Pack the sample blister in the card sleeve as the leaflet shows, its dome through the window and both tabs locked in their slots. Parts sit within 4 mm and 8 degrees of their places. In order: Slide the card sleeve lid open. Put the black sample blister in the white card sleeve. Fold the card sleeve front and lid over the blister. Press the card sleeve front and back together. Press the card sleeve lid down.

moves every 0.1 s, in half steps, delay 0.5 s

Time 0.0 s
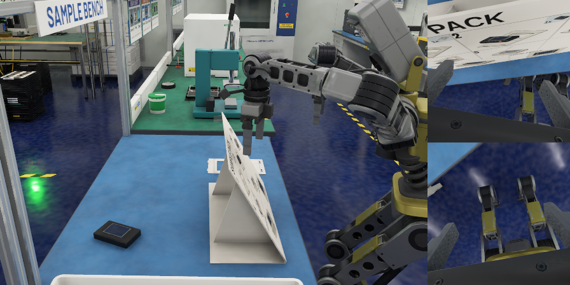C523 R594607563500600500536500593110e610564633 L531603490500600500536500593110e587555445

hold
R500496500 L500496500
R500486500e500486500 L500486500e500486500
R500474500e500472500 L500474500e500472500
R500464500e500462500 L500462500e500462500
R500454500e500458500 L500454500e501458502
R500450500e502456499 L500450500e501456502
R502456499e500458500 L500454500e501458502
R500460500e500460500 L500460500e500460500
R500460500e500460500 L500462500e500460500
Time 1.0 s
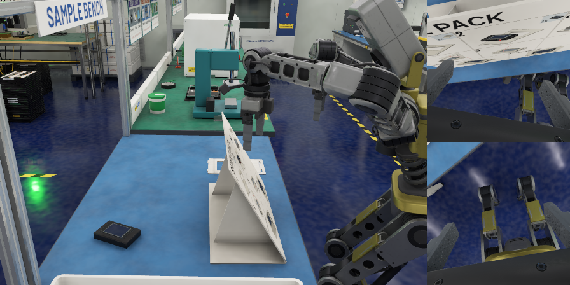C523 R594603563500600500536500593110e610561633 L531599490500600500536500593110e587551445

R500460500e500460500 L500462500e500460500
R500460500e500460500 L500460500e500460500
R500460500e500460500 L500460500e500460500
R500462500e500462500 L500462500e500462500
R500464500e500464500 L500464500e499464498
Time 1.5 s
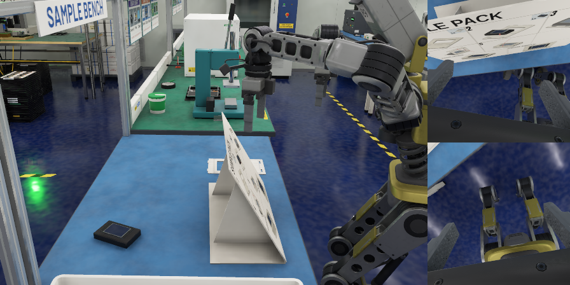C523 R594589563500600500536500593110e610547633 L531585490500600500536500593110e587538446

R500462500e500462500 L500462500e500462500
R500462500e500462500 L500462500e500462500
R500464500e500462500 L500464500e500462500
R500470500e498466501 L500470500e499464498
R500482500e498474501 L500482500e498474496
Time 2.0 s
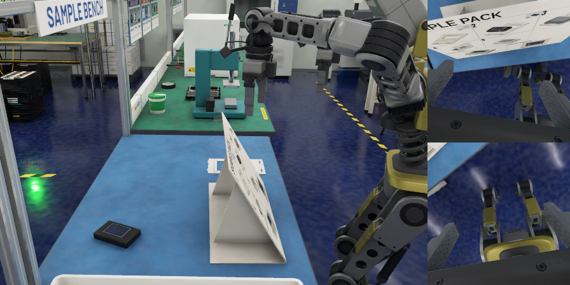C523 R594578563500600500536500593110e610536633 L531574490500600500536500593110e587527446

hold
hold
hold
hold
hold
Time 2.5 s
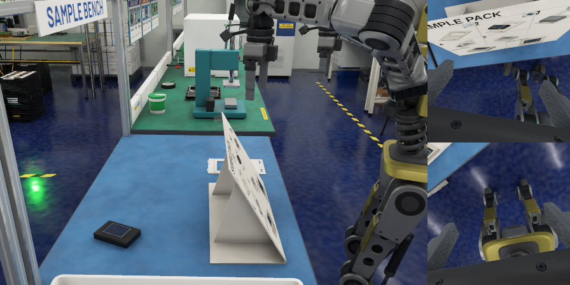C523 R594570563500600500536500593110e610527633 L531565490500600500536500593110e587517445

hold
L499498498
L499498494500498500500
L501498488500496500500
L502498483501494502500e511500490
L502498478501492502500e516500487
L502498474501492502500e516502487
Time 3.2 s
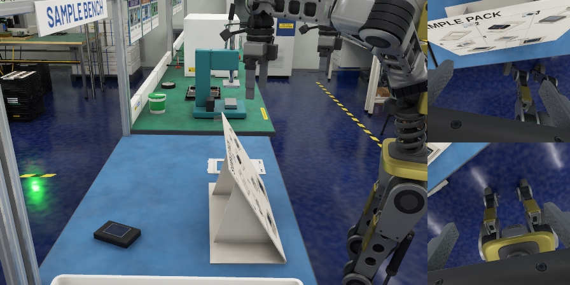C523 R594570563500600500536500593110e610527633 L531565490500600500536500593110e587517445

L505498470501492502500e519504484
L506498468503490501500e520504483
L506500463503488501500e521508480
L507502461503486501500e523510479
L511504460503486501500e526512477
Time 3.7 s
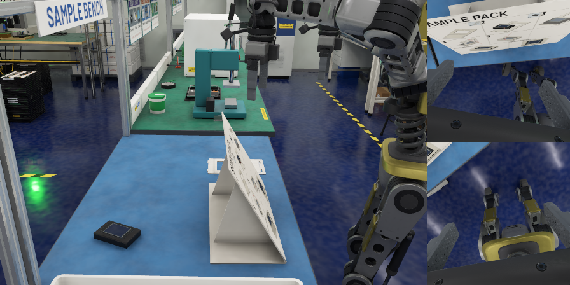C523 R594570563500600500536500593110e610527633 L531565486499600500532500595110e590518443

L511506460504486500500e526516475
L512510462506486499500e526518475
L515514463506486499500e526520475
L516518465508486498500e526524475
L516520469510488497500e522528477
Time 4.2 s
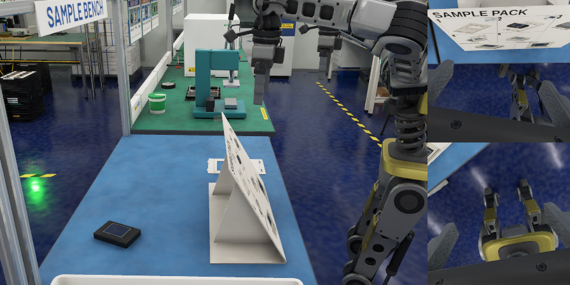C523 R594570563500600500536500593110e610527633 L533565476498600503521498598110e596520437

L515524477510488497500e520532478
L515528481509488495500e517536480
L514530488511492494500e513538482
L513534495511494494500e510540484
L511534503511494494500e504542487
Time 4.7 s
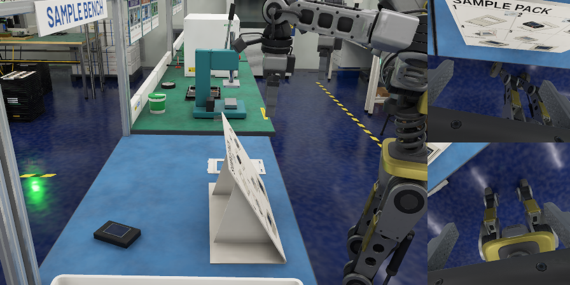C523 R594570563500600500536500593110e610526633 L536568467497600509509491599110e602525431

L510534511511498494500e497544490
L507534517511500494500e496540493
L506532524511502494500e491540496
L505528531511504494500e486542498
L503526537509506495500e480538501
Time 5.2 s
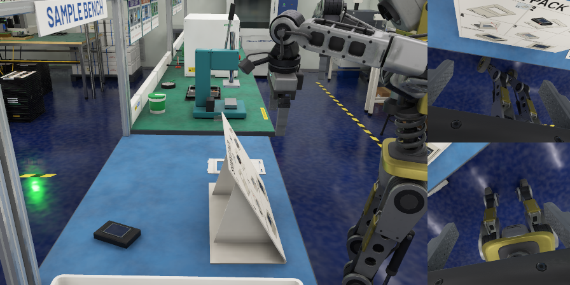C523 R594570563500600500536500593110e610526633 L540576463500598519499481598110e606536426

L502524542505508497500e477532503
L501518545505508497500e472524508
L499514546503510496500e472522510
L499512546501512497500
L499508546500512500500
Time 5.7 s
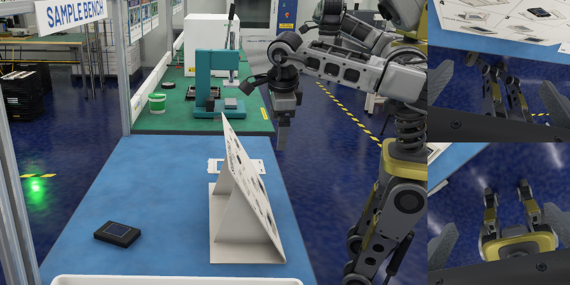C523 R594570563500600500536500593110e610527633 L542586469505595530499470595110e604549424

L500502543498512501500e469510514
Re500496500 L501498540496512502500e472496515
Re502498499 L500498538495512503500e473488517
L500494538493512504500e472488519
Re500502500 L499490537489512506500e470482520
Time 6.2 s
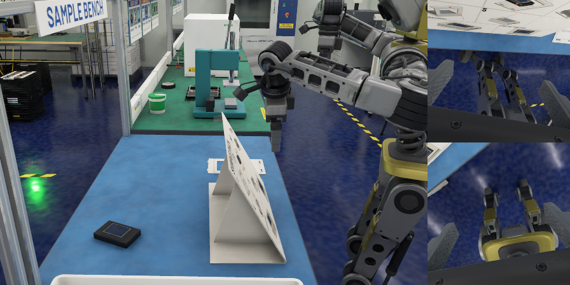C523 R594570563500600500536500593110e610527633 L542590482511594532507467594110e595555427

L499490528489510506500e476478519
L499490521491508505500e480478517
L499490516489506506500e481478516
L499490512489506506500e487474514
L498488510489506506500e487476514
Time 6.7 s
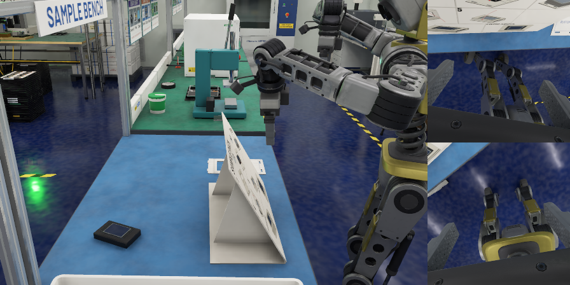C523 R594570563500600500536500593110e610526633 L542590491512595527517471594110e589554431

L497486508489504506500e489478513
L497488504489502506500e492476511
L498490501490502507500e496476509
L500490500492502506500e497478508
L499490498491502505500e500480504
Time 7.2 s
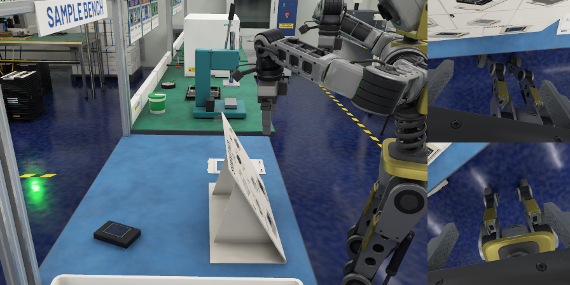C523 R594570563500600500536500593110e610526633 L542587497508598515526483595110e583546436

L496490497493500504500e498484505
L496492497493500504500e498486505
L499494498495500503500e500486504
L499496498496500502500
L499496498
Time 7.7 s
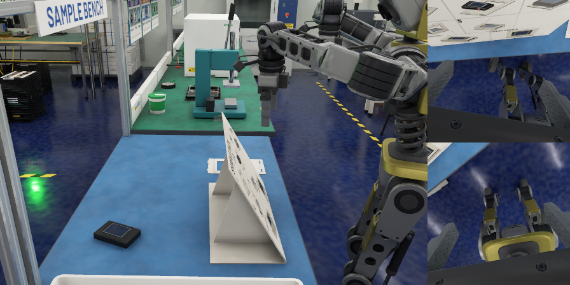C523 R594570563500600500536500593110e610526633 L541584498503600506529493596110e582541437

L499498498498500501500
hold
hold
B502500500
B511500498
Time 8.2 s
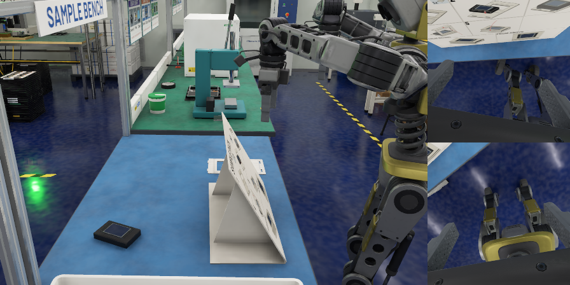C523 R594570563500600500536500593110e610526633 L541582497501600501529499596110e582538439

B526500495
B538500493
B541500492
B534500494
B518500497
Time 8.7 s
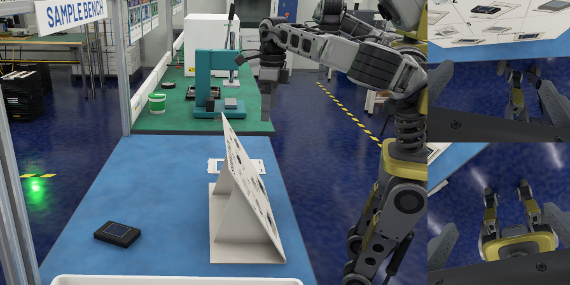C523 R594570564500600500536500593110e608526634 L540582497500600500529500596110e580537440

hold
B499500500
hold
B502500499
B504500499
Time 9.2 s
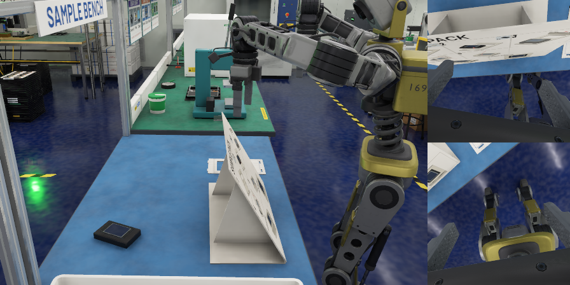C523 R576570572500600500539500592110e594526642 L521582507501600500531500595110e561537448

B506500499
B506500499
B507500499
B507500499
B508500498
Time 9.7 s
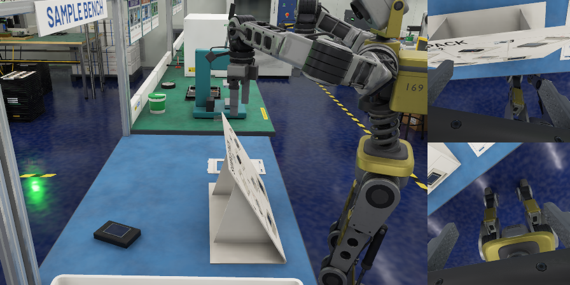C523 R576570573500600500539500592110e594526642 L521582507500600500531500595110e560537448

B508500498
B509500498
B509500499
B510500499
B510500498
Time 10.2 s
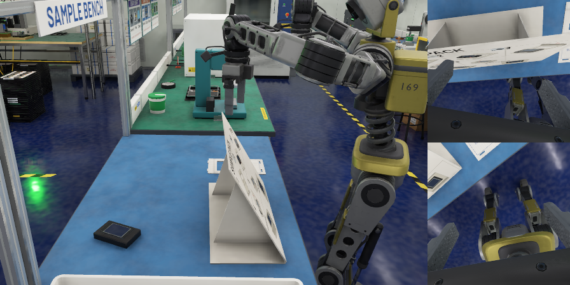C523 R573570574500600500539500592110e591526643 L518582509500600500532500595110e556537450

B510500498
B510500498
B511499498
B511499498
B511500498
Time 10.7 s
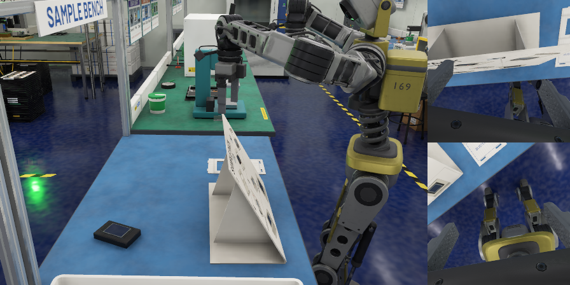C523 R569570576500600500540500592110e587526645 L513582512500600500532500595110e552537452

B510501498
B510500498
B510500498
B509500498
B509500498
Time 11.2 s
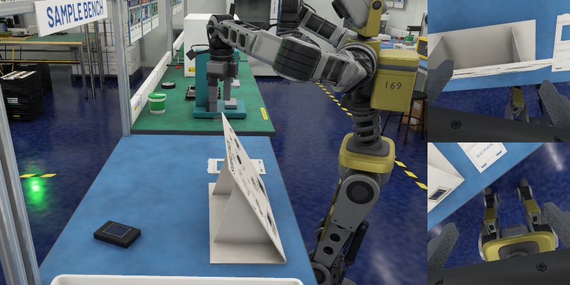C523 R563570580500600500541500591110e582526649 L507582516500600500533500594110e545537456

B509500499
B508500499
B507500499
B506500498
B506500499
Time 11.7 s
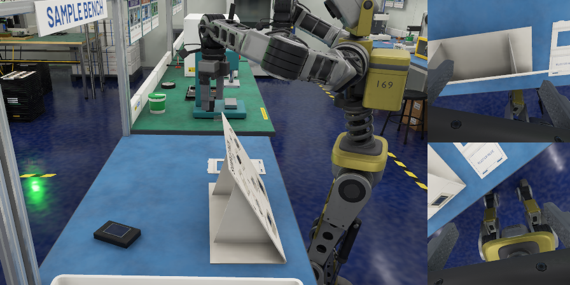C523 R558570582500600500541500591110e578526651 L502582519500600500534500594110e539537459

B505500499
B504500499
B503500499
hold
B501500500
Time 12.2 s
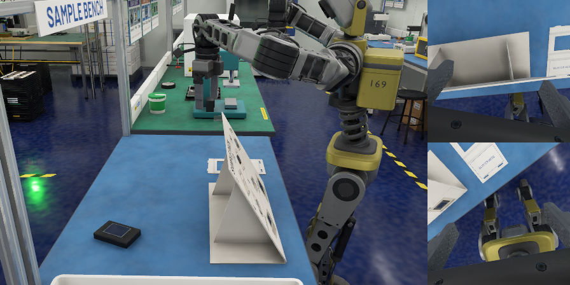C523 R555570584500600500542500591110e575526653 L498582521500600500534500594110e536537460

hold
hold
hold
hold
hold
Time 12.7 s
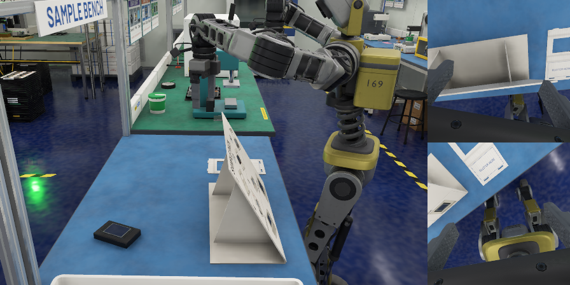C523 R553570585500600500542500591110e574526654 L496582522500600500535500594110e534537461

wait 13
B500500499
B500500495
B500500490
B500500487
B500500487
B500500488
B500500491
hold
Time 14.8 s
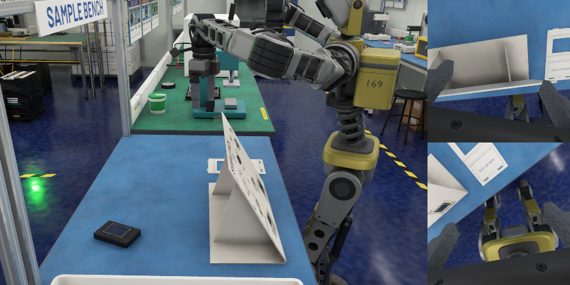C523 R554570586500600500543500590110e575526654 L496582523500600500536500593110e532537463

hold
hold
hold
hold
hold
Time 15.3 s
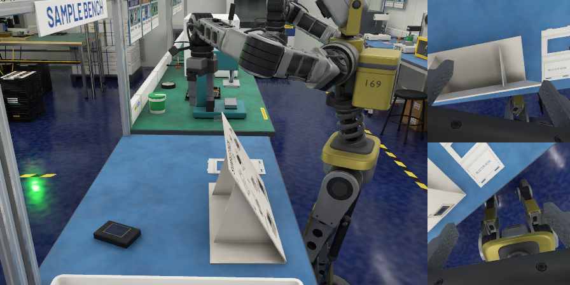C523 R555570589500600500546500589110e578526656 L494582528500600500539500592110e529537466

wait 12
B498500496
B490500483
B482501468
B478501462
L503498501 B482500470
B492500485
L496502500 B500500492
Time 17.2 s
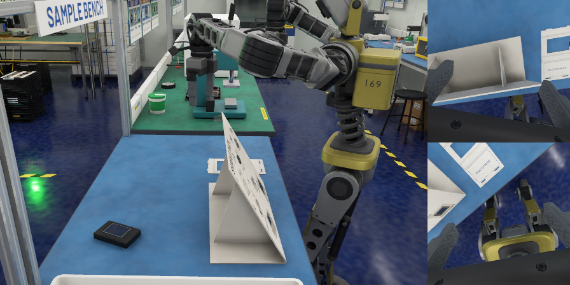C523 R555570589500600500547500588110e582526656 L494582529500600500540500592110e528537467

B502500488
B501500477
B500500466
L501500502 B500500457
B500500450
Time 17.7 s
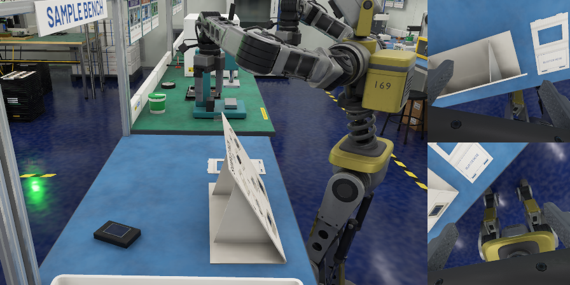C523 R566570591499600500556500583110e597526655 L500581538500600500549500587110e526537472

R501500502 B500500443
L501500502 B499500436
B499500431
B500500427
B500500423
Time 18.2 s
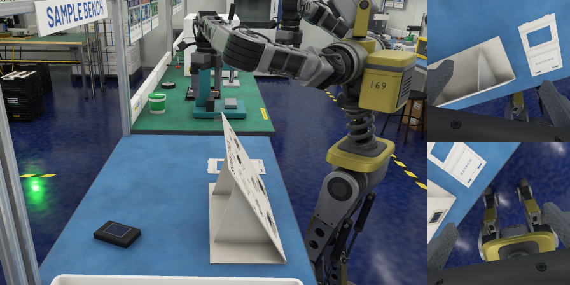C523 R570570598500600500565500576110e611526659 L498582553500600500559500580110e515537487

B500500421
B500500421
B500500422
L500500500 B500500423
B500500425
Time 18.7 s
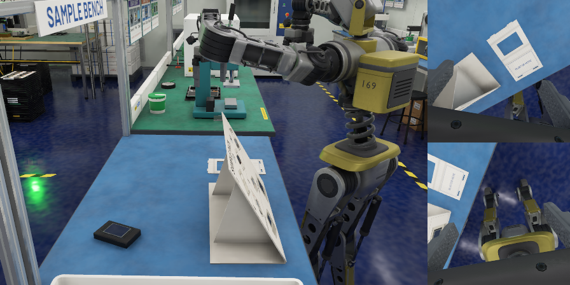C523 R583570611500600500583500556110e639526659 L502582586500600500578500562110e501537519

B500500430
B500500435
B500500441
B500500448
B500500456
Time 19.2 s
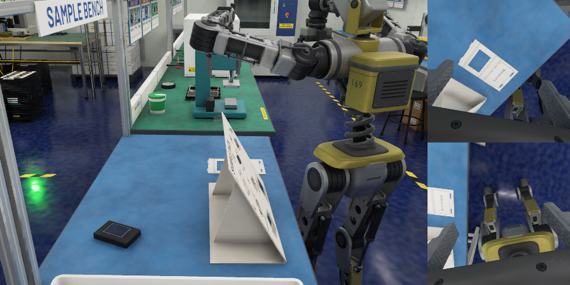C523 R602570621500600500596500529110e670526650 L517582622500600499593500536110e496537558

L499500498 B500500464
B500500473
B500500483
R498500501 L497500499 B500500492
B493500498
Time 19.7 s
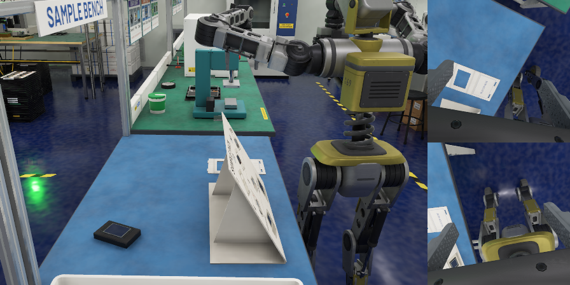C523 R617570624500600500600500508110e686526640 L534582643500600499599500516110e499537581

B479500500
B466500500
B464500500
B473500500
L500502504 B488500501
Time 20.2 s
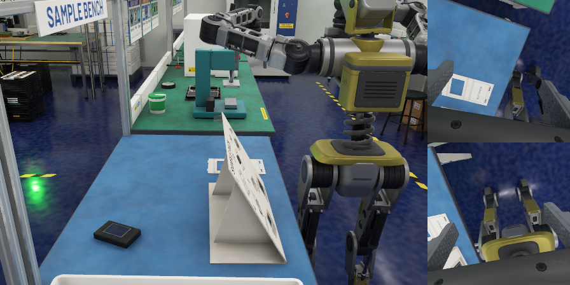C523 R623570625500600500600500499110e694526633 L542582651500600500600500507110e502537591

B499500506
R500502504 B503500516
B502500527
B500500538
L498500496 B499500547
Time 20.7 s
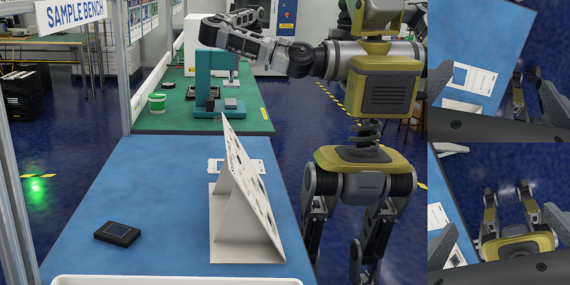C523 R623569609500600501600500499110e693526619 L541581635500600500600500507110e502537577

R497500499 B499500556
B500500563
B500500568
L498500501 B500500573
B500500576
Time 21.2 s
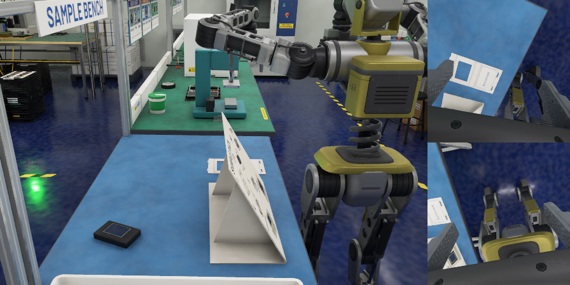C523 R616570609500600500600500508110e684526627 L533582627500600500599500516110e498538562

L499500498 B500500577
B500500577
B500500575
B500500571
B500500566
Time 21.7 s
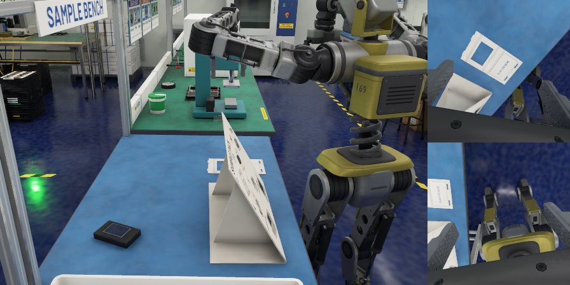C523 R598570604500600500594500534110e658526639 L513582601500600500591500541110e497538527

B500500560
B500500553
L501500502 B500500544
B500500534
R501500502 B500500524
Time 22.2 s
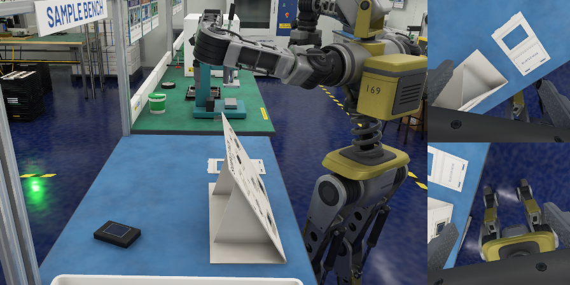C523 R581570594500600500581500559110e629526644 L500582566500600500576500565110e505538492

B500500513
R501500502 L499500503
hold
L501500502
hold
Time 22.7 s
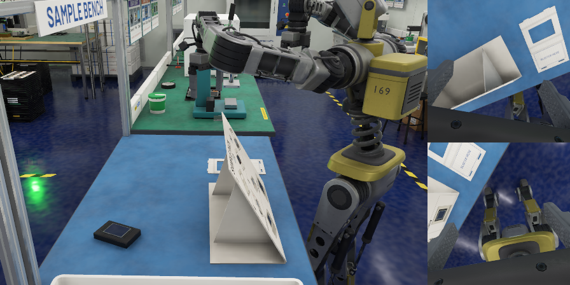C523 R572570585500600500569500572110e613526643 L498582544500600500563500577110e514538474

hold
hold
R484524504501522502495 L474518484501498502500
R467548506500544504488 L447538467502494504497
R455562505498554505500 L425552456503492505500
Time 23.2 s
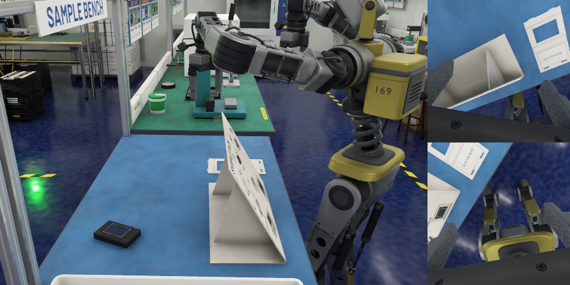C523 R572570585500600500568500573110e613526644 L498582543500600500562500578110e514538474

R452566507498560505493 L414558448503492505500
R453568509498564505500 L411562445503492505500
R452570507497564506494 L410564443504492507496
R450570508497564506500 L409562446504492507500
R451570510497564506493 L411562445502492508500
R453570509495564507500 L412562444502492508500
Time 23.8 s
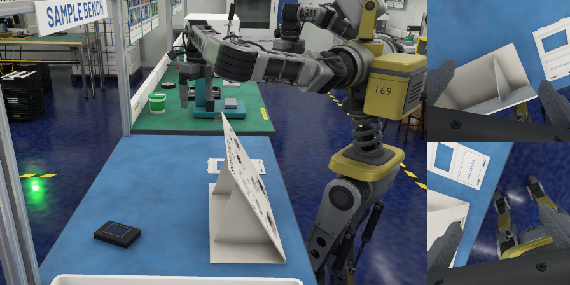C523 R564581586497600500588503547091e609530643 L485590535497600501559500581107e516545468

R452568507495564507493e477528487 L416562442504492507497
R452568507495564507500e477530485 L427562437504492507500
R452568507492564506494e480534488 L442560431504492507500
R453568509490564507500 L459558426504494507500
R451570510492564506493 L474556423504494507500
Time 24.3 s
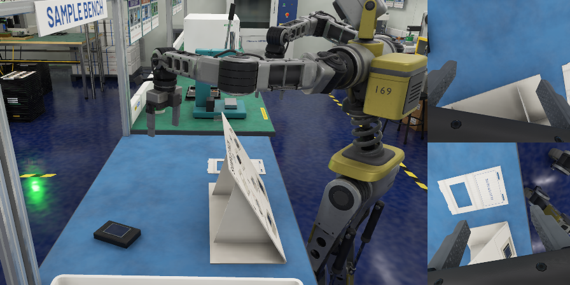C523 R551600588492600500599508486078e603539641 L461608519492600503553501585103e516550467

R450572508492564506500 L489552422503494505500
R450572508490564507493 L498548422502494504497
R450576508490562507500 L503546424502496504500
R448582509489560506496 L506546425502496504500
R450584508491552505500 L505548423502496504500
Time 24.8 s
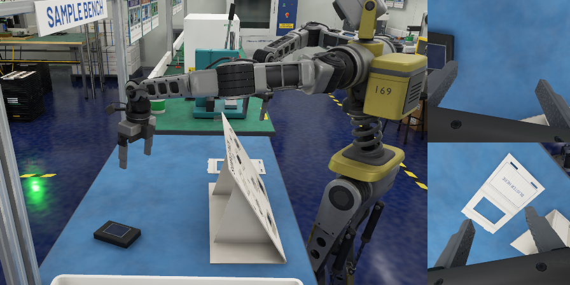C523 R539617590487599500576510436065e598546637 L446623503487599506547501588100e515553467

R455582508494542505500 L506546425502496504500
R461576507494532505500 L506542429501496502500
R469562505496522505500 L503534440501498502497
R484536504 L500520466501498502497
R495512503500502500497
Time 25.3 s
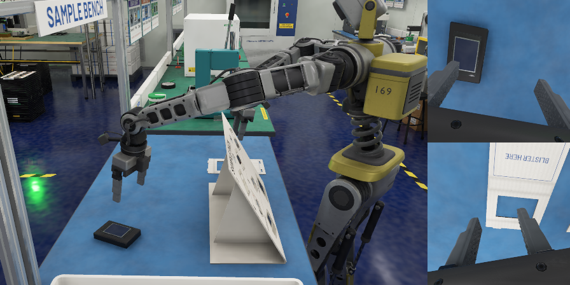C523 R525639592482598500526505403047e592561629 L445637481483598507543501590097e520557461

R500500500500500500497 L500500500500500500500
L501500502
hold
hold
R500516504 L500530504
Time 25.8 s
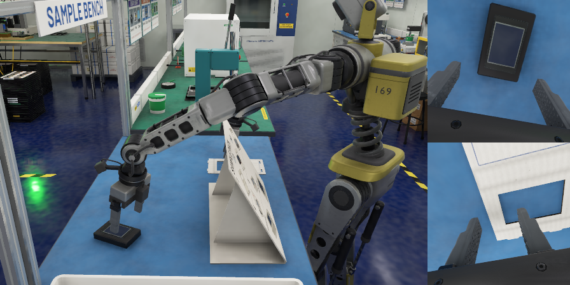C523 R515657594479598501499500400046e588575618 L446647464481598508540500592094e520559461

R499532507498500501492 L500560509502500499497
R498530505 L496564509e476540537
R499518503500500500478 L492552506
R500508500 L498532501
L498512501500500500464
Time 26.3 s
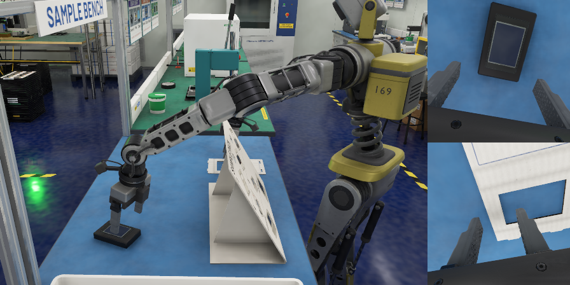C523 R515657594479598501499500400044e589575618 L446647465481598508540500592094e520559461

hold
R502502499500500500493
R502502499500500500504
R500502504 L500496500
R504500525500502500500 L501472502
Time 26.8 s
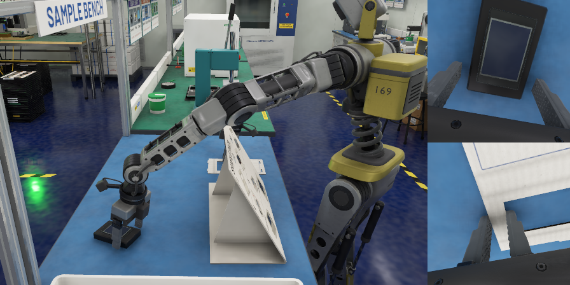C523 R515662595479598500499500400020e589579616 L446661466481598509540499592077e515567469

R507496553500506500500 L503448510500502500500
R510496567500508500500 L513444543500510500500
R510498571500508500500 L523456578497516499500
R509500574500508500500 L528472601497520499500
R509500574500508500500 L530480610499524498500
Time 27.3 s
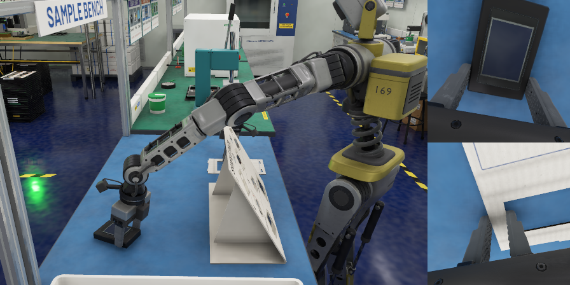C523 R515662596479598500499500400020e589579618 L446660466481598509540499592069e516565468

R508500572500508500500 L531484612498526496500
R509500574500508500500 L531484612499524498500
R511502573500508500500 L531484612499524498500
R511502573500508500500 L533484611499524498500
R509500570500508500500 L533484611501524497500e476494535
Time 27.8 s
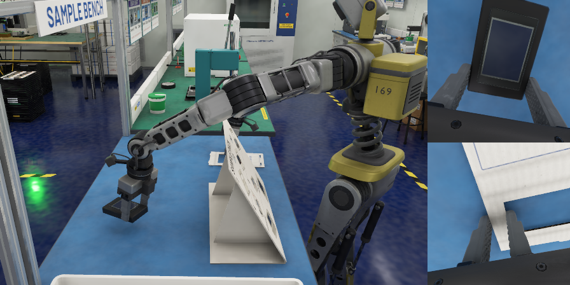C523 R518662615479598502492500400020e594578627 L450648485483598510552501586069e520559461

R510500562500506500525 L533484611499524498500e472492546
R506502537 L531482612499524498500e471496553
R502502512500502500500 L533484611501524497500e472494555
L532484610502524499500
R499494498 L531482612500524500500
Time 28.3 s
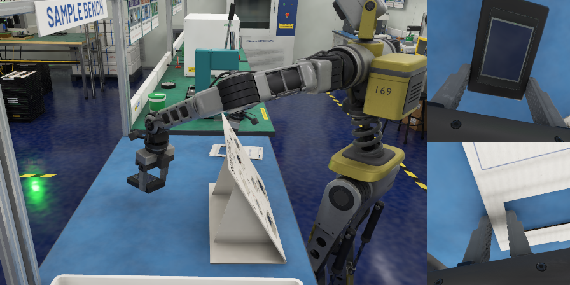C523 R520662635479598503484500401020e598579632 L459644516487598512570501571069e515558468

R500472500 L531484612500524500500
R504450500498502501500 L531484612502524499500
R525444496489514501500 L533484611502524499500
R550450488478528500500 L537484609502524499500e490494584
R570462484467538501500 L545488605503524501500
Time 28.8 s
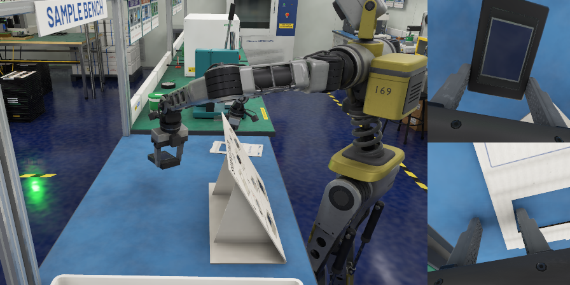C523 R521662642479598503482499402045e598579632 L467639547491599514585500553069e507557485

R582476480462544501497 L555494602503526501500
R584482479461548498500 L571506589502524499500
R584482479459546494500 L584512578503524501500e506504560
R586482478458546493500e589496537 L595520561503522501500e505502549
R586482478459546490500 L602524548503520501500e508510545
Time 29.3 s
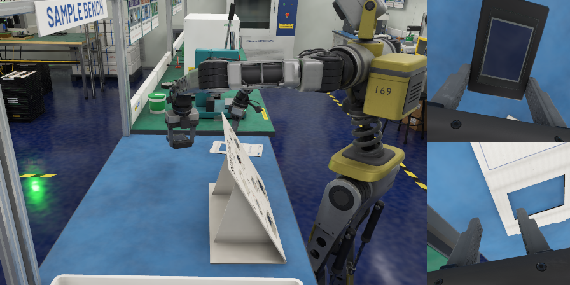C523 R528649640478598496468489406045e611570648 L477635578496599516595499532069e504557507

R584482479460544487500 L604528543502520499500e511514546
R584482479456542485500 L605528542502520499500e514514549
R586480478457540482500 L605528542503520501500e518516552
R585480481459540481500 L605528542503520501500e522514560
R585482481457538477500 L604530540503520501500
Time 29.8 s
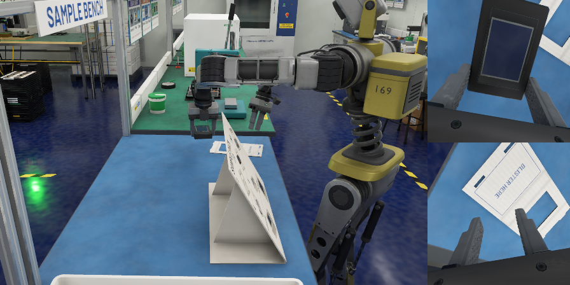C523 R549645635474593473435463434042e631569658 L496637598499598518599499512069e505558521

R583480482456536476500 L595530539503518501500
R575480484461532477500 L568540528502512499500
R562484486467526481500 L539546514502506499500
R536492490480514488500 L514530506
hold
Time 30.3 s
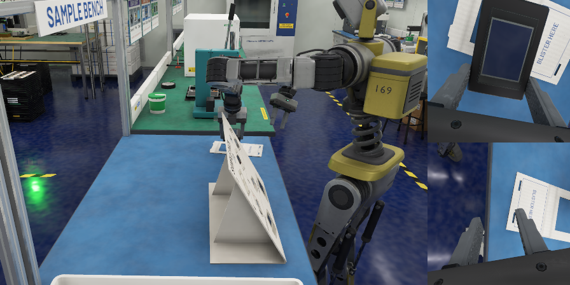C523 R575639630471580448410459487042e660569662 L528646611502598520600500491069e511563539

R500500500
hold
L501502497
L502510490500502500500
L501520484
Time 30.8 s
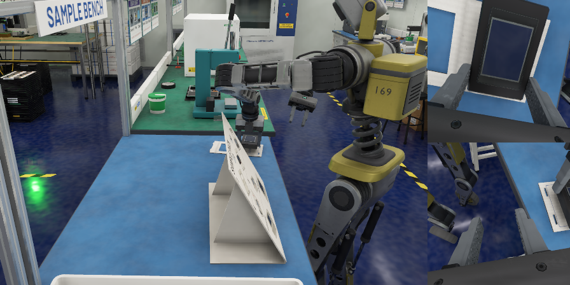C523 R591635626470568433405476518042e673568660 L541655617504598521598500483069e515569545

L499522485
L500520491
L501512497
L500506500500500500519
L500502500
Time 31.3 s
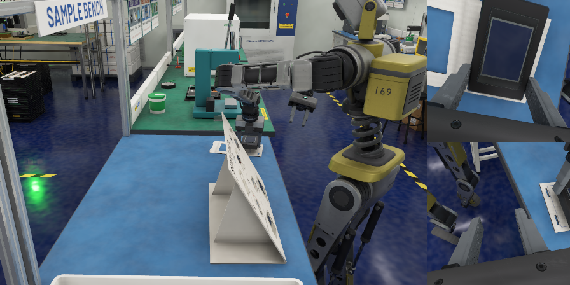C523 R591635626470568433405476518042e673568660 L541657616504598521598500482069e515570544

hold
hold
L500496500
L500476500
L499454498498500501487e492466497
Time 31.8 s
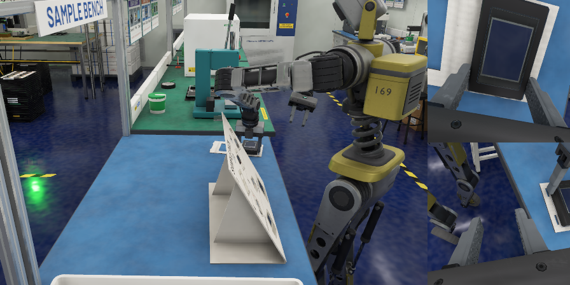C523 R590635626470568433405476518042e673568660 L541660614504598521598500482080e515572544

L494440485489500501500e492452502
L490436472479500504477e493452499
L488442464473500505500e497458504
L487452462471500506500
L492472477481500503500
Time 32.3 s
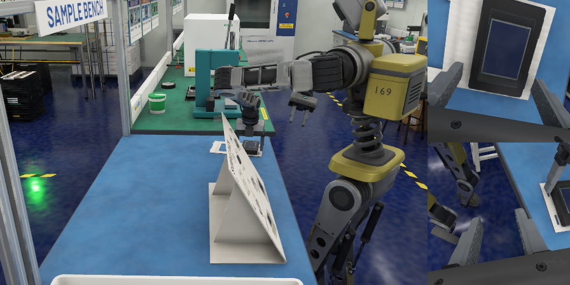C523 R590634626470568433405476518042e673568660 L541655614504598521598500482084e514568543

hold
hold
hold
B500500499
B500500494
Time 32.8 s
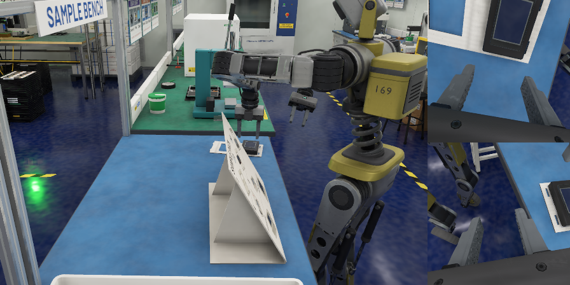C523 R591635626470568433405476518042e673568660 L538641605500600500598500482061e513558544

L499500498 B500500485
B500500475
R503500501 L501500502 B500500464
B500500454
B500500446
B500500439
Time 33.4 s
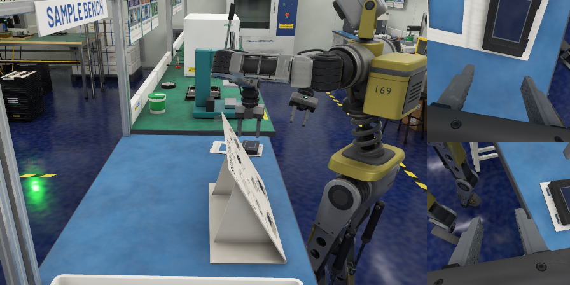C523 R592635627469568434405476519042e674568660 L539641607500600500598500481061e513558545

B500500433
L501500502 B500500428
B500500424
R502500499 L502500499 B500500423
B500500423
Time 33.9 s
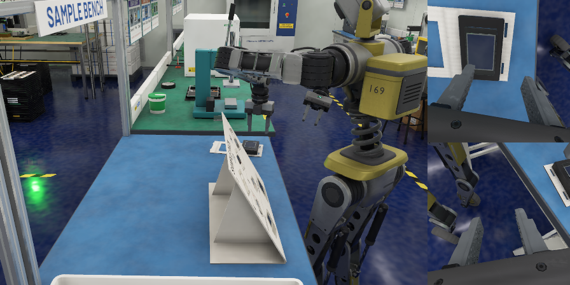C523 R609635632457568441410476537042e696568648 L553641622500600500593500462061e516558567

B500500424
B500500426
B500500430
B500500436
B500500443
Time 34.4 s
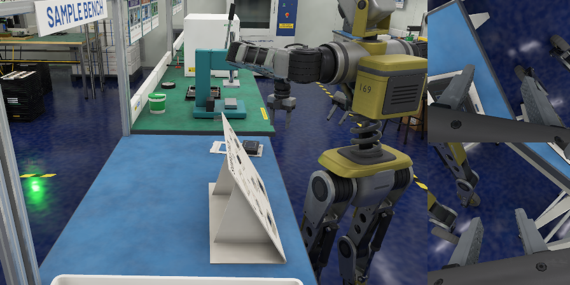C523 R636635632442568456425476561042e725567623 L580641639500600500578500437061e529558597

R498500501 B500500451
L498500501 B500500459
B500500469
B500500480
R498500501 B500500491
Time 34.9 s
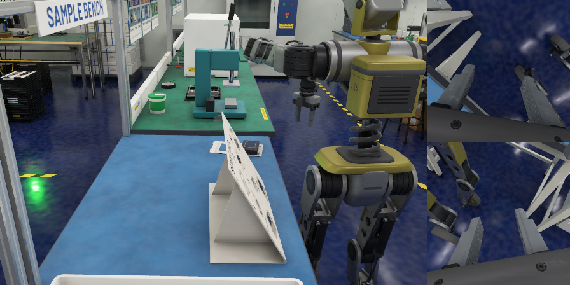C523 R660635626432568472443476578042e743567594 L607641647500600500559500419061e547558620

L497500499 B506500498
B519500500
B535500500
B546500500
B550500500
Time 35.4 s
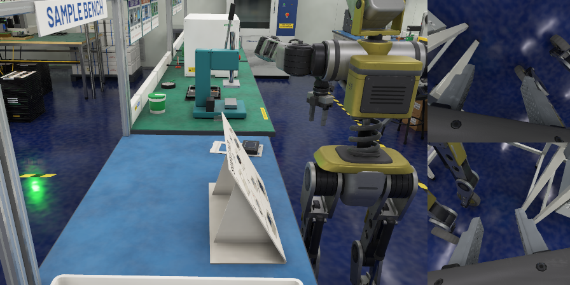C523 R668635622430568479451476584042e747568582 L619641649500600500550500414061e555558628

B546500500
B535500500
B519500500
B505500502
B498500510
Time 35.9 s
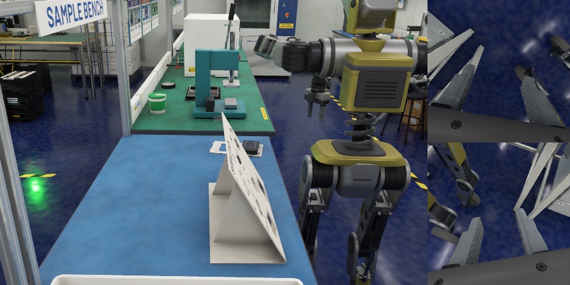C523 R669635639430568479451476584042e748568595 L619642665500600500550500414061e556558641

B498500522
B499500534
B500500544
R498500501 L497500499 B501500553
B501500561
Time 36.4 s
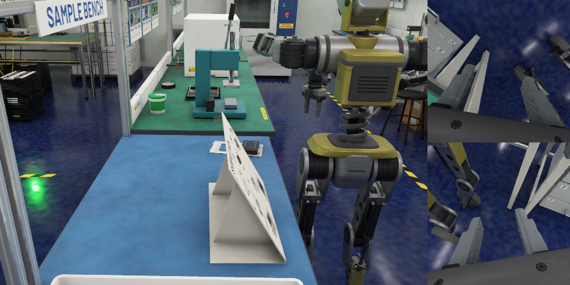C523 R668634652430568478450476583042e748568613 L618641677500600500551500414061e555558656

R498500501 L498500501 B500500568
B500500572
B500500575
B500500576
B500500576
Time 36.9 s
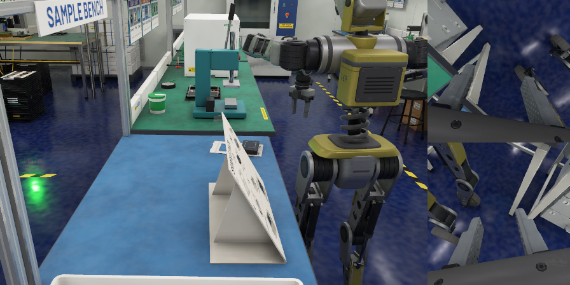C523 R655635657434568468438476575042e741568628 L601641674500600500564500423061e544558645

B500500573
B500500569
R500500500 L500500500 B500500562
B500500555
B500500546
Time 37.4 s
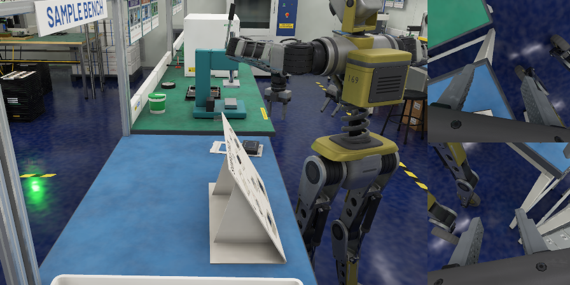C523 R626635662448568449418476552042e715568663 L570641661500600500585500447061e523558614

B500500536
L501500502 B500500526
R503500501 B500500514
L503500501
L503500501
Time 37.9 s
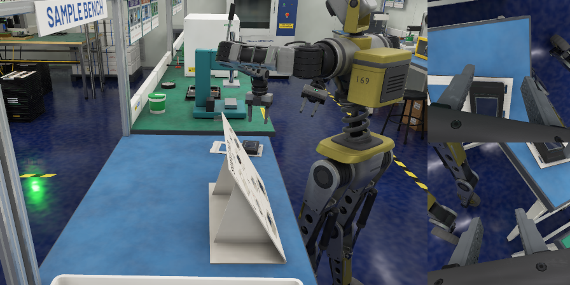C523 R605635659461568438408476532042e691568680 L550641646500600500595500467061e516558589

hold
hold
hold
R474508484500498500500 L468508487500498500497
R445516468500496500500 L433518476500496500494
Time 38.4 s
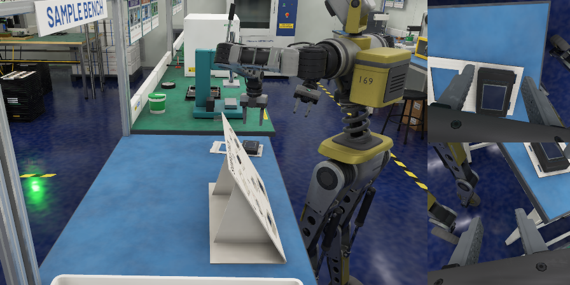C523 R601635658464568436407476527042e686568683 L547641642500600500596500472061e515558584

R428522456500494500500 L408524467500494500500
R422524455502496499500 L401526461500492500490
R421524456502496499500 L398526460500492500500e475506448
R420524454500496500500 L397528463500492500500e481504456
R421526453500494500500 L406536467500492500500
R421526453500494500500 L423546470500494500500
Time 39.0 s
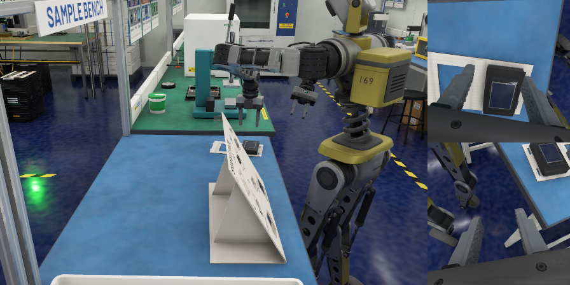C523 R595636654465568436406476526042e680570685 L540643640500600500596500474061e512559580

R422524455501496502500 L455554483
R426526457501496502500 L483556493501498502497
R449538468 L500542500
R473544478 L500522500
R490530489 L501508502
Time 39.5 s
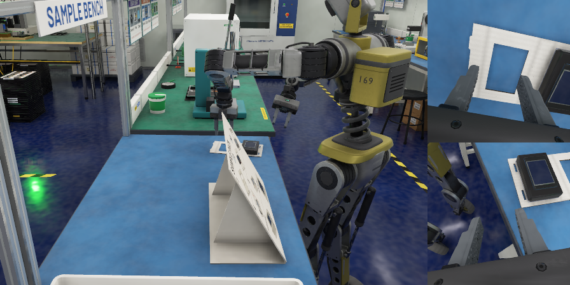C523 R571644640469568434405476520042e651579685 L510653629501600500598499481051e506564565

hold
hold
hold
hold
hold
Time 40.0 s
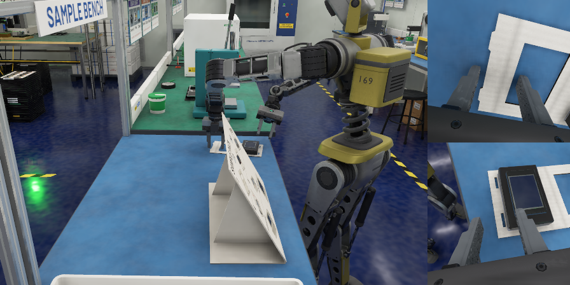C523 R557653631471568433405476517042e637586679 L506663627500600500598500483048e507570566

R498510501
R498520501 L501504502500502500478
R500518500499498498500 L500504500
R500514500 L501506497500500500500
R500512500
R500516500502500499497 L501504497501500502500
L501492497502500512492
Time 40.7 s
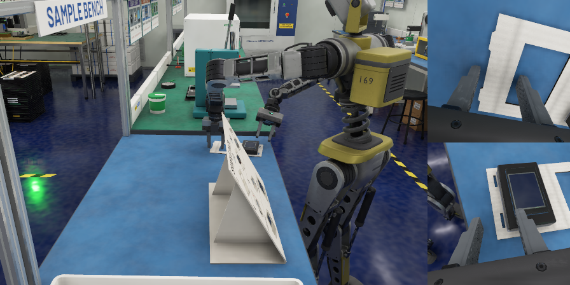C523 R557655631470568433405476518042e637587678 L506663627500600500598500483048e507570566

L501478497505500527500
L505462497505500540500e497454511
L510456497507500548500e501456520
L514456497508502550500e505478518
L517456498507502548500e507500519
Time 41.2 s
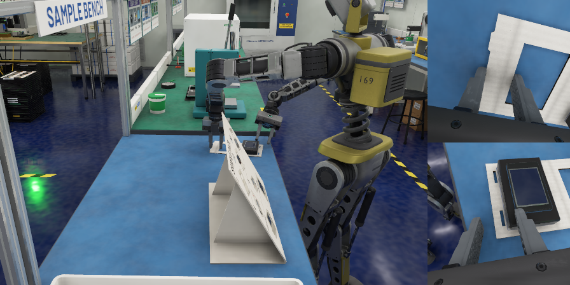C523 R556657631470568433405475517040e636588677 L506663627499600500598501482033e507569566

L521460498508502545500e511506526
L523464497509502543500e518510535
L523468497507502539500e520506539
L523474497506502533500
L515484499503500519500
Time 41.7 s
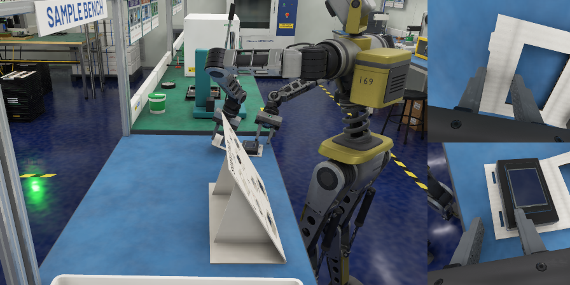C523 R556657631470568433405474517040e637588677 L509652626456589508588545485033e508561570

L505494502500500504515
hold
hold
hold
L497504499498500496500
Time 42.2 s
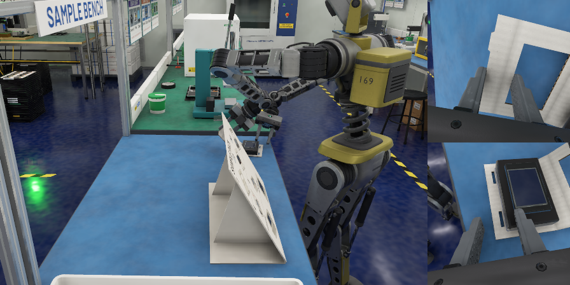C523 R556657631470568433405474517040e637588677 L514644625426566514565575489033e513564579

L489512501495500482500
L481522503492500463500
L477528503489500449503
L477530503487500441504
L476530506488500438500
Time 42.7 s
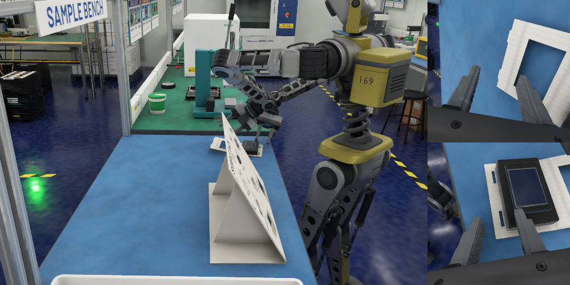C523 R556657631470568433405474517040e637588677 L515643625426566514565575489048e513564579

L476528506489500436500
L482532505489500436500
L490534503490500438500
L501536502492502446500
L507534501494502458500
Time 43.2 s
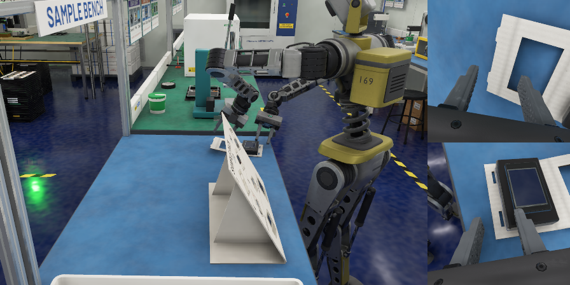C523 R556657631470568433405474517040e637588677 L510649626454588507587547484052e507561568

L506522499494502476500
L502508499498500492500
hold
hold
L499504498502500508495
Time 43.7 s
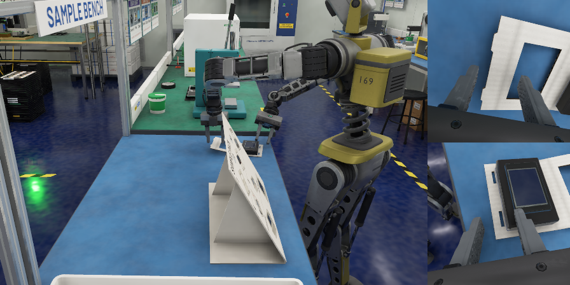C523 R556657631470568433405474517040e637588677 L506658627510599498598490483052e507569564

L500508496503498514500
L500506496501498511495
hold
L500500500501500502495
hold
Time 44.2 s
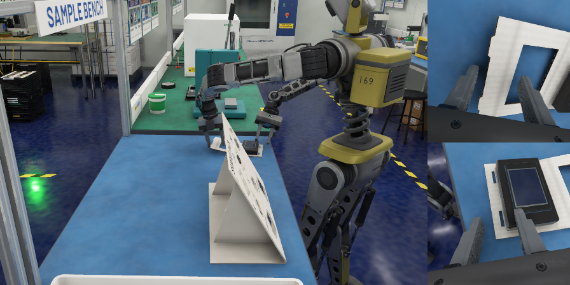C523 R556657631470568433405474517040e637588677 L507660626521598497596479483052e508573566

L498502501500500500495
hold
L498500501500500500495
hold
L498500501500500500495
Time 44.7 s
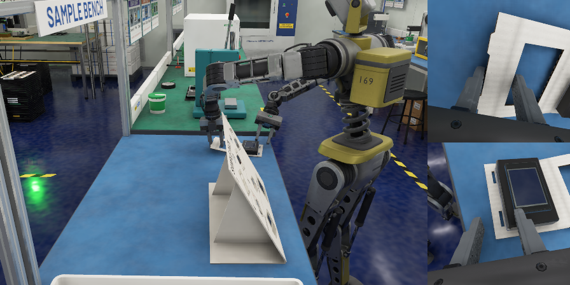C523 R556657631470568433405474517040e637588677 L508661626513599498598487484036e507572564

hold
hold
L498500501499500503500e500492504
L498500501501500515500e497480504
L496496502505500531500
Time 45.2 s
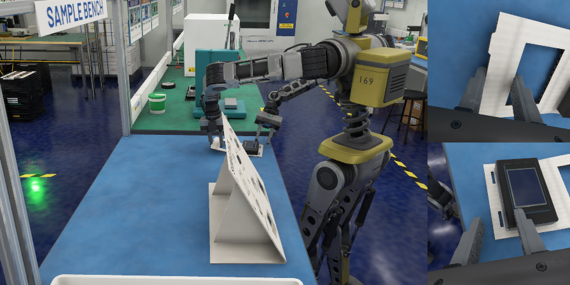C523 R556657631470568433405474517040e637588677 L507661626513599498598487483032e507572564

L496494500507500544500
L496494500507500553500
L497496499509500556505
L499496498509500556500
L501496497507500557505e517530527
L502496499507500557505
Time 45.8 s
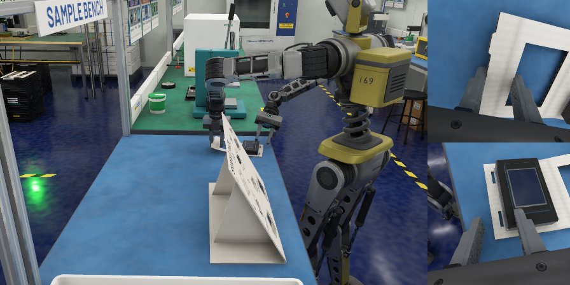C523 R556657631470568433405474517040e637588677 L507660626491600502598509484032e506566565

L502496499508500554505e525550530
L502496499508500545505
R505516502 L502500499505500527505
L500502500500500504508
L497506499494500476500
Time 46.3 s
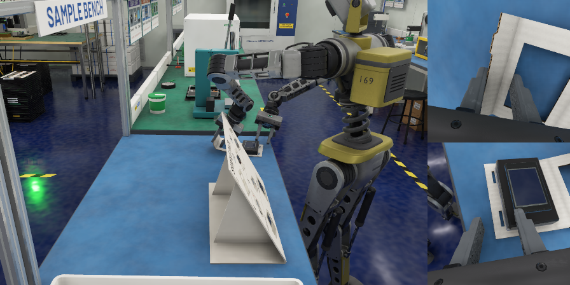C523 R556657631470568433405474517040e637588677 L507658626441580510579560487029e510569572

L496510500489500452510
L496512500488500438505
L498510501488500434514
L501508502492500446500
L501506502495500460525
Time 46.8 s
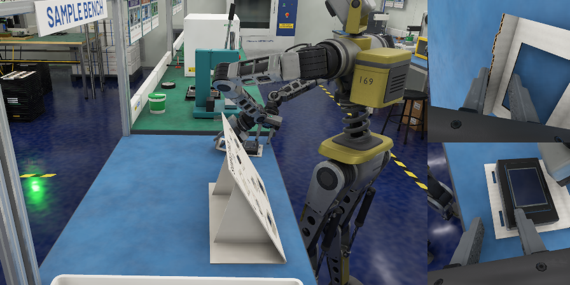C523 R556657631470568433405474517040e637588677 L507657626427567513567574489027e513575576

L503498492493500465500
L504492482492500463514
L507490469493500456500
L509492457492500450507
L507498449492500455500
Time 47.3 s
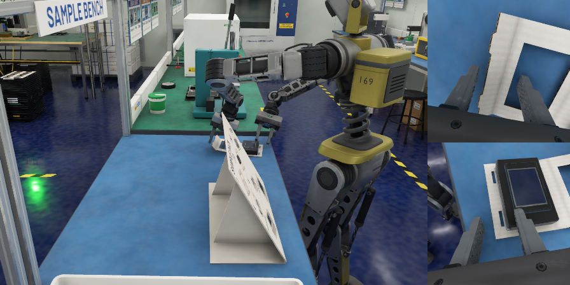C523 R556657631470568433405474517040e637588677 L507660626475597505595526484059e506569564

L505506448493500465500
L503506467496500479500
hold
L500502500
L500502500
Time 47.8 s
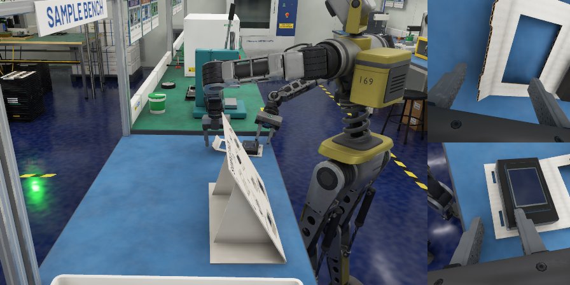C523 R556657631470568433405474517040e637588677 L509658616515599498598485484080e504570554

L502504499
L514508497499500503500
L527512495
L525502496
L516486496501500502500
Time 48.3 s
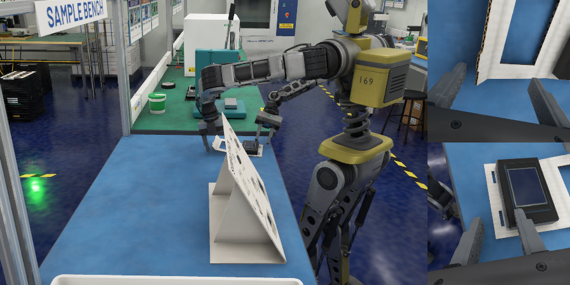C523 R556657631470568433405474517040e637588677 L509658612524597497596476484080e504571551

L519472497500500504500
L525464496501500506500e494470488
L526464498502502508500e494472489
L525468496500502509500
L525472496501500511500
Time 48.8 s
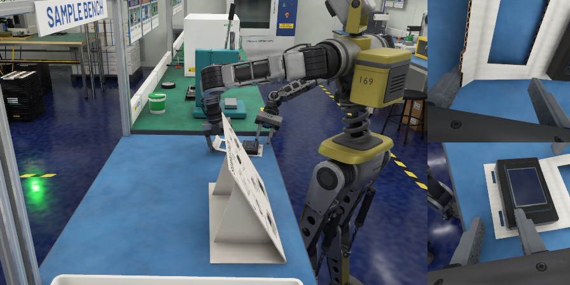C523 R556657631470568433405474517040e637588677 L514658611522598497596478484080e504571549

L528474497502500512500
L529476496502500512500
L532478497502500512500
L536480495501500511500
L538482496502502508500
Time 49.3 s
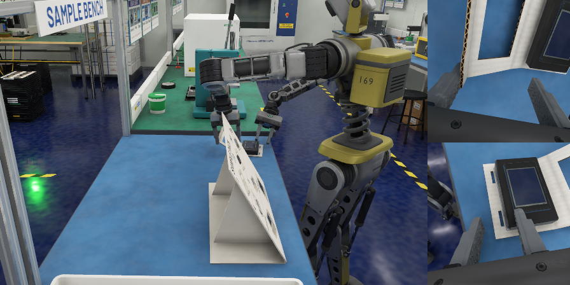C523 R556657631470568433405474517040e637588677 L520649610514599498598486484080e503565547

L540484495500502504500
L542486494
L544490493
L544494493
L542500494e501500515
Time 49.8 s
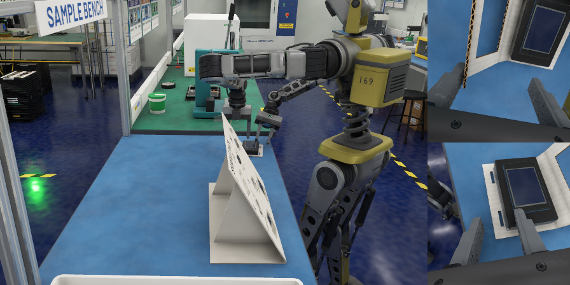C523 R556657631470568433405474517040e637588677 L529642608500600500599500484080e502561547

L537502494e502500517
L523504497e501502511
Le499500503
hold
L500500500
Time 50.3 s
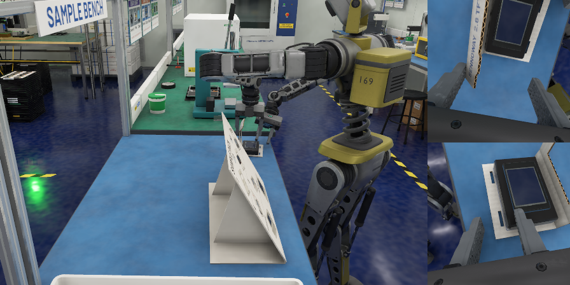C523 R556657631470568433405474517040e637588677 L541640607499600500599501484080e503561550

L503500501
L514504497500498500500
L528508497500496500500
L531512495
L531516495
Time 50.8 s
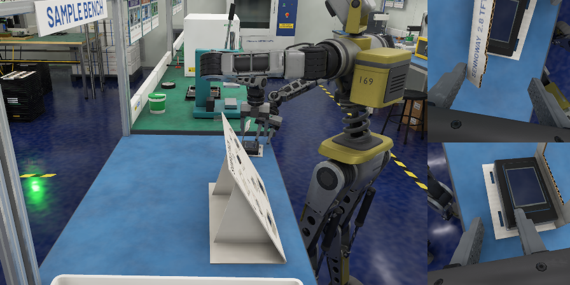C523 R556657631470568433405474517040e637588677 L544640606500600500599500484080e503561552

L529520496
R504514500 L525522496
R505504502 L515516499
R507496505 L506508499
R504494521503498489500 L503506501
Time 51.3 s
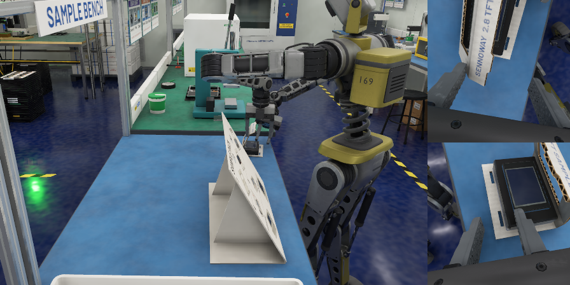C523 R556657631470568433405474517040e637588677 L549642605499600500599501486080e503563555

R504492538506494481521 L506510499
R506496546513496477500 L511516499
R508502545518502475532 L512522498
R496502531521502476500 L511528499
R483502511520500478513 L510530497
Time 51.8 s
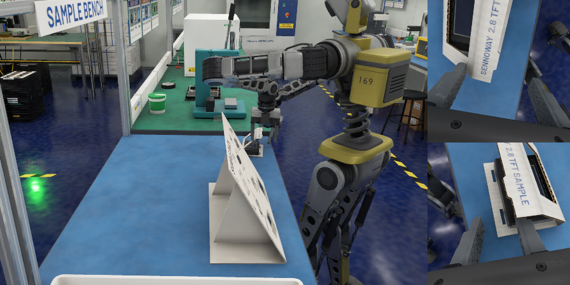C523 R557657632472569433404477516039e637588678 L554645605499600500599501486080e505566559

R476504501520498478500 L506528499
R476504501520498478513 L504526498
R474502502520498478500 L502522499
R474502502520498478512 L502516499
R476502501518500479500 L500512500
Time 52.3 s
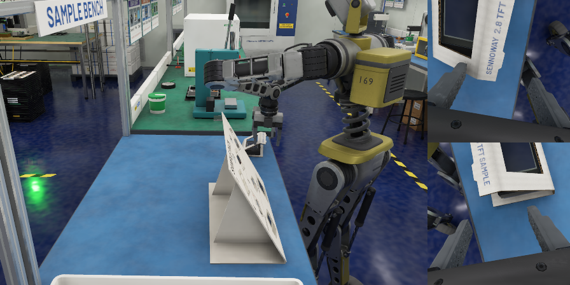C523 R556656642490584446401497513084e626578677 L557651604499600500599501486080e506570561

R480500501517500480500
R488500502 L500504500
R496500500504500498500
hold
hold
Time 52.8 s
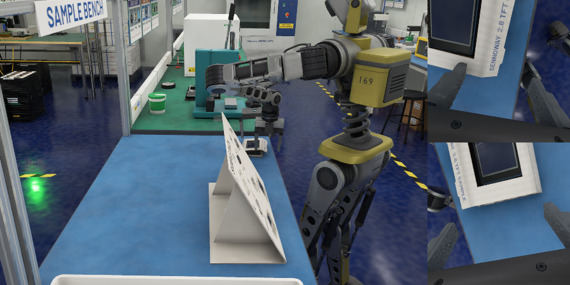C523 R549657642509592462402515513109e609575666 L558656604499600500599501485080e507573562

R497502490491500505497
R498502479480500510493
R498504470477502512500
R496504466477502512500
R497504463484502508500
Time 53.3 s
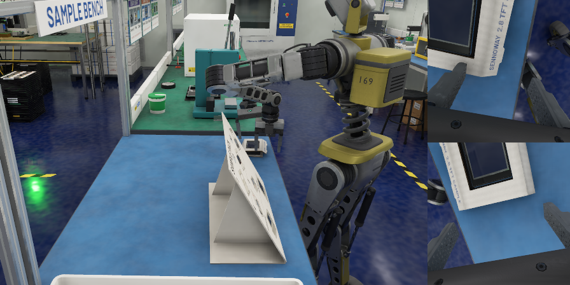C523 R548657642514593467403519514109e606575662 L558656604499600500599501485080e507574562

R497504468492502506500
R496508479496500502500
R499512494498500496497
R497508499 L497502499
R494504501 L496500500
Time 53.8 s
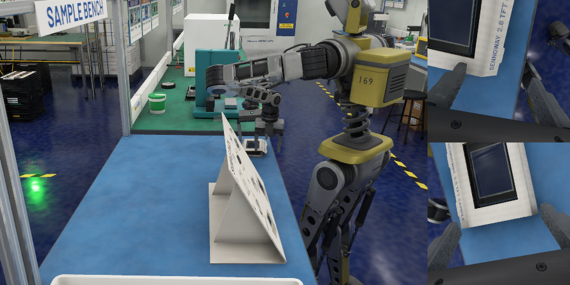C523 R547657634505587450402513512102e610579664 L558656604499600500599501486080e507574562

R494504501502500499495 L494500501
R496504500502500499490 L495500503
R496502502 L495500503
R496502502500500500495
R494502501 L496500500
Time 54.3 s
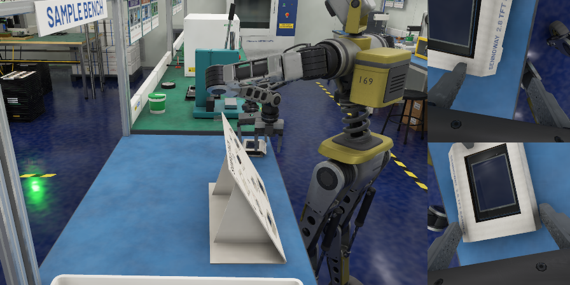C523 R546659632505586449402513512100e609581662 L558656604500600500599500486080e507574562

R494502501500500500500 L496500500
hold
hold
R500502500500500500497
hold
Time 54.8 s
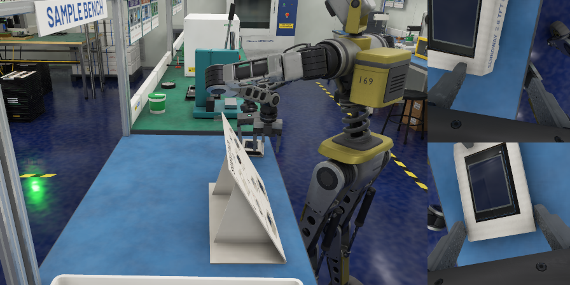C523 R545659632506586449402514512088e607581660 L557656604500600500599500486080e507573561

hold
L500500500
hold
hold
R497502499501500497494
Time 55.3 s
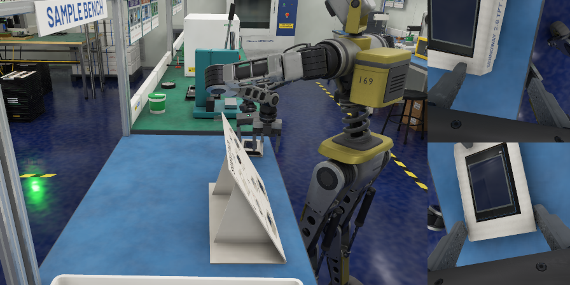C523 R545659632507586449402515512086e606581659 L556656604500600500599500486080e507573561

R495502498500500496500 L500498500
R495502498
R497502499499500498500
hold
hold
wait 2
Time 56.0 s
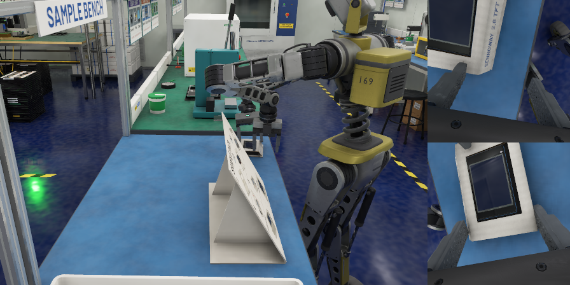C523 R544659632508585449402517512083e605582657 L556656604500600500599500486080e506573561

R502504499502500508503
R506508499504500516506
R506508499502500517500
R504506500501500511497
hold
R500504500500500500490 L500498500
R497504499499500498490 L500496500
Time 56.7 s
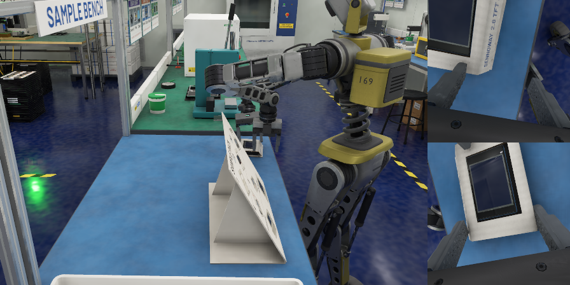C523 R544660632505586449402513512089e608581661 L556656604500600500599500486080e506573561

R497508499500500500490 L498494501
R496508500501500502490
R497504499502500504500 L500500500
R498506501501500506500 L500504500
R498508501502500508492 L500508500
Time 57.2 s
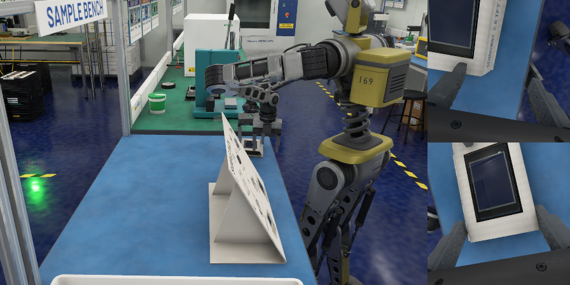C523 R545659632500586449401507512084e610581663 L556656604500600500599500486080e506573561

L500510500
R498510501503500505500 L500510500
hold
hold
R498508501503500505514
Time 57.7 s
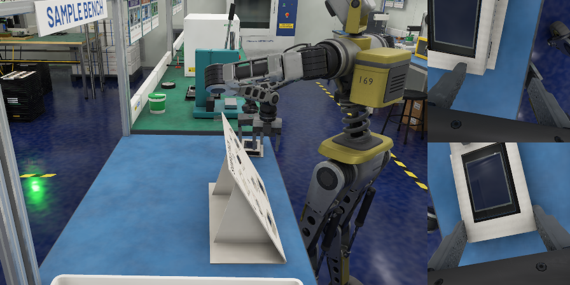C523 R544660632500586449401507512080e610581663 L556655604500600500599500486080e506573560

R498508501503500505520 L500500500e498494501
R497504499 L500478500e495482498
R498494501 L500454500e490468494
R499474507 L500434496
R501454515 L500424491
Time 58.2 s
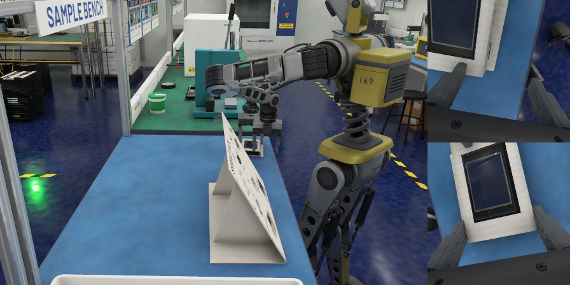C523 R544660632499586449401506512080e610581663 L556656604499600500599501486080e507574561

R500438518 L499426489
R502430517 L497438490
R501434515 L498464492
R501446511
R501470506 L500500500
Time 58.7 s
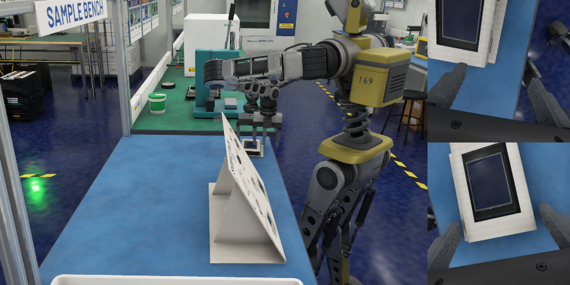C523 R544657633497587450401504512100e611578666 L556645604500600500599500486080e505565559

hold
hold
hold
hold
hold
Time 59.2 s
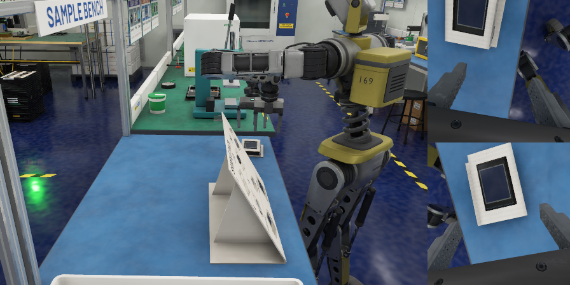C523 R545642637497587451401504512100e614570671 L556634602500600500599500486080e503561556

hold
hold
hold
hold
hold
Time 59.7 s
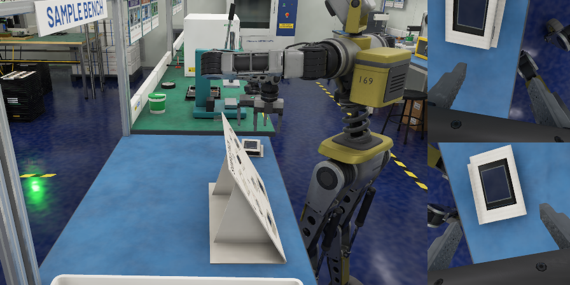C523 R545641637497587450401504512100e614569671 L556634602500600500599500486080e503561556

hold
hold
hold
hold
hold
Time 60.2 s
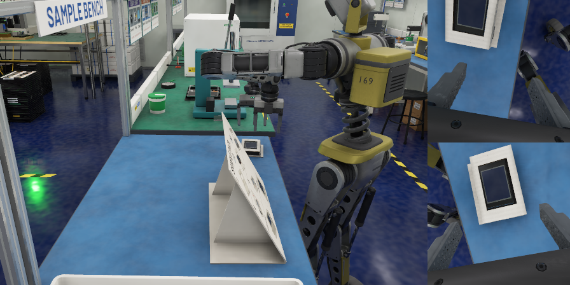C523 R545641637497587450401504512100e614569671 L556635602500600500599500486080e503561556

done
